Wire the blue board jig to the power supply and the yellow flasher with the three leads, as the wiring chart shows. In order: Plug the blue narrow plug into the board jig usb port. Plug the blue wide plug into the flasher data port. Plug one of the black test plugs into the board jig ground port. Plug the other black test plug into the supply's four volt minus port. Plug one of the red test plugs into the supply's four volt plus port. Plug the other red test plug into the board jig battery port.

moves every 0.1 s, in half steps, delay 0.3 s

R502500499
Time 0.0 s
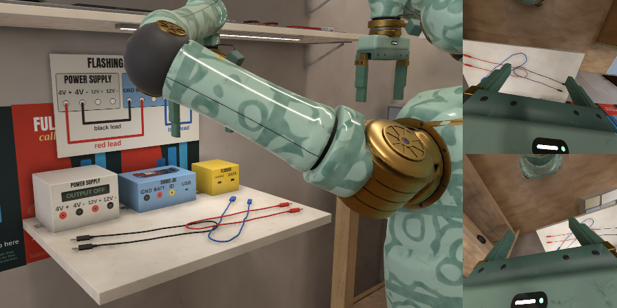C511 R578514482500600500416500446110e640482513 L486529461500600501416500446110e477495392

hold
R500500500 L502500499
R500500500e501496502 Le499496498
Re501494502 L502500499e499492498
Re503492503 Le499490498
Re503492503 Le497490497
Re503488503 Le499488496
Re503486503 Le499486496
Re504486505 Le499484496
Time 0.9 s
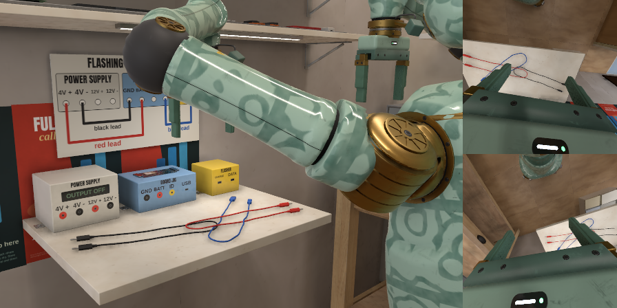C511 R578514482500600500416500446110e640481513 L486529461500600501416500446110e476494392

Re504484505 L502500499e499482496
Re505482503 Le499482496
Re504480502 Le499480496
Re504482502 Le500480494
Re504482502 Le500480494
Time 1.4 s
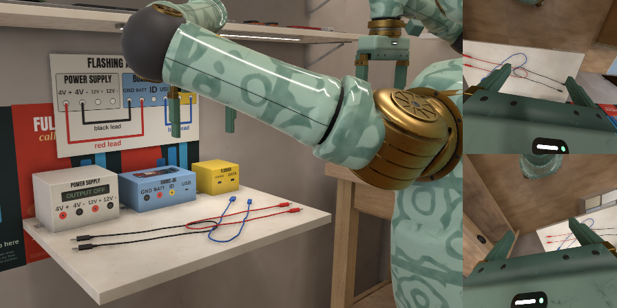C511 R578514482500600500416500446110e641477514 L486529461499600501416500446110e476490391

R500500497e503484503 Le499482496
Re504480502 Le499478496
Re504480502 L502500499e502478496
Re504482502 Le500480497
R502498499e504482502 Le500480497
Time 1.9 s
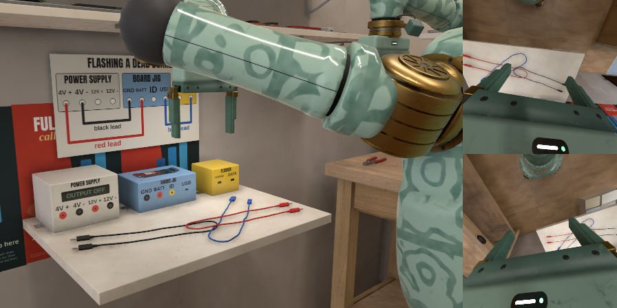C511 R578514482500600500416500446110e642472515 L486529461500600501416500446110e476484390

Re504482502 L502498499e502478496
R502498499e504484502 Le502480496
Re503484500 Le500482497
Re503484500 Le500482497
Re501484502 Le502482499
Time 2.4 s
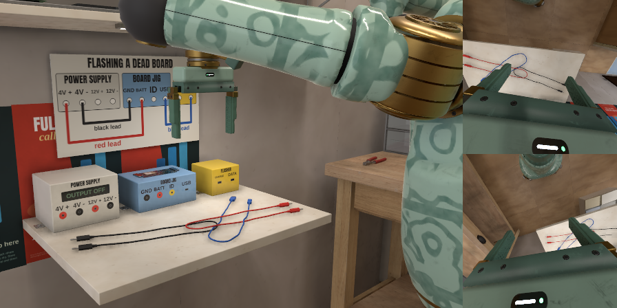C511 R578514482500600500416500446110e643467515 L486530461500600500416500446110e476479390

R500498497e501482502 Le502478499
R500496497e504480502 L502496499e500476497
Re503486500 Le500482497
Re503492500 Le499488498
Re501496502 Le499494498
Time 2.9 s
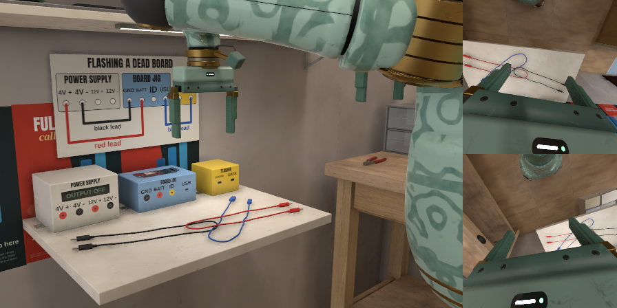C511 R578514482500600500416500446110e643463515 L486529461499600500416500446110e477474390

hold
hold
hold
hold
hold
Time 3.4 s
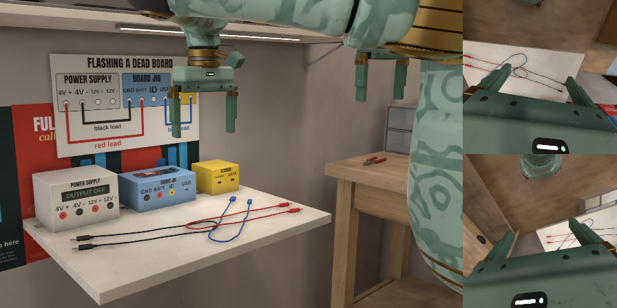C511 R578514482500600500416500446110e643461515 L486529461499600501416500446110e477471390

hold
R517512514 L512508498503504500460
R535530528 L521520497504510502460
R552546542498500501500 L533532498505514503460
R560550549 L540538498505512503460
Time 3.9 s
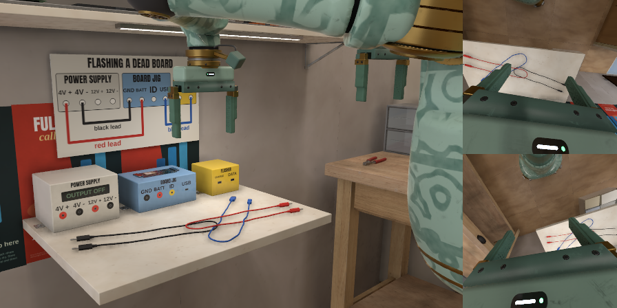C511 R578514482500600500416500446110e643461515 L486529461499600501416500446110e477471389

R565554552 L546544495505512503460
R565556552 L547548494507512502485
R564556553 L549548495506512500500
R564556553 L547548497506512500500
R564556553 L547548497504512502500
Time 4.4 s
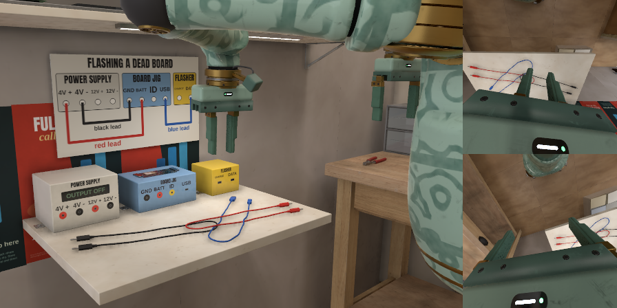C511 R592527495499600500416499446110e660468517 L495539460497600505410500456024e477475389

R564556553 L547548494505512503500
R562556555 L544544494507514502500
R563556552 L541540496506514500500
R558550550 L534536497506512500500
R552544545 L530530498506512500500
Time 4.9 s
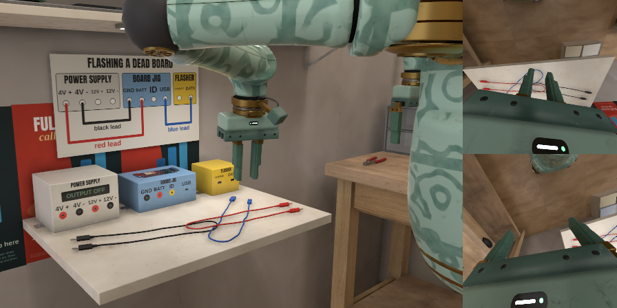C511 R609542509499600499416499446110e679475515 L507552460496599510406500466024e477482391

R540534534 L523522499506512500500
R528524524 L517516499506512500500
R515512511 L510508497
L503502497503502500500
hold
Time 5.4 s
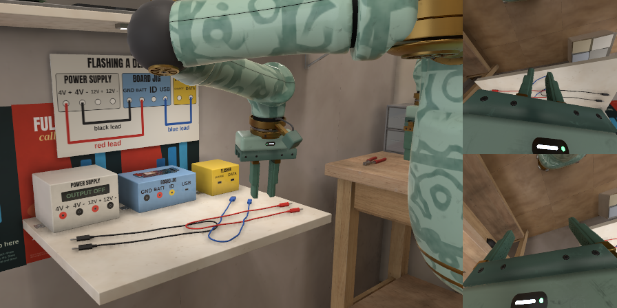C511 R622554520500600500416500446110e692481510 L515560459496599515403500477024e478488393

hold
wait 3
B502499501
B505498501
B508498502
B511497502
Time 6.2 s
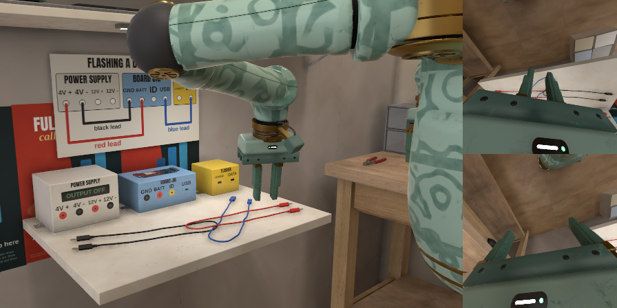C511 R624555521500600500416500446110e693481509 L516561459497598517402500479024e478489393

B513496503
R500500500 B516495503
B518495504
B520494505
B522494505
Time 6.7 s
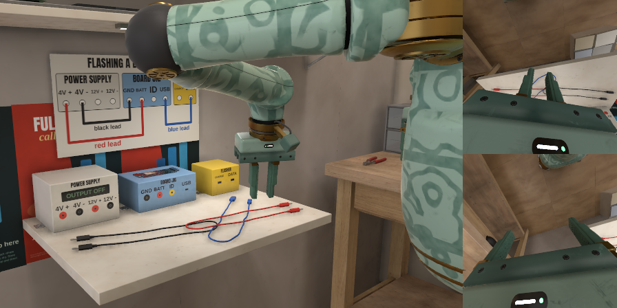C511 R622555525500600500416500446110e691481514 L514561462496598517402500478024e476489396

B525493505
B527492506
B528492507
B528492506
B530491506
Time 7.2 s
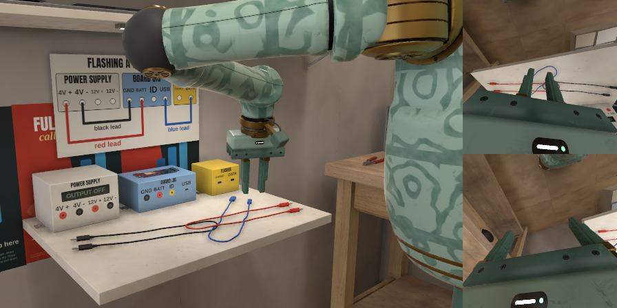C511 R616555537500600500417500444110e686481526 L510561472496598517403500476024e473489405

B532490507
B532491508
B532491508
B532491507
B533490507
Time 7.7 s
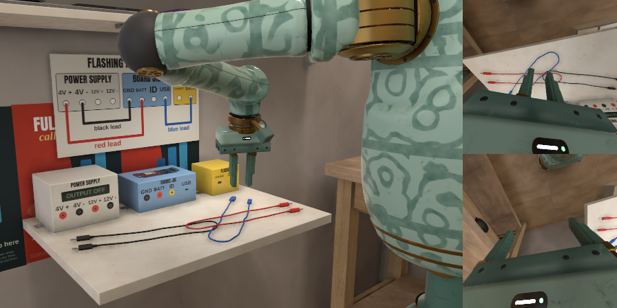C511 R608555552500600500418500442110e678481543 L504561485496598517403500474024e469489417

B533490507
B531491507
B531491507
B530491507
B529491506
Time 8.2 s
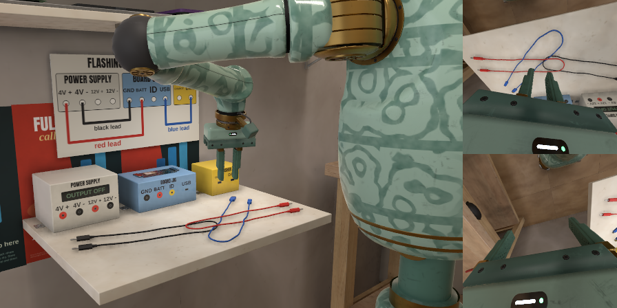C511 R599555569500600500420500440110e669481562 L496561499495598517404500471024e463489430

B527492506
B526493506
B524493506
B523493505
B520494504
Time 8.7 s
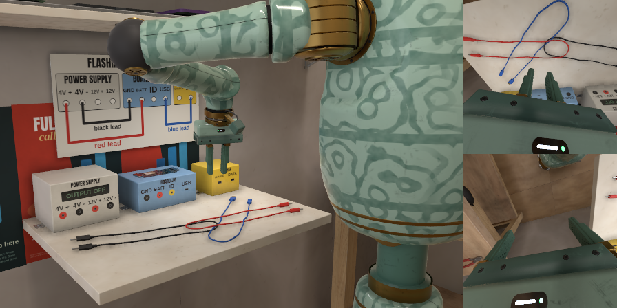C511 R591555584500600500421500438110e661481579 L489561512495598517405500469024e458489442

B518495504
B515496504
B513496503
B510497502
B508498501
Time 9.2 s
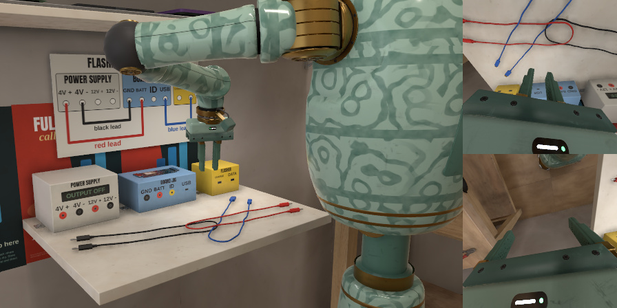C511 R584555595500600500423500437110e654481591 L484561521495598517405500467024e454489450

hold
B502499501
hold
hold
hold
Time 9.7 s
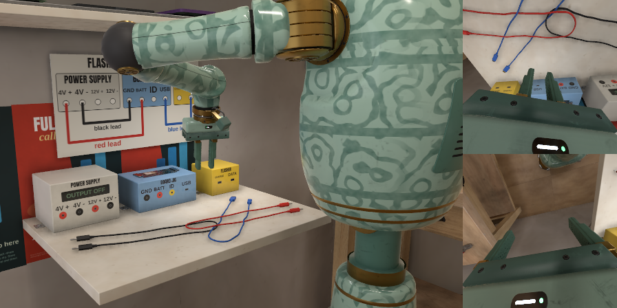C511 R581555600500600500423500436110e651481596 L482561525494598517406500467024e452489454

hold
hold
E507506
E525523
E544539
E549543
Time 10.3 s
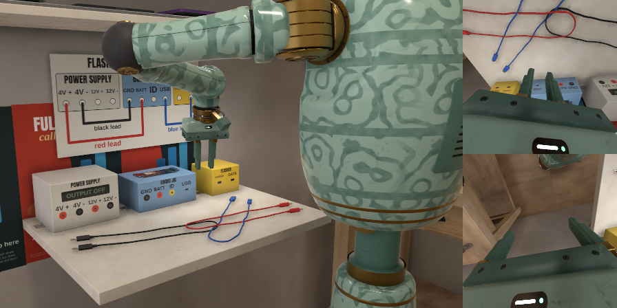C511 R581555600500600500423500436110e651481596 L482561525494598517406500467024e452489454

hold
hold
hold
hold
hold
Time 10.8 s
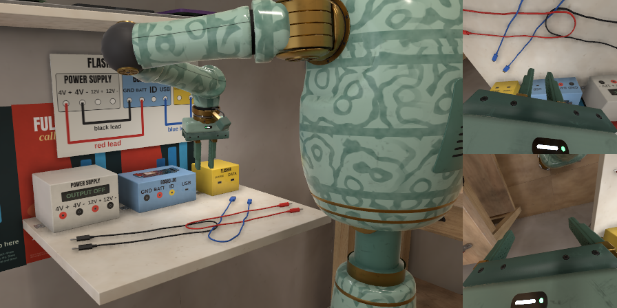C511 R581555600500600500423500436110e651481596 L482561525494598517406500467024e452489454

hold
hold
L519510514500510500500
L537522533500518500500
L554532549500522500500
L564536558500522500500
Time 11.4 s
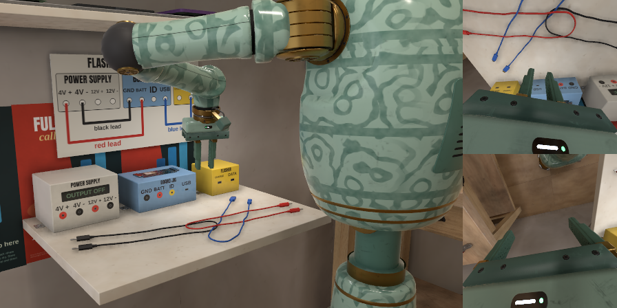C511 R581555600500600500423500436110e651481596 L482561525494598517406500467024e452489454

L570540560500524500500
L570542562502524499500
L568542561502522499500
L567544559502522499500
L559546550502522499500
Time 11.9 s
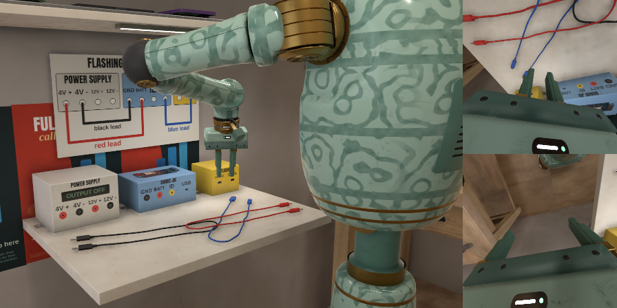C511 R581555600500600500423500436110e651481596 L497571539498599517401500487024e457496471

L546548540503522501500
L529544523503516501500
L513538510
L503522501500502500500
hold
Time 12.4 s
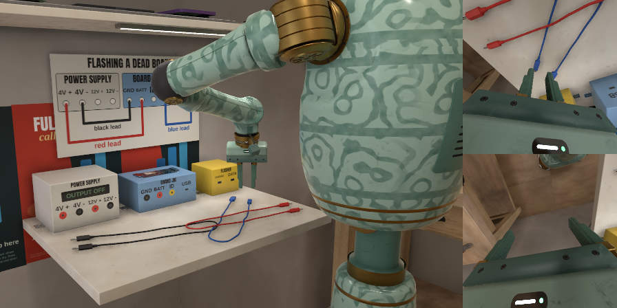C511 R581555600500600500423500436110e651481596 L511583552501599517400500506024e468506487

L500500500
hold
L500502500
L502518499500502500500
L504532500
L504534500
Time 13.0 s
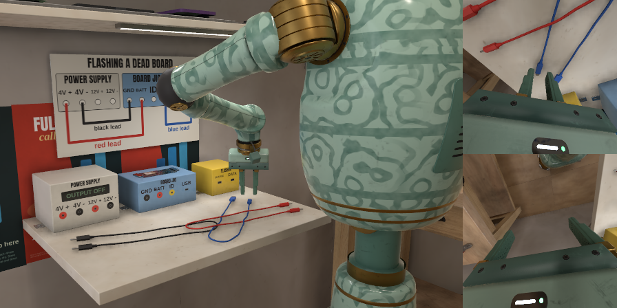C511 R581555600500600500423500436110e651481596 L512587553501599517400500508024e471509489

L502524499
L499512498
L499504498502500499500
hold
hold
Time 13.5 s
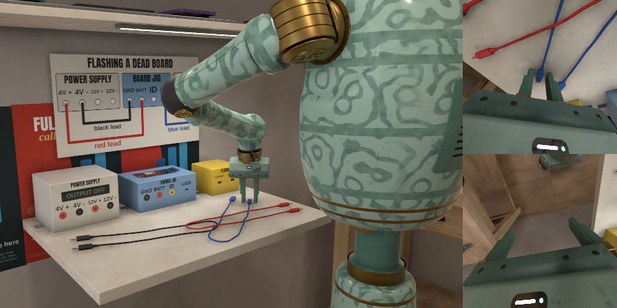C511 R581555600500600500423500436110e651481596 L512593553501599517400500509024e473513489

hold
L500500500500500500476
hold
hold
hold
hold
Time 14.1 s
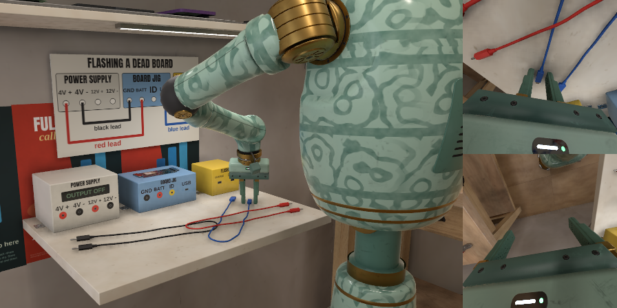C511 R581555600500600500423500436110e651481596 L512594553502598518400500509024e473513489

hold
L502472499500492500500
L497446497500482500500
L482430492500472500500
L465432484498464501500
L441450472498462501500
L422472462498460501500
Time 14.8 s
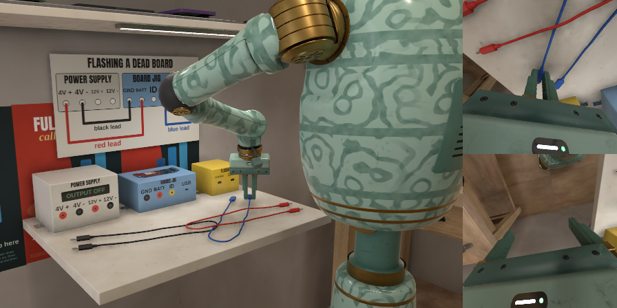C511 R581555600500600500423500436110e651481596 L512590553501598518400500506011e471511489

L412490458500460500500
L410500459500460500500e466482443
L410508465498462501500
L412516475498462501500
L426526499500460500500
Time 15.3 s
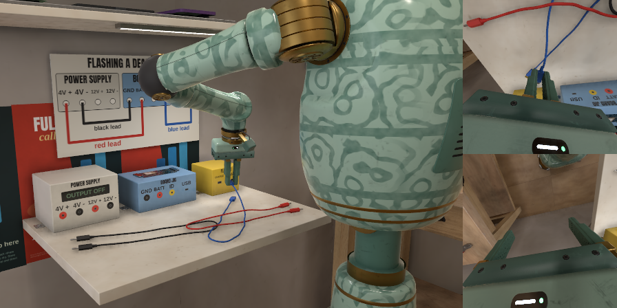C511 R581555600500600500423500436110e651481596 L499578546495598517404500473011e462502479

L447532524500462500500
L464524534500476500500
L476510531501492502500
L486502519
hold
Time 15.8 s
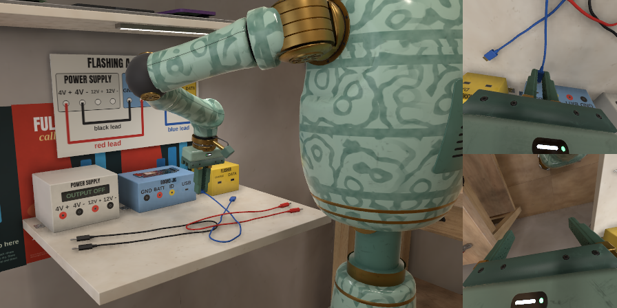C511 R581555599500600500423500436110e651481596 L477583542490599514421500439011e459503472

L500498500
L500498500
hold
hold
L498500501
L495500504
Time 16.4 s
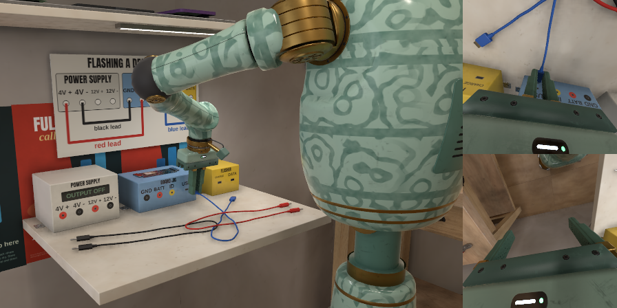C511 R581555600500600500423500436110e651481596 L473584546489598514423500436011e460504475

L494500507
L495500509
L495500509
L494500507
L494498507
L494498507
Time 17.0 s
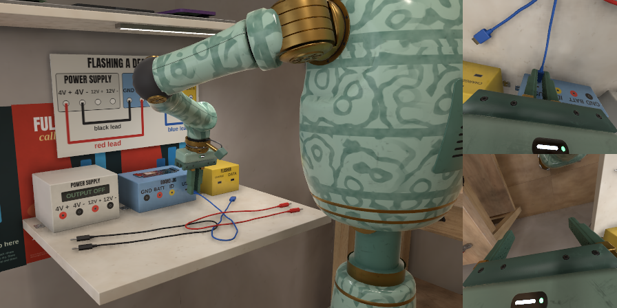C511 R581555600500600500423500436110e651481596 L472585548489598513423500436011e461504476

L494498507
L492500507
L491500510
L488500513
L487500516
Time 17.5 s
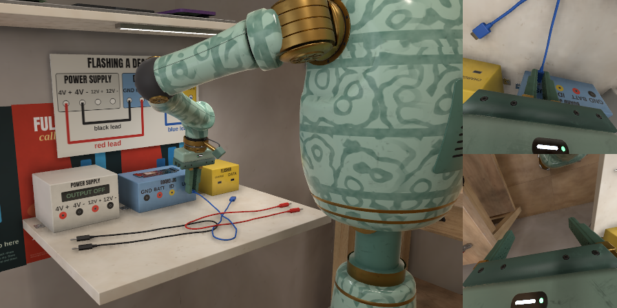C511 R581555599500600500423500436110e651481596 L471584550489599513423500436011e462504477

L485500517
L487500516
hold
L491500510
L494500507
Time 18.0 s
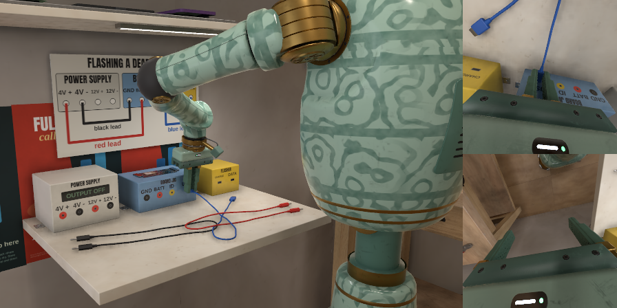C511 R581555599500600500423500436110e651481596 L470584551490599512423500436011e462504478

L497500503
L500500500
L502500499
hold
hold
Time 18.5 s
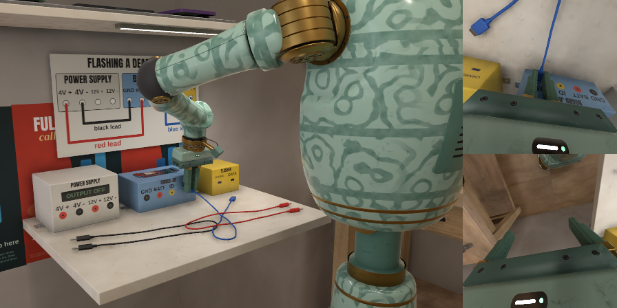C511 R581555599500600500423500436110e651481596 L470584551489599512423500436011e462504478

L500500500500500500511
L501500502
L501498502
L500494500
L501482497
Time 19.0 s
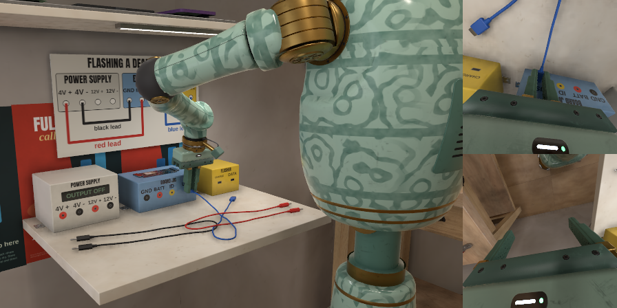C511 R581555600500600500423500436110e651481596 L470584551489598513423500436013e462504478

L505472496500502500504
L516472498500512500500
L529478503500526500500
L542486509500536500500
L551492514500540500500
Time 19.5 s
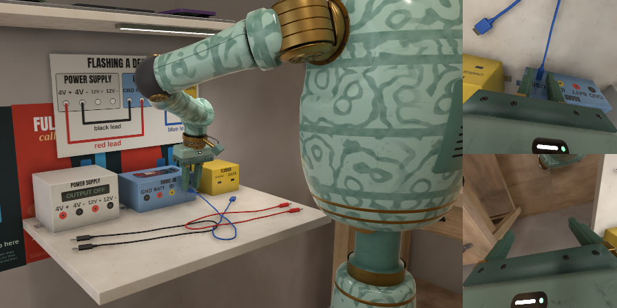C511 R581555600500600500423500436110e651481596 L470581550489598513423500437026e461503477

L556496516499540498500
L557498518499540498500
L556500516502540499500
L558502515502540499500
L555504514500540500500
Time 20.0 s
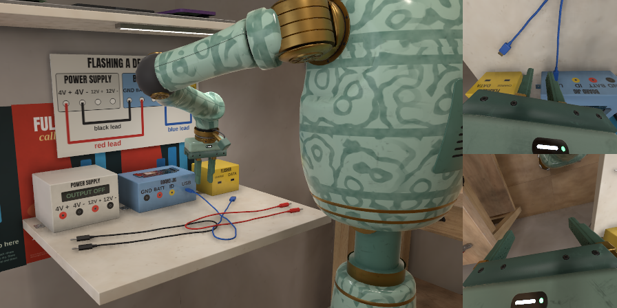C511 R581555600500600500423500436110e651481596 L481578553493598516407500462026e462502480

L551506514500540500500e517504526
L543512511500540500500
L534518510502538499500
L522526506502528499500
L512528502500516500500
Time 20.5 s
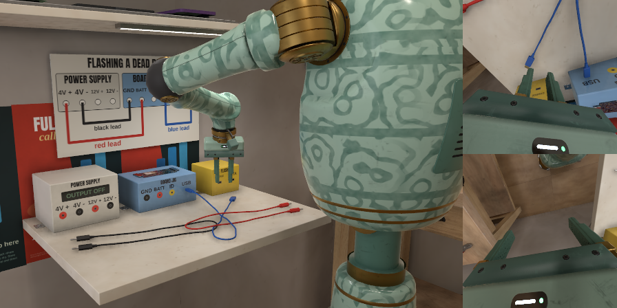C511 R581555600500600500423500436110e651481596 L495579558499599517400500498026e466504486

L504520499500508500500
L502506499
hold
hold
L500522500
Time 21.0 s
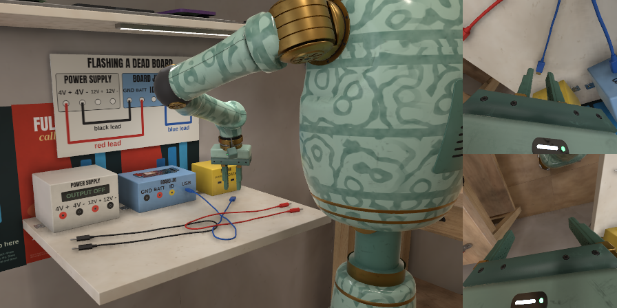C511 R581555600500600500423500436110e651481596 L500585559503599517402500520026e469508488

L501542502
L501544502
L500532500
hold
L501506497
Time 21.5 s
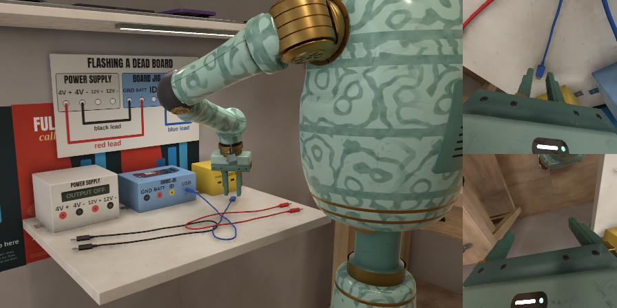C511 R581555600500600500423500436110e651481596 L500591559503599517402500520026e471511488

L499502498
hold
L499502498500500500474
hold
L502502499
hold
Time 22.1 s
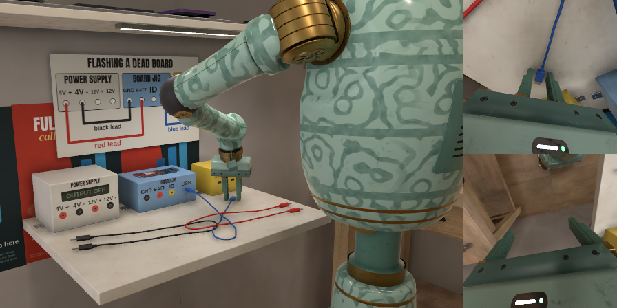C511 R581555600500600500423500436110e651481596 L500594559503598517402500520026e472513488

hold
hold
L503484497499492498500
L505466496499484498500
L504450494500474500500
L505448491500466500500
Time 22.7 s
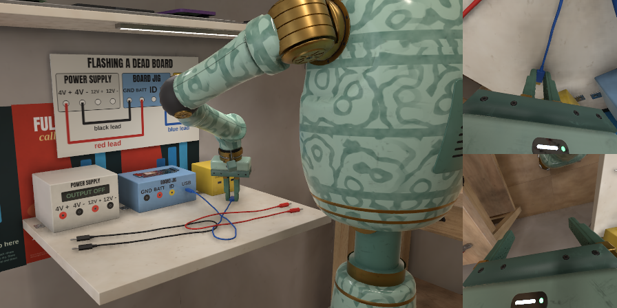C511 R581555600500600500423500436110e651481596 L500594559503598517402499519015e472513488

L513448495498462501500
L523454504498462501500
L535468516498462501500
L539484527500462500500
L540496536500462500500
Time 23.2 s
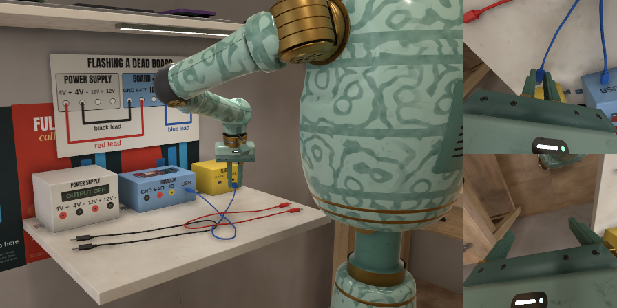C511 R581555599500600500423500436110e651481596 L502581558498598517400500492016e469507488

L535506538500462500500
L517518536500462500500
L498526533500464500500
L484524530502462499500
L480518525502464499500
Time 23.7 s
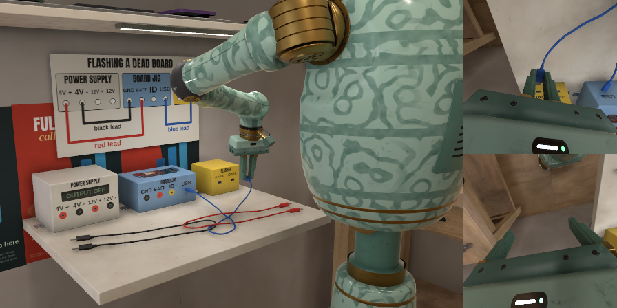C511 R581555600500600500423500436110e651481596 L511579566493599515409500459015e477505499

L478510526501478502500
L478504526
L485502517
L494500507502500499500
hold
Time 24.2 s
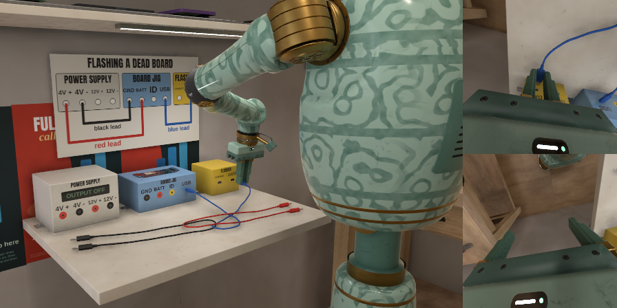C511 R581555600500600500423500436110e651481596 L507584573489599513423500436015e484508504

hold
L497498499494500496500
L498498501488502492500
L499498503485502489500
L499498503485502489500
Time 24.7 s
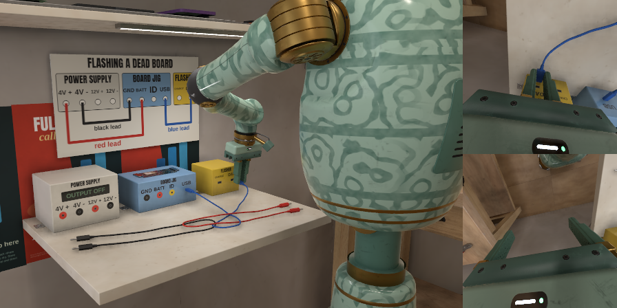C511 R581555600500600500423500436110e651481596 L505584575489599513423500436015e486509504

L500498500491500493500
hold
hold
hold
hold
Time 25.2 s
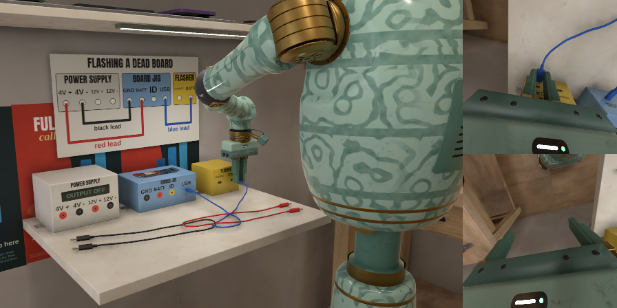C511 R581555600500600500423500436110e651481596 L505584576497600502423499437015e490509507

L496500501
L493502505
L492500507
L493500509
L493498509
L490500508
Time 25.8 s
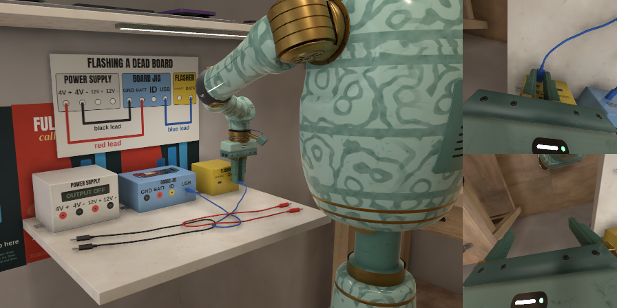C511 R581555600500600500423500436110e651481596 L504584576497600503423499437015e490509508

L489500511
L488500513
L484500515
L483502517
hold
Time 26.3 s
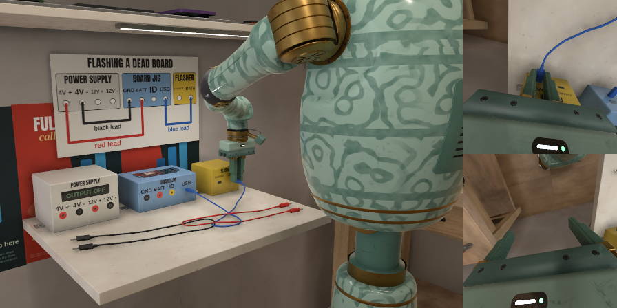C511 R581555599500600500423500436110e651481596 L503584578498600502423499437015e493509509

hold
L490502508
L495500504
L498500501
L499500498
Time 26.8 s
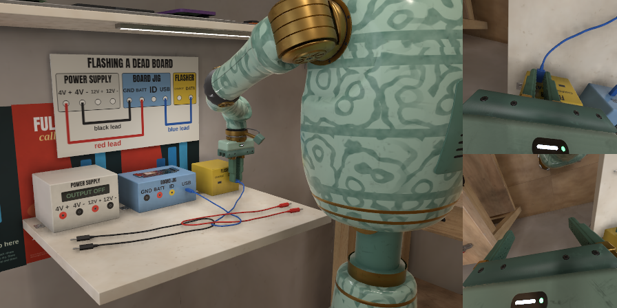C511 R581555599500600500423500436110e651481596 L503584579498600501423499437015e495509510

L499500498
hold
L499500498
hold
L499500498500500500511
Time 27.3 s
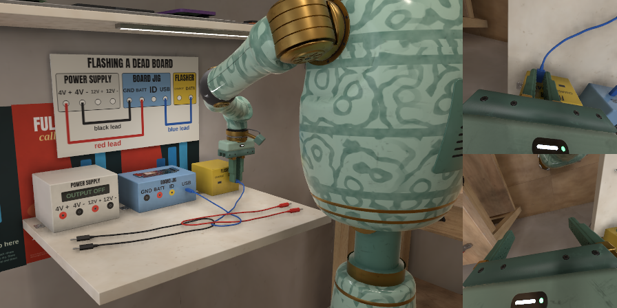C511 R581555600500600500423500436110e651481596 L503584579497600503423499437015e492509509

hold
L498498501
hold
L500490500
L501480497e489482500
L492472490500496500497
L471474466500486500500
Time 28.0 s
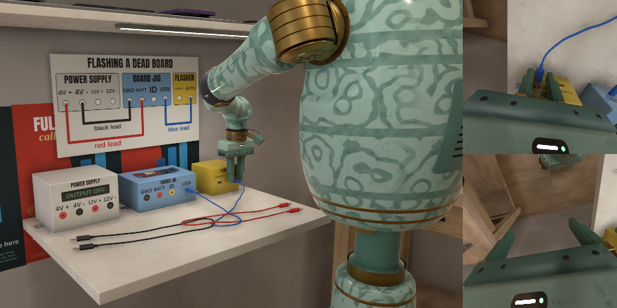C511 R581555600500600500423500436110e651481596 L502584579497600503423499437026e493509509

L447480444501476502500
L429490425503472501500
L421496417503470501500
L419500412501468502500
L420500414499468503500
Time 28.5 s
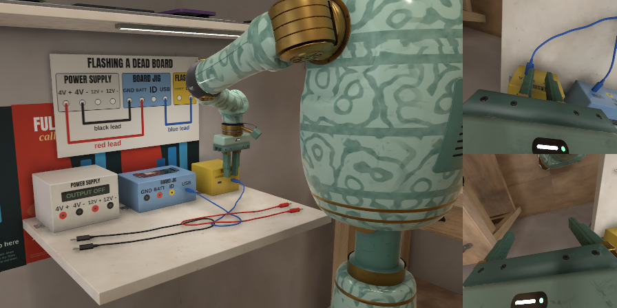C511 R581555600500600500423500436110e651481596 L497579573496600503429499430023e482505504

L421500416501468502500
L421500416501468502500
L420500414501468502500
L420500414500468504500
L420500414500468504500e470482419
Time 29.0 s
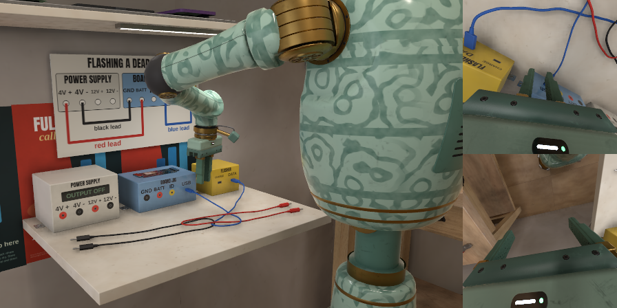C511 R581555600500600500423500436110e651481596 L479578553493600504448500415023e464502482

L421500415499468503500e476480424
L418498414499468503500
L421500415499468503500
L420500414500468504500
L423500415500470504500
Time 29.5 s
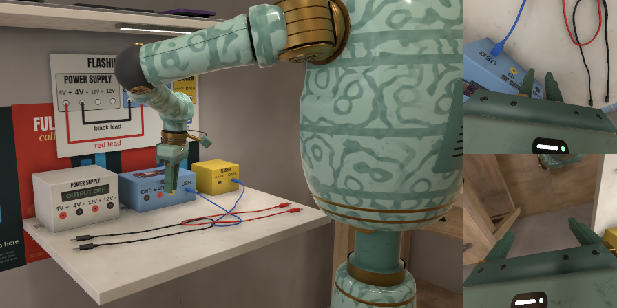C511 R581555600500600500423500436110e651481596 L456578529489599503477500403023e455498461

L421498416500470504500
L421498415500468504500
L420500414500468504500
L423506417499468503500
L430512423499470503500
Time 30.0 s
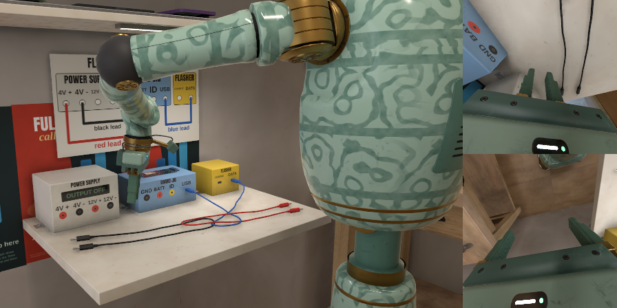C511 R581555600500600500423500436110e651481596 L436578507486599499505500400023e453495442

L442522437498472505500
L465532462499480503500
L485532484499490503500
L496518495
hold
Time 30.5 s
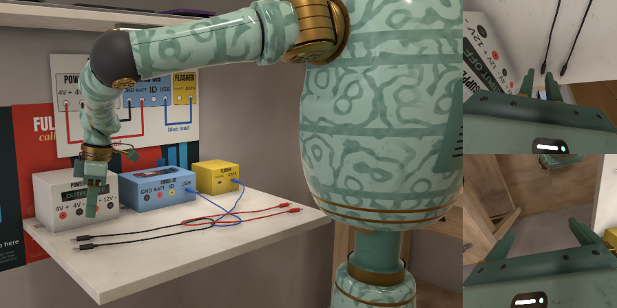C511 R581555599500600500423500436110e651481596 L417581486484599495533500406023e454495431

hold
hold
L501520497
L503540497e500512515
L503544497
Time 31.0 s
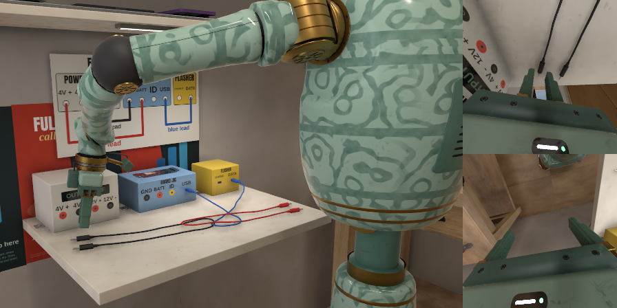C511 R581555599500600500423500436110e651481596 L415585484483598493537500407023e454497432

L502530499
L502516499
hold
hold
L500500500502502499477
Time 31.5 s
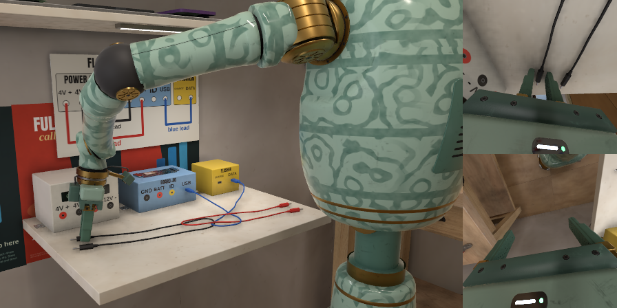C511 R581555600500600500423500436110e651481596 L415593484484598493537500407023e454499435

hold
L502500499500500500500
hold
hold
L500500500
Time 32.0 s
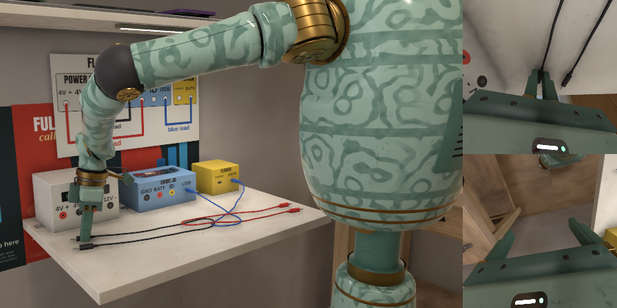C511 R581555600500600500423500436110e651481596 L415593484484598494536501407011e454500435

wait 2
L499476498500508500500
L502452499500518500500
L512436502500528500500
L523438510500536500500
L538452526500540500500
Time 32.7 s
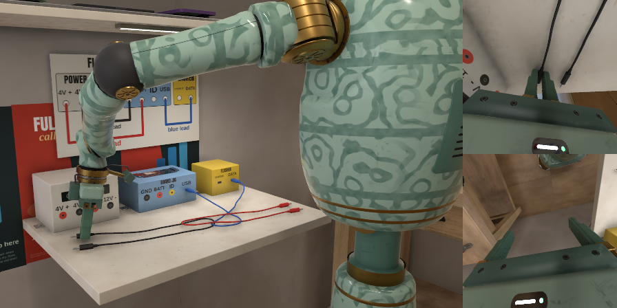C511 R581555600500600500423500436110e651481596 L415590484483598495533500406011e454499434

L553472541499540498500
L561486549499542498500
L561494551500540500500
L563498550500540500500
L564500552500540500500
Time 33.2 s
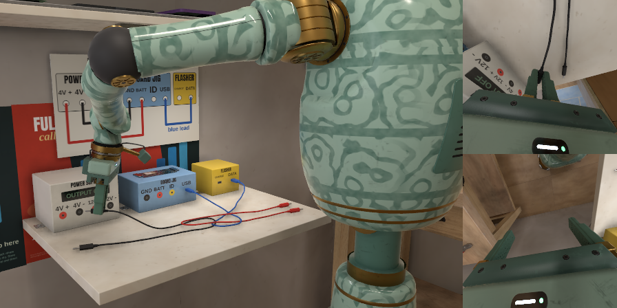C511 R581555599500600500423500436110e651481596 L423579489482598499504500400011e454493428

L561500551501540497500e496502532
L561500551501540497500
L562500553502540499500
L560504553500540500500
L552510559500540500500
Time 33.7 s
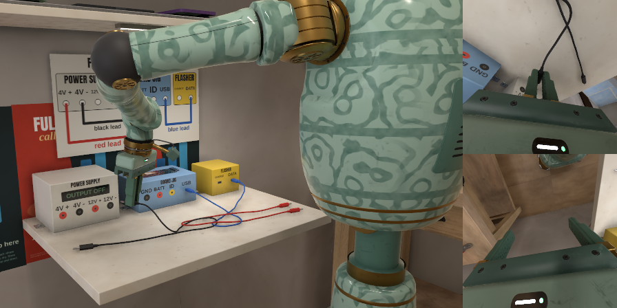C511 R581555600500600500423500436110e651481596 L439578502483598505468500405011e454495434

L541518559500540500500
L514526550502540499500
L487526542502536499500
L473518535502524499500
L473508530
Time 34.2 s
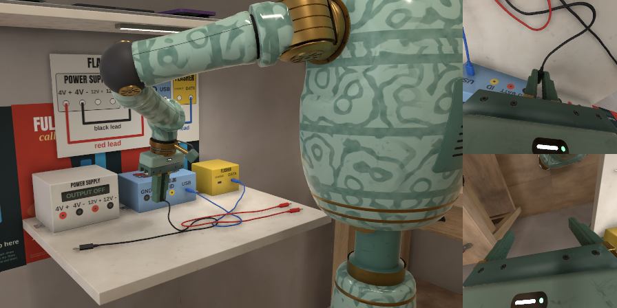C511 R581555600500600500423500436110e651481596 L453581518487599511433500425011e453498445

L483502517
L494500507
hold
hold
L500498500
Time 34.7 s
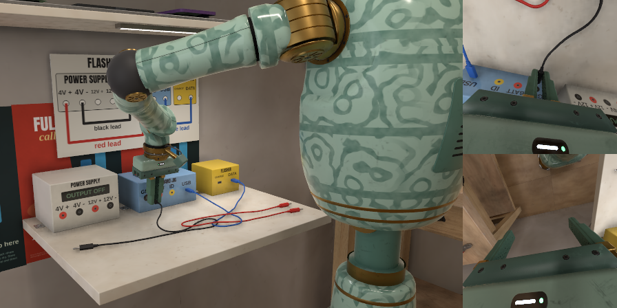C511 R581555600500600500423500436110e651481596 L448585525489599513423500436011e454501452

L498498505500502500500
L495498509
L493498509
L492498507
L492498507
L493500509
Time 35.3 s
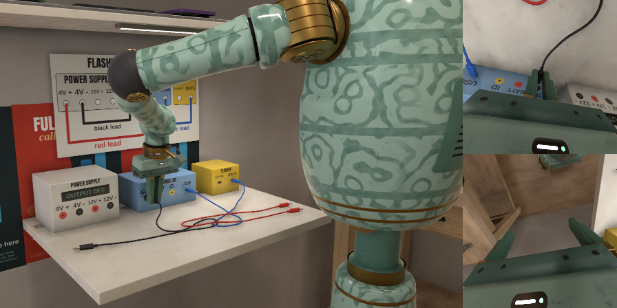C511 R581555600500600500423500436110e651481596 L447585527489598514423500436011e455501453

L493498509
L492498512
L490500513
L490500513
L487500516
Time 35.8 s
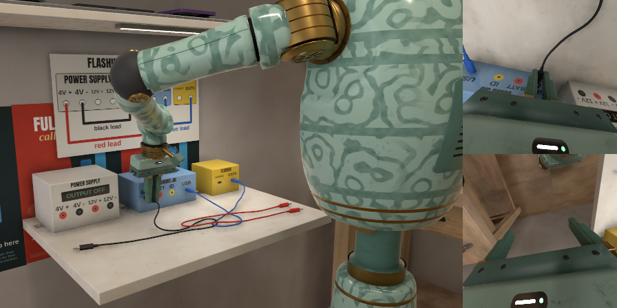C511 R581555599500600500423500436110e651481596 L446585528489599513423500436011e455502455

L487500516
hold
L494498507
L497498503
L500498500
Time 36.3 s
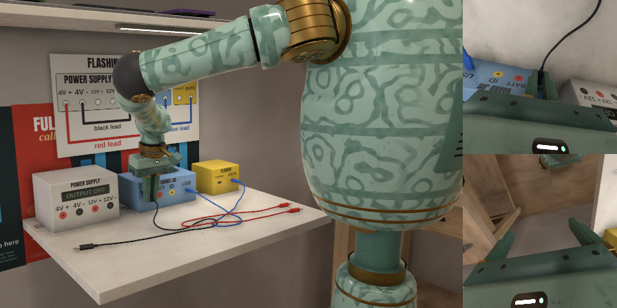C511 R581555599500600500423500436110e651481596 L445585530490599513423500436011e455502457

L503498497
hold
hold
L504498499
hold
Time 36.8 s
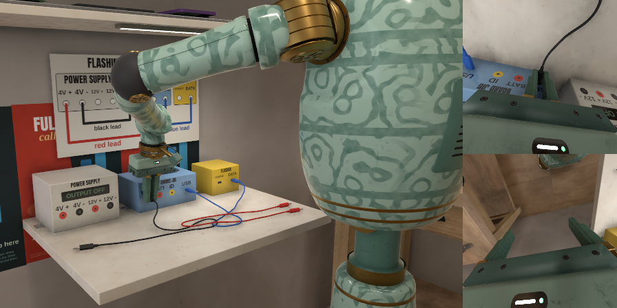C511 R581555600500600500423500436110e651481596 L445585530489599513423500436011e455502456

L503498497500500500511
hold
L502498499
L500498500
L500496500
L501486497
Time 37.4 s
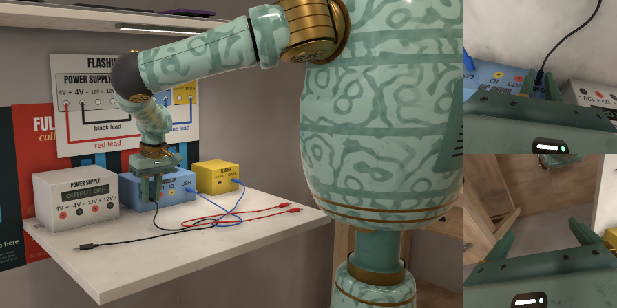C511 R581555600500600500423500436110e651481596 L445585529489598514423500436022e455502456

L502474495
L497470482500490500500e491476484
L491474467500476500500
L481484452500466500500
L473490440500464500500
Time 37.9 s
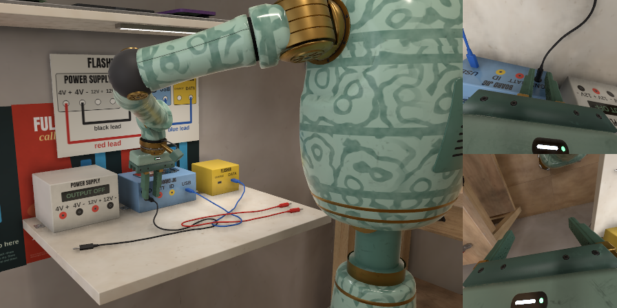C511 R581555600500600500423500436110e651481596 L445581529489598514423500436022e455501455

L471496434498462501500
L471498434498462501500
L471500434500462500500
L471500434500462500500
L471498434499462498500
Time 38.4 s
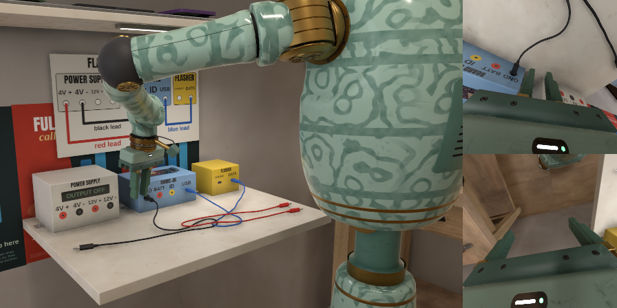C511 R581555599500600500423500436110e651481596 L439578515485598509447500415022e453496445

L471498434499462498500
L471498432500462500500
L471500432498462501500
L471500434498462501500
L471500434500462500500
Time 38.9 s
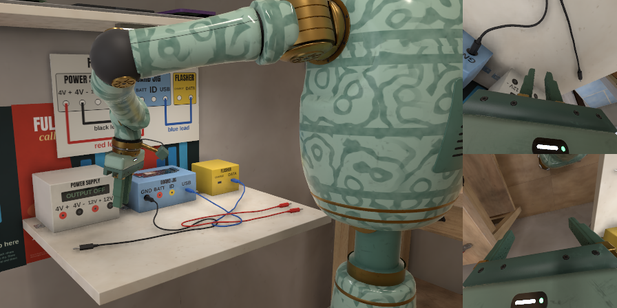C511 R581555600500600500423500436110e651481596 L433578499483599505475500403022e454494432

L474502435500462500500
L474506435500462500500
L477512442498462501500
L479516453498464501500
L487526468500472500500
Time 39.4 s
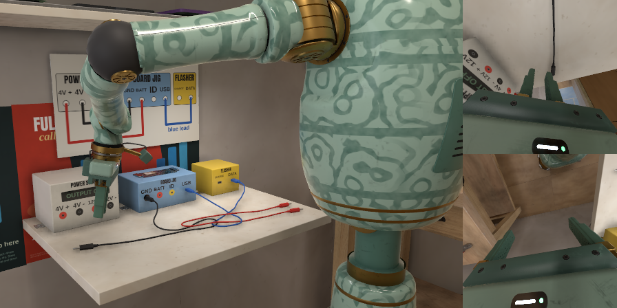C511 R581555600500600500423500436110e651481596 L425578480483598498513500401022e456492422

L493532483500482500500
L499522496500492500500
L502508499
hold
hold
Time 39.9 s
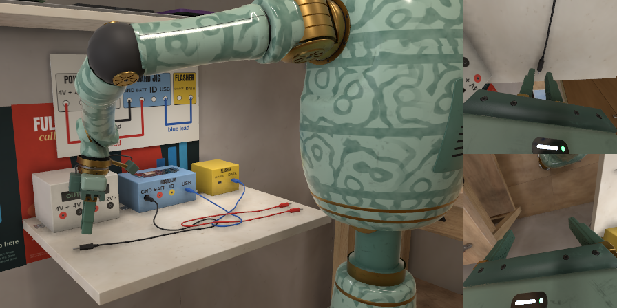C511 R581555599500600500423500436110e651481596 L421585471484598494537500407022e457492419

L500522500
L503542501e494510522
L503544501e496514521
L500528500e497510514
L501516497e500508506
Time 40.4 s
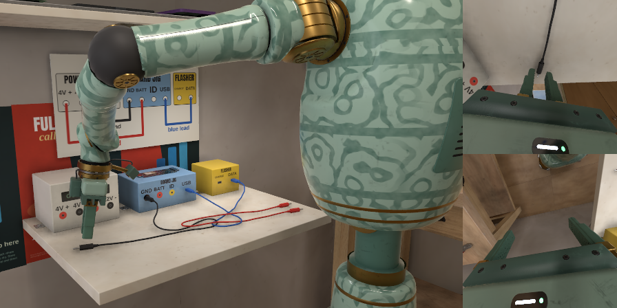C511 R581555599500600500423500436110e651481596 L421588471484599494537500407022e457494420

hold
hold
hold
L500500500500500500478
hold
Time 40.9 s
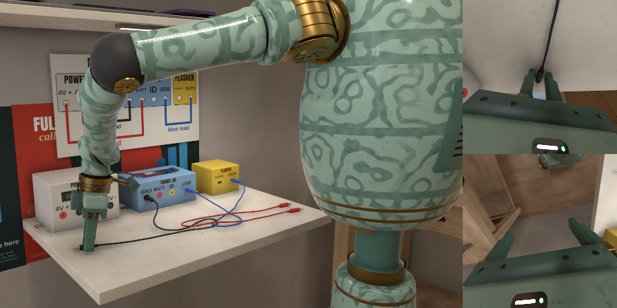C511 R581555599500600500423500436110e651481596 L421593471484598494537500407022e456496424

hold
hold
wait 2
L500484500500508500500
L500466500500518500500
L501458502500530500500
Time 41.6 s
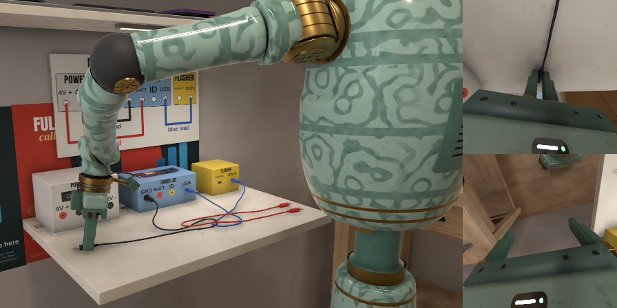C511 R581555600500600500423500436110e651481596 L421593472484598494537500407011e456496424

L501460502500536500500
L500460504500540500500
L499462507500540500500
L499466518500540500500
L499472529500540500500
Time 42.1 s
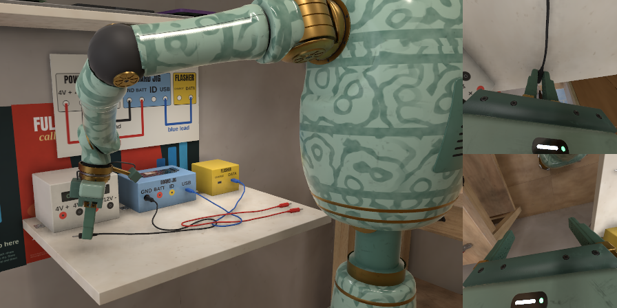C511 R581555599500600500423500436110e651481596 L421586472483598497519500402011e457493419

L497484536500540500500
L497494540500540500500
L496500543500540500500
L493504542500540500500
L492510538502538499500
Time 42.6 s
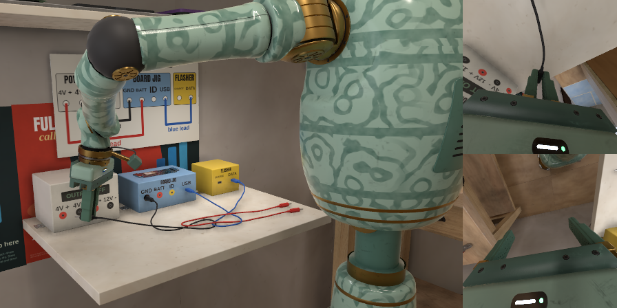C511 R581555600500600500423500436110e651481596 L421578477483598503482500402011e457491418

L490516534502540499500
L487520527501540502500
L486520523501540502500
L485516521500540500500e495508526
L485512521500538500500e494506528
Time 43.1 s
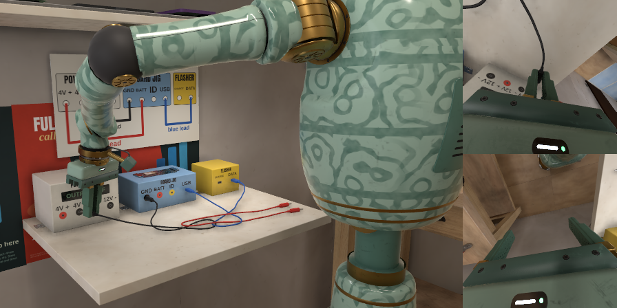C511 R581555600500600500423500436110e651481596 L419580488485599509448500414011e455494425

L482506525500526500500
L480504525
L487502516
L494500507501500502500
hold
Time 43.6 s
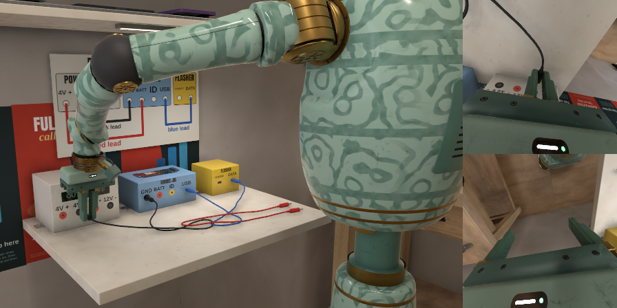C511 R581555600500600500423500436110e651481596 L414584494489599513424500435011e454496432

hold
hold
hold
L499498503
L496498506
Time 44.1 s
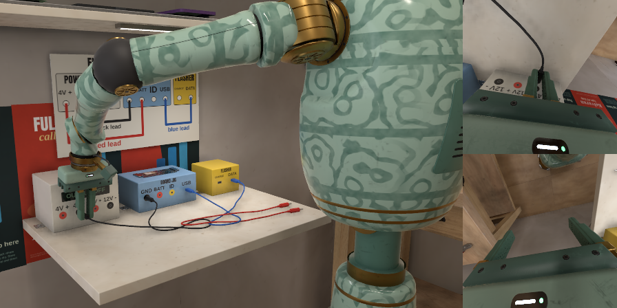C511 R581555600500600500423500436110e651481596 L412585496488598513423500436011e454497435

L495498509
L493498509
L493498509
L492500507
L493500509
L491500510
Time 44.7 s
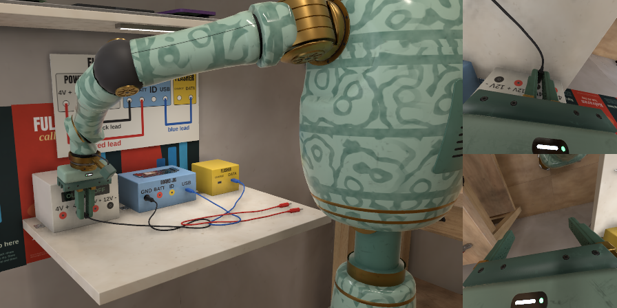C511 R581555600500600500423500436110e651481596 L411585498489598513423500436011e454498437

L490500513
L490500513
L488500513
L487500516
hold
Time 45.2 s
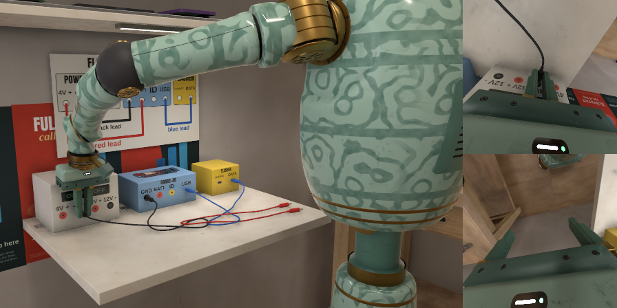C511 R581555599500600500423500436110e651481596 L410585499489599513423500436011e454499440

hold
L496500506
L499500503
L502500499
L503498497
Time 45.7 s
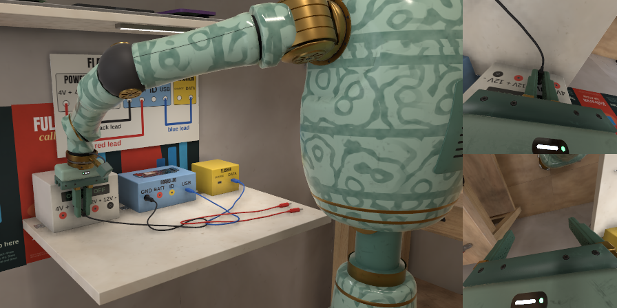C511 R581555599500600500423500436110e651481596 L409585500489599512423500436011e454499442

hold
L504498499
hold
hold
L504498499500500500511
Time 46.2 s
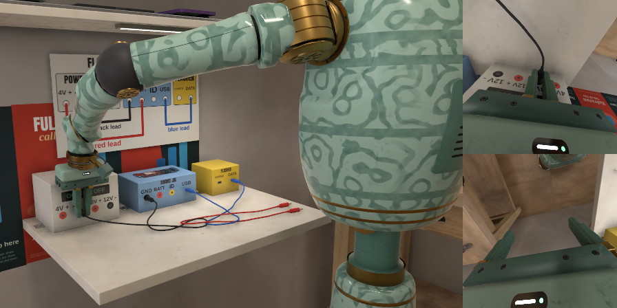C511 R581555600500600500423500436110e651481596 L409585500488598513423500436011e453499440

L502498499
L501496497
L500494500
L501484497
L508472499499502498500
L535470505500514500500
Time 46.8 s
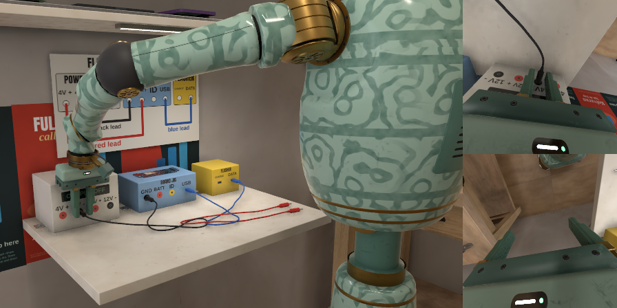C511 R581555600500600500423500436110e651481596 L409584500488598513423500436022e454499440

L562476516500526500500
L586486526500534500500
L598494534499538498500
L606498537499540498500
L606498537501538497500e498496512
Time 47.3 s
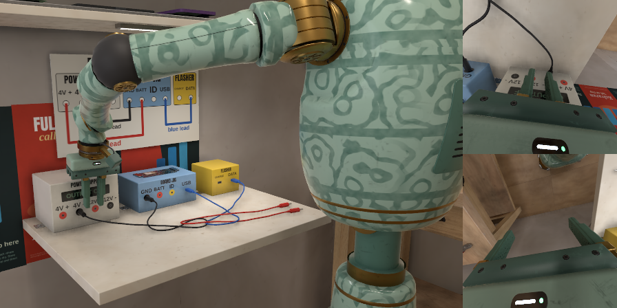C511 R581555599500600500423500436110e651481596 L418578502490598515416499445022e453496436

L607500537502538499500
L606500537500538500500
L608500538499540498500
L606498537499540498500
L606500537499538498500
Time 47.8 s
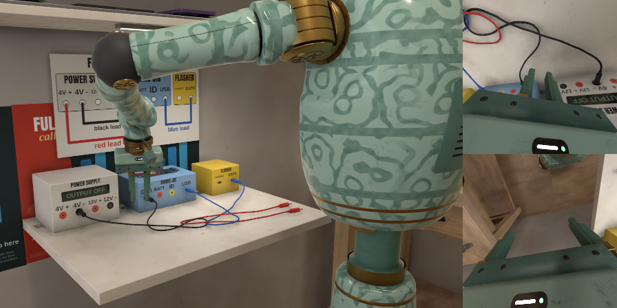C511 R581555600500600500423500436110e651481596 L445578512495598517403499477022e453495436

L606500537500538500500
L606498537502538499500
L607498535501538497500
L605498535499538498500
L607500535500540500500e514510576
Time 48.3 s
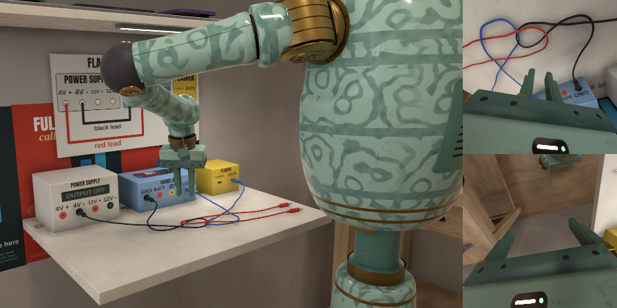C511 R581555600500600500423500436110e651481596 L472578522501599517401499513022e453498446

L607498537500540500500
L606498537502538499500
L603498536501538497500
L604500534499538498500
L605500535500538500500
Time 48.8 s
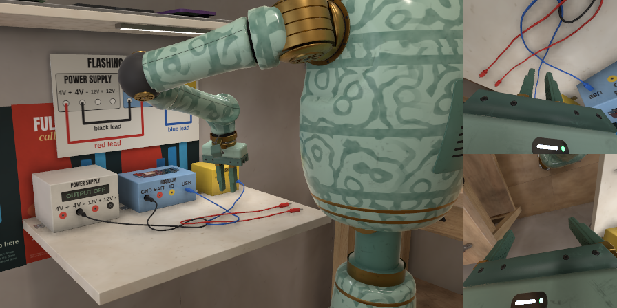C511 R581555600500600500423500436110e651481596 L500578532507599515411500546022e456502465

L605500535502538499500
L594508531502538499500
L584518527502536499500
L554530517500528500500
L525532509500516500500
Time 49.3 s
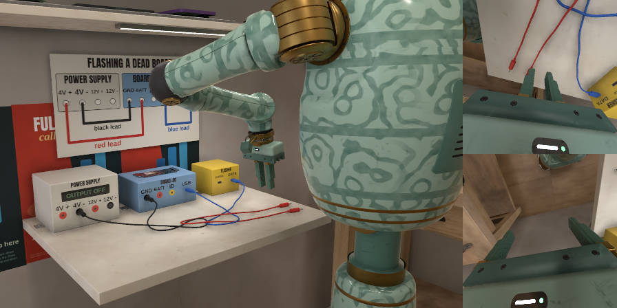C511 R581555600500600500423500436110e651481596 L524579541512599512429500571022e467506486

L507522501
hold
L499502498502500499500
hold
hold
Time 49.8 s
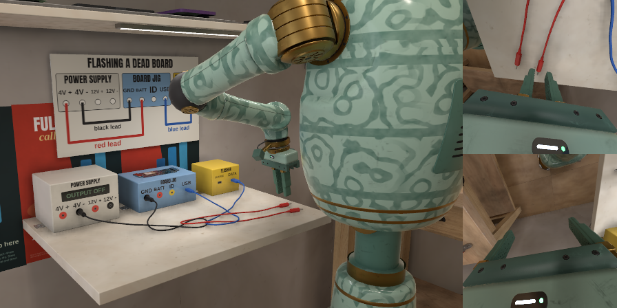C511 R581555600500600500423500436110e651481596 L536585545514599509446500584022e476511495

L499520498
L499542496
L500546496
L500532500
L500516500
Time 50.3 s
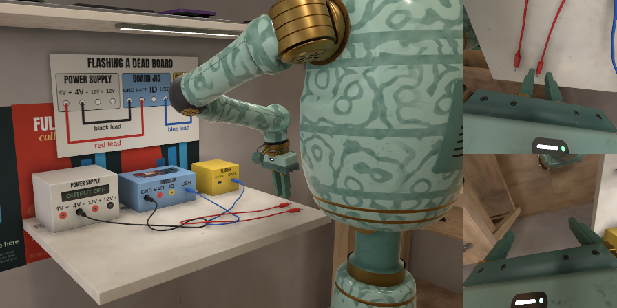C511 R581555600500600500423500436110e651481596 L536587545514598510446500584022e476512494

hold
L499500498500500500478
hold
hold
hold
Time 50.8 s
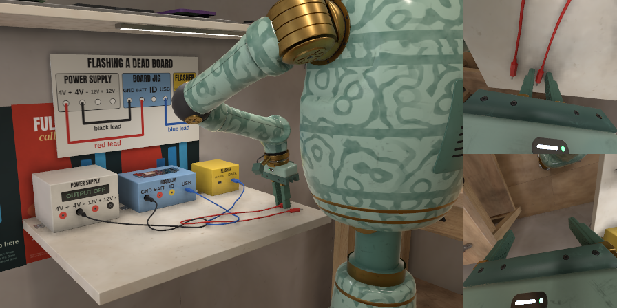C511 R581555600500600500423500436110e651481596 L536594545514598510446500584022e478517493

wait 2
L500470500500494500500
L495440498500484500500
L476426488500476500500
L449434475498470501500
L422456462498466501500
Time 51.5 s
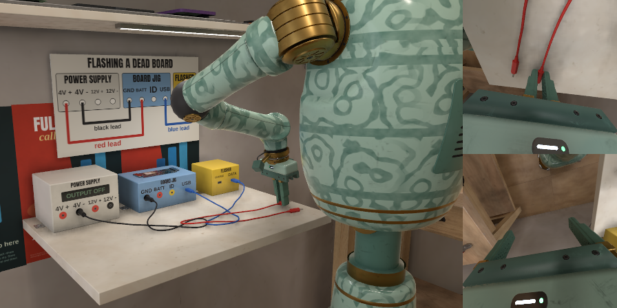C511 R581555600500600500423500436110e651481596 L536592544514598510445500583011e477516493

L408478453497464499500
L399494448499466498500
L398498446500466500500
L399500448498466501500
L400500450498466501500
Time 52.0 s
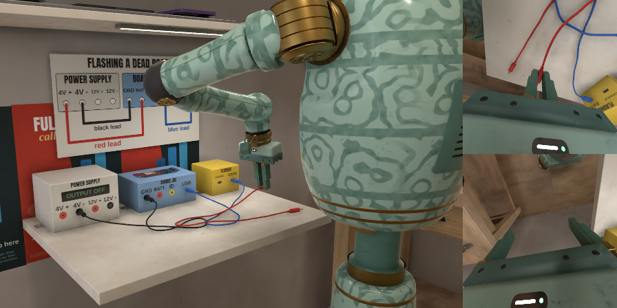C511 R581555600500600500423500436110e651481596 L519578536511598514422500563011e465506482

L399500448498466501500
L398500446501464502500
L399502448501464502500
L399502448498466501500
L399500448498466501500
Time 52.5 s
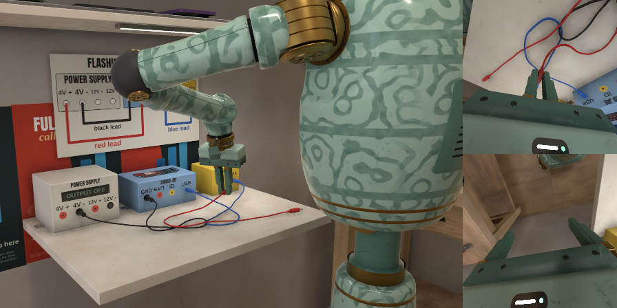C511 R581555600500600500423500436110e651481596 L493578522507598516407500536011e455501457

L397498449500466500500
L399500448500466500500
L399500448499466503500
L402500449499466503500
L399500448500466500500
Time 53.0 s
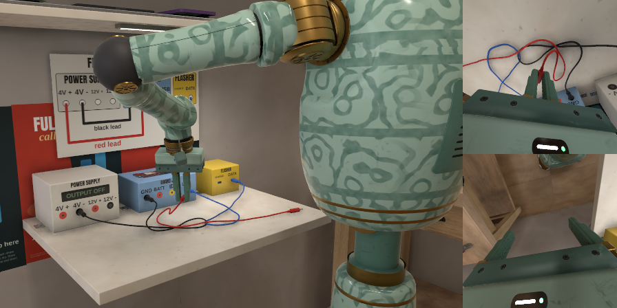C511 R581555600500600500423500436110e651481596 L466578509502598518400501506011e454496435

L399500448500466500500
L398500446498464501500e506486476
L399500448499464503500e504486483
L400500450501466502500
L399504452501466502500
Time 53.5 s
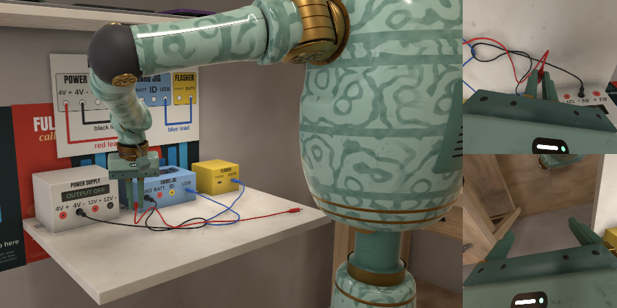C511 R581555600500600500423500436110e651481596 L443578496497598517402500478011e456493423

L400512460500466500500
L414526489498466501500
L433536521499468503500
L454528536499478503500
L472512533
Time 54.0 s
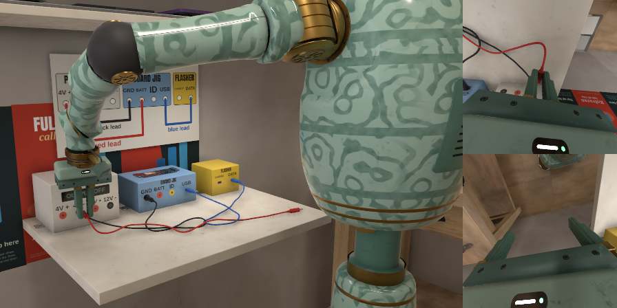C511 R581555599500600500423500436110e651481596 L414580483491599515416501446011e456492421

L486502519
hold
hold
hold
L501498504
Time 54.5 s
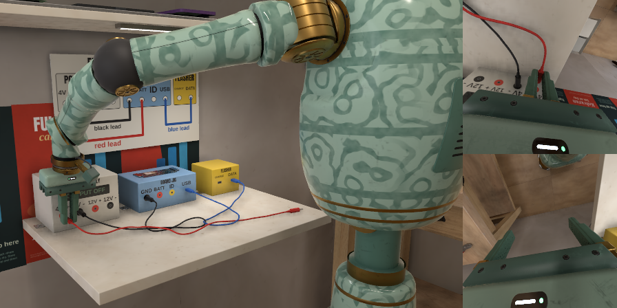C511 R581555600500600500423500436110e651481596 L405585489489599513423500436011e454497434

L499496507
L496496510
L495498509
L495500509
L494500507
L494498507
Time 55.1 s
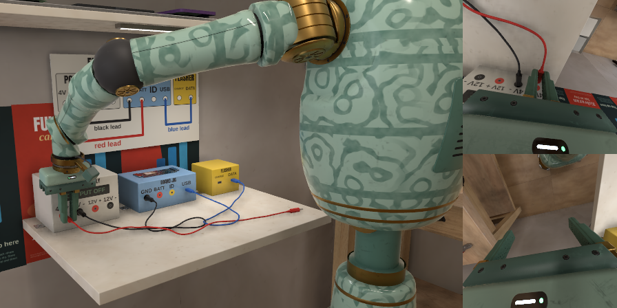C511 R581555600500600500423500436110e651481596 L404584490489598513423500436011e454498435

L495498509
L494498511
L492500512
L490500513
L492500512
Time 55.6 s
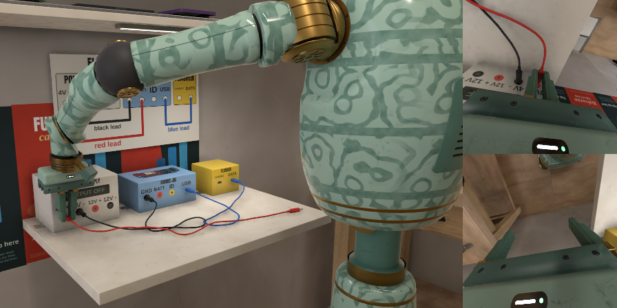C511 R581555599500600500423500436110e651481596 L403584492489599513423500436011e454498438

L491500514
L488500518
L488500518
hold
L493500509
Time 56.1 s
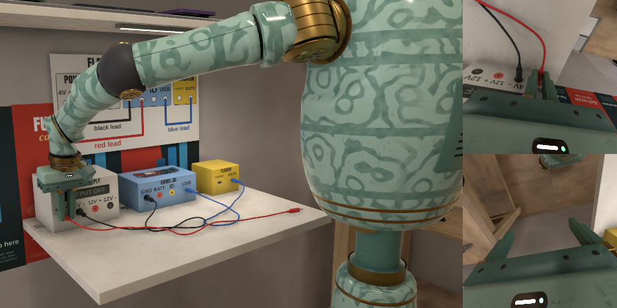C511 R581555599500600500423500436110e651481596 L402584493489599512423500436011e454499441

L498500505
L501500502
L504498499
hold
L504498500
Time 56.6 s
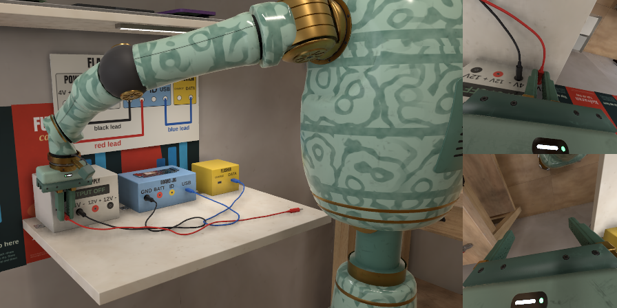C511 R581555599500600500423500436110e651481596 L401584494489599512423500436011e454500442

hold
hold
L503498501502500499511
hold
L502496499
L501492497
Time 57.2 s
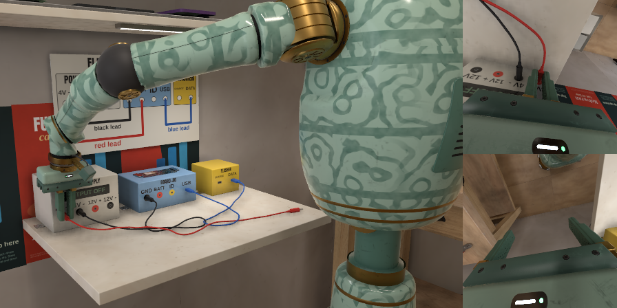C511 R581555600500600500423500436110e651481596 L401584494488598513423499436011e454499440

L501482497
L508474499500502500500
L534474504500512500500e497476475
L565482512500526500500
L591492522500534500500
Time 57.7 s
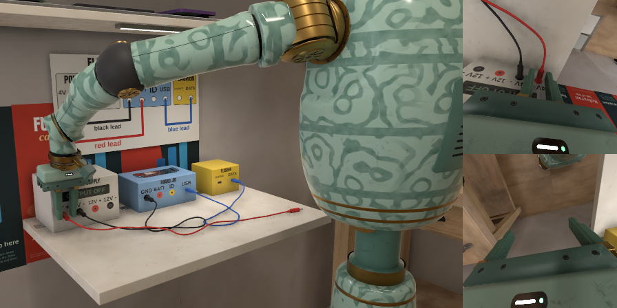C511 R581555600500600500423500436110e651481596 L402583494489598514423500436022e454498439

L604496527499536498500
L607498530499538498500
L609500529499540498500
L609502529500540500500
L609500529500538500500
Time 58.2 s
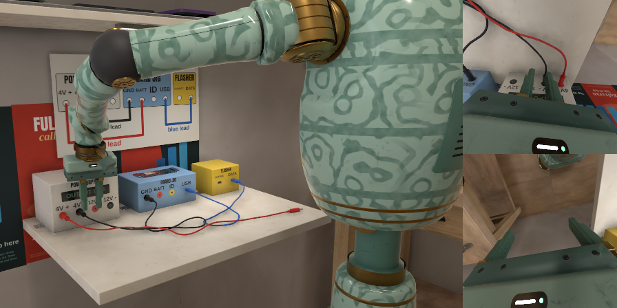C511 R581555599500600500423500436110e651481596 L419579498491598516411500454022e454494431

L607500530499538498500e496498517
L610500531499538498500
L608498532501538497500
L609498529501538497500
L609500529499540498500
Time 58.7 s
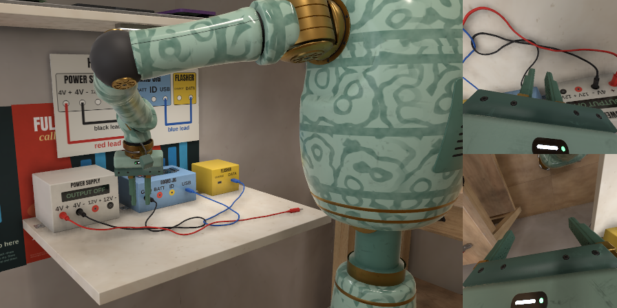C511 R581555599500600500423500436110e651481596 L447579506497598517401499487022e454494432

L608500528500538500500
L607500530500538500500
L607498530500538500500
L606498528499538498500
L606498526501538497500
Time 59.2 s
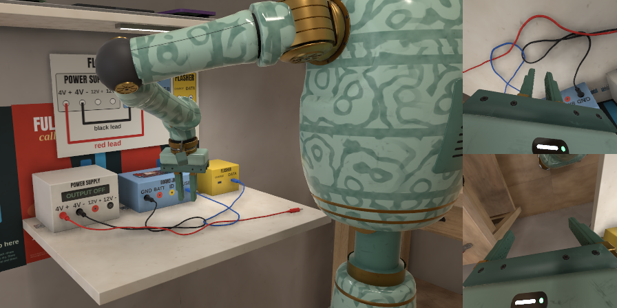C511 R581555599500600500423500436110e651481596 L472579513503599517402500518022e453497441

L606500528502538499500
L609500529500538500500
L609498529500538500500e529514594
L606498528500538500500
L604498529501538497500
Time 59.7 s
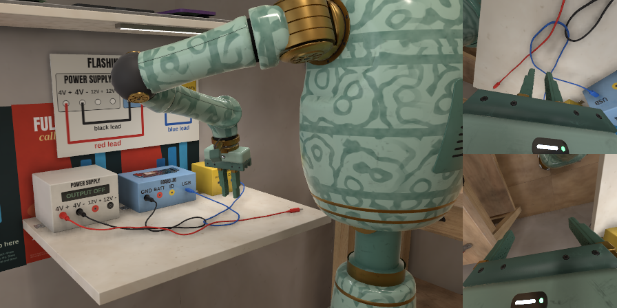C511 R581555600500600500423500436110e651481596 L502579522509598515415499553022e456503459

L606502527499538498500
L598510523500538500500
L584518520502536499500
L553528513502526499500
L524532506502514499500
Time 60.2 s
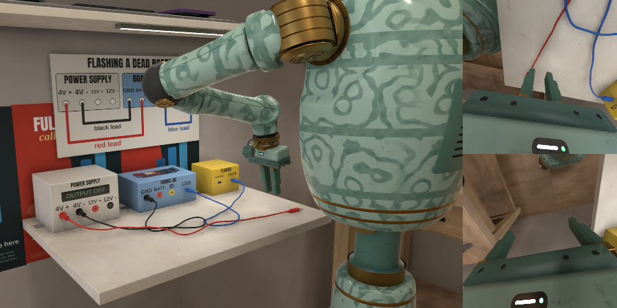C511 R581555600500600500423500436110e651481596 L529580530513599510438500579022e466507483

L505522502
hold
L500500500499500498500
hold
L499500498500500500500
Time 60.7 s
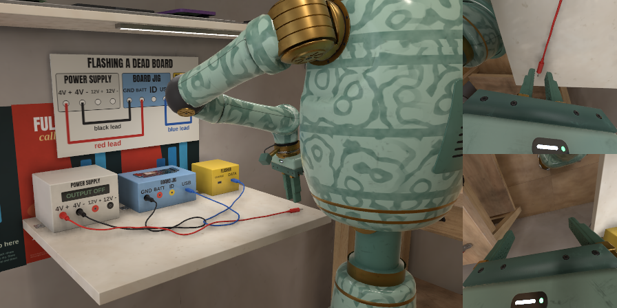C511 R581555600500600500423500436110e651481596 L542586533515599508455499589022e475513492

hold
hold
L502520499
L502538499500502500500
L502540499
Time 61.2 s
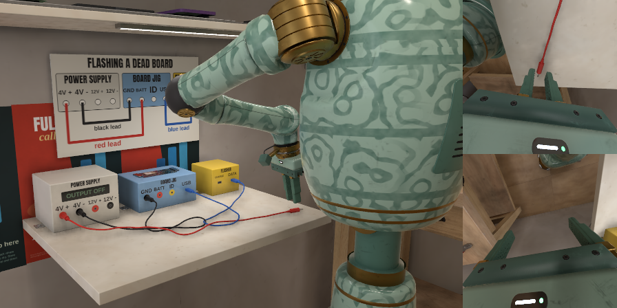C511 R581555600500600500423500436110e651481596 L542586533515599508455500589022e475513492

L500528500
L500516500
hold
L500500500500500500479
hold
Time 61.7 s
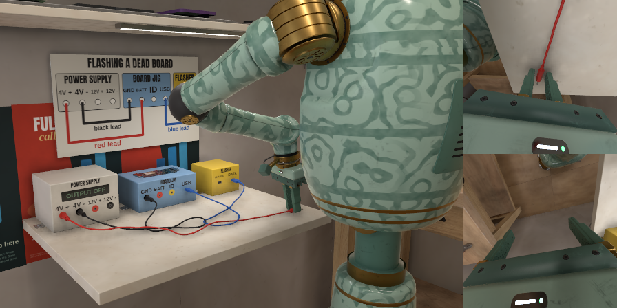C511 R581555600500600500423500436110e651481596 L542593533515599507456500590022e477517491

hold
hold
hold
hold
hold
hold
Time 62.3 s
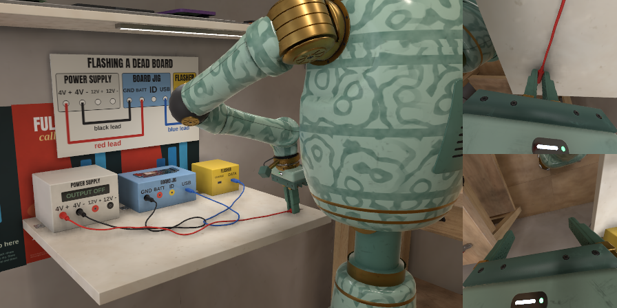C511 R581555600500600500423500436110e651481596 L542594533515599508456500590011e477518491

L499478498500490500500
L497456499500480500500
L492438501500472500500
L482438499500466500500
L461450494498462501500
L441468492498460501500
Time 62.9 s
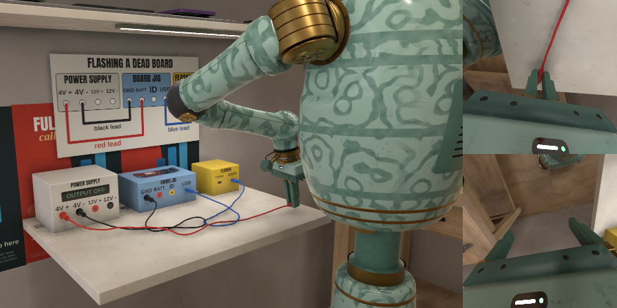C511 R581555600500600500423500436110e651481596 L541588533515598509448500585011e475515491

L428484492500460500500
L425494491500460500500
L425498489500462500500
L423498490498460501500
L423500490498460501500
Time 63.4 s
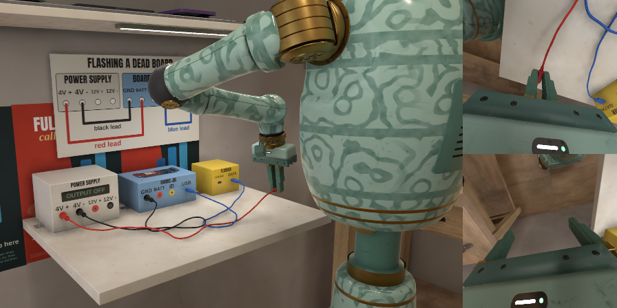C511 R581555600500600500423500436110e651481596 L528579532511598514422500562011e467508484

L423500490500460500500
L423500490501460502500
L425500489501460502500
L425500489498460501500
L423500490498460501500
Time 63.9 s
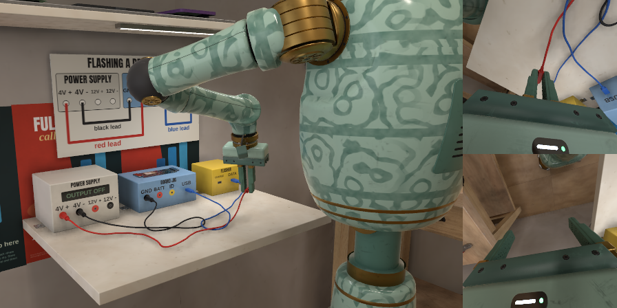C511 R581555600500600500423500436110e651481596 L508578529506598517405500531011e459504470

L423500490500462500500
L423500490501460502500
L425502489501460502500
L425500489500460500500
L423502490500460500500
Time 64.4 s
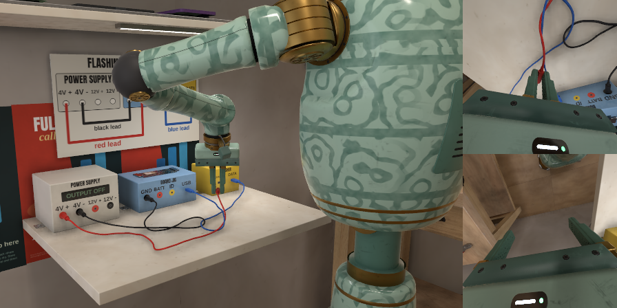C511 R581555600500600500423500436110e651481596 L490578527500598517400500499011e455502459

L424504494500462500500
L429512501498462501500
L434520507499460503500
L447526519501460502500
L462526528501464502500
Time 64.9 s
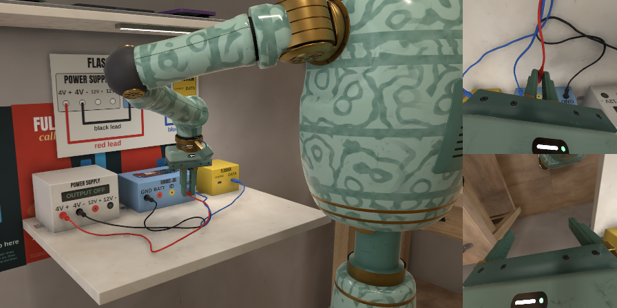C511 R581555600500600500423500436110e651481596 L469579524494598516408500461011e454500451

L472516533501476502500
L477508529
L486502519
hold
L500498500500500500500
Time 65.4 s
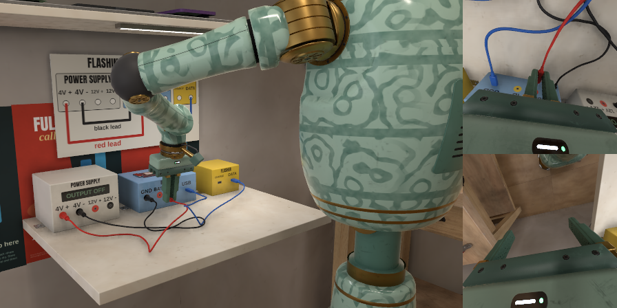C511 R581555600500600500423500436110e651481596 L457585530488598513423499436011e455503456

hold
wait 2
L499498503
L497496508
L495496509
L495498509
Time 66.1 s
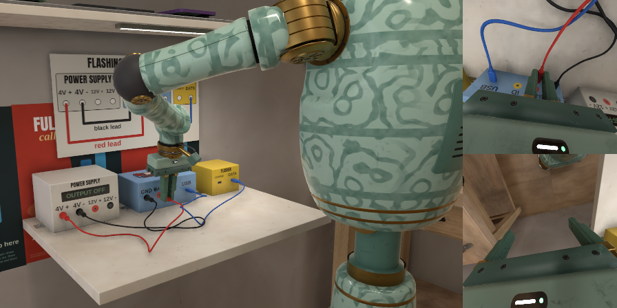C511 R581555600500600500423500436110e651481596 L456585532488598513423499436011e455503458

L495498509
L495498509
L494500507
L493498509502500499500
L493498509
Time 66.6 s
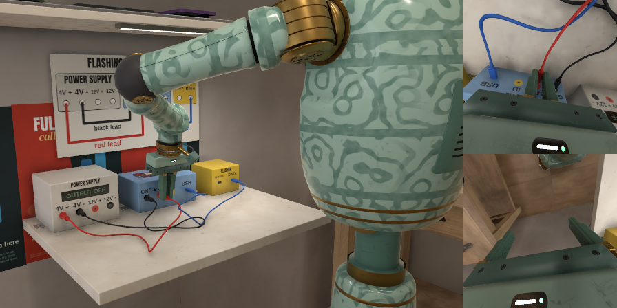C511 R581555600500600500423500436110e651481596 L454585534488598513423499436011e456503460

L492498512
L491498510
L492498512
L488498513
L487498516
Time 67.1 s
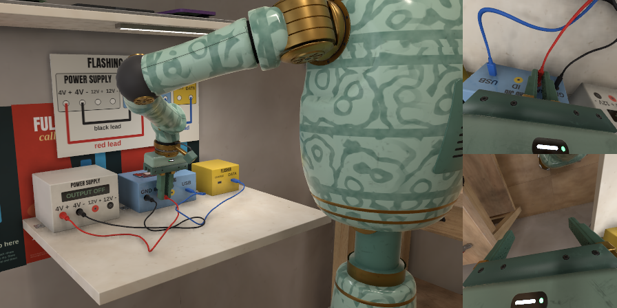C511 R581555599500600500423500436110e651481596 L453585535489599513423500436011e456503462

hold
hold
L496498506
L499498503
L502498499
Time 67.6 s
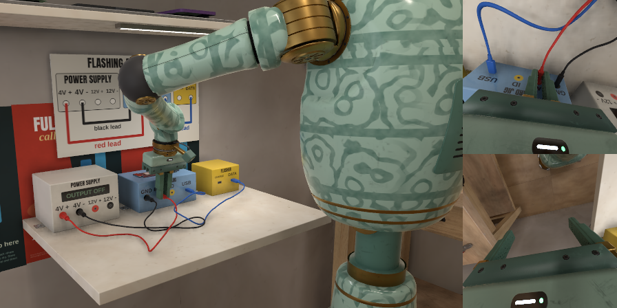C511 R581555599500600500423500436110e651481596 L452585536490599512423500436011e457504463

L505498496
hold
hold
hold
L503496497500500500511
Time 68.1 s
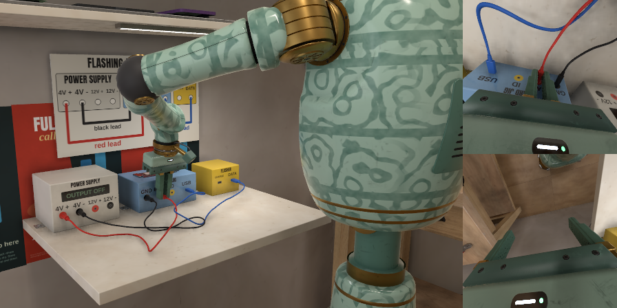C511 R581555600500600500423500436110e651481596 L452585536489598513423500436011e456503462

L504496499
hold
L501494497
L501484497
L504470494e493478494
L513452484
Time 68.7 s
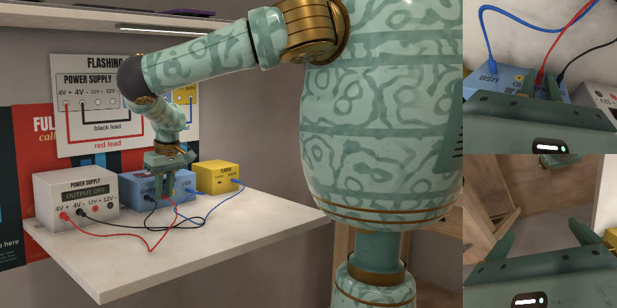C511 R581555600500600500423500436110e651481596 L453584536489598514423500436022e456503462

L522438469500500500540
L539438452500500500540
L550446437497500499540
L555456433497500499540
L552464436499500498540
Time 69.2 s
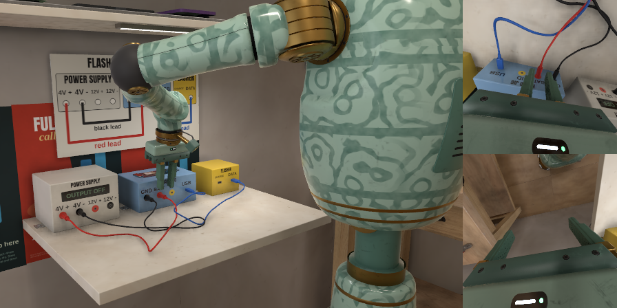C511 R581555600500600500423500436110e651481596 L454577534488598514423500436022e454497457

L542474449
L531482464
L516490481
L506496493498500501500
L502500499
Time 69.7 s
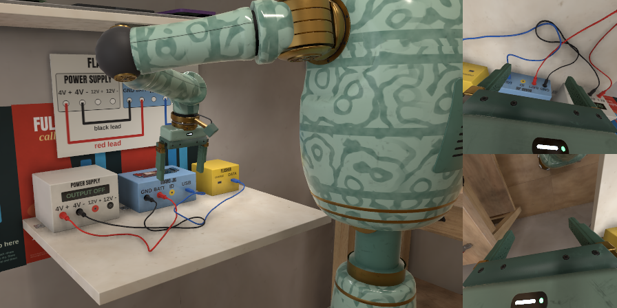C511 R581555599500600500423500436110e651481596 L468564518489598514423500436110e452492444

hold
hold
hold
hold
hold
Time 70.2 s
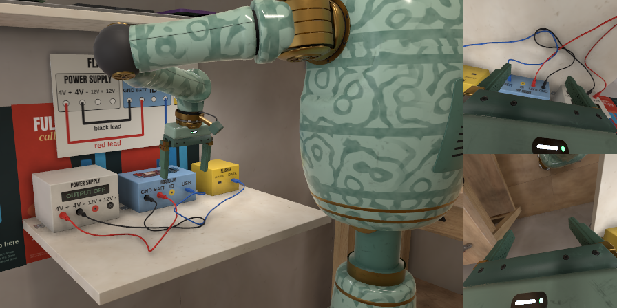C511 R581555600500600500423500436110e651481596 L470563515488598513423500436110e452491443

hold
hold
hold
hold
hold
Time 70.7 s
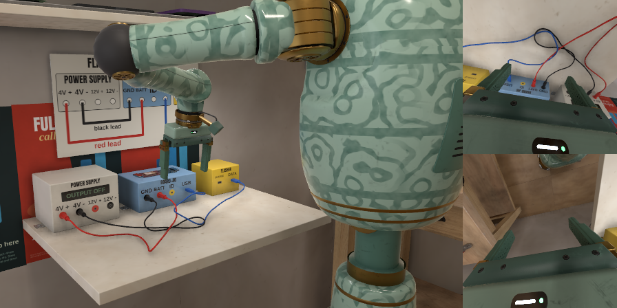C511 R581555600500600500423500436110e651481596 L470563515488598513423500436110e452491443

hold
hold
hold
hold
hold
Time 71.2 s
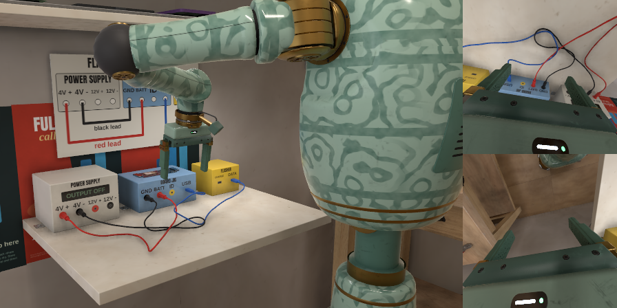C511 R581555600500600500423500436110e651481596 L470563515488598513423500436110e452491443

done
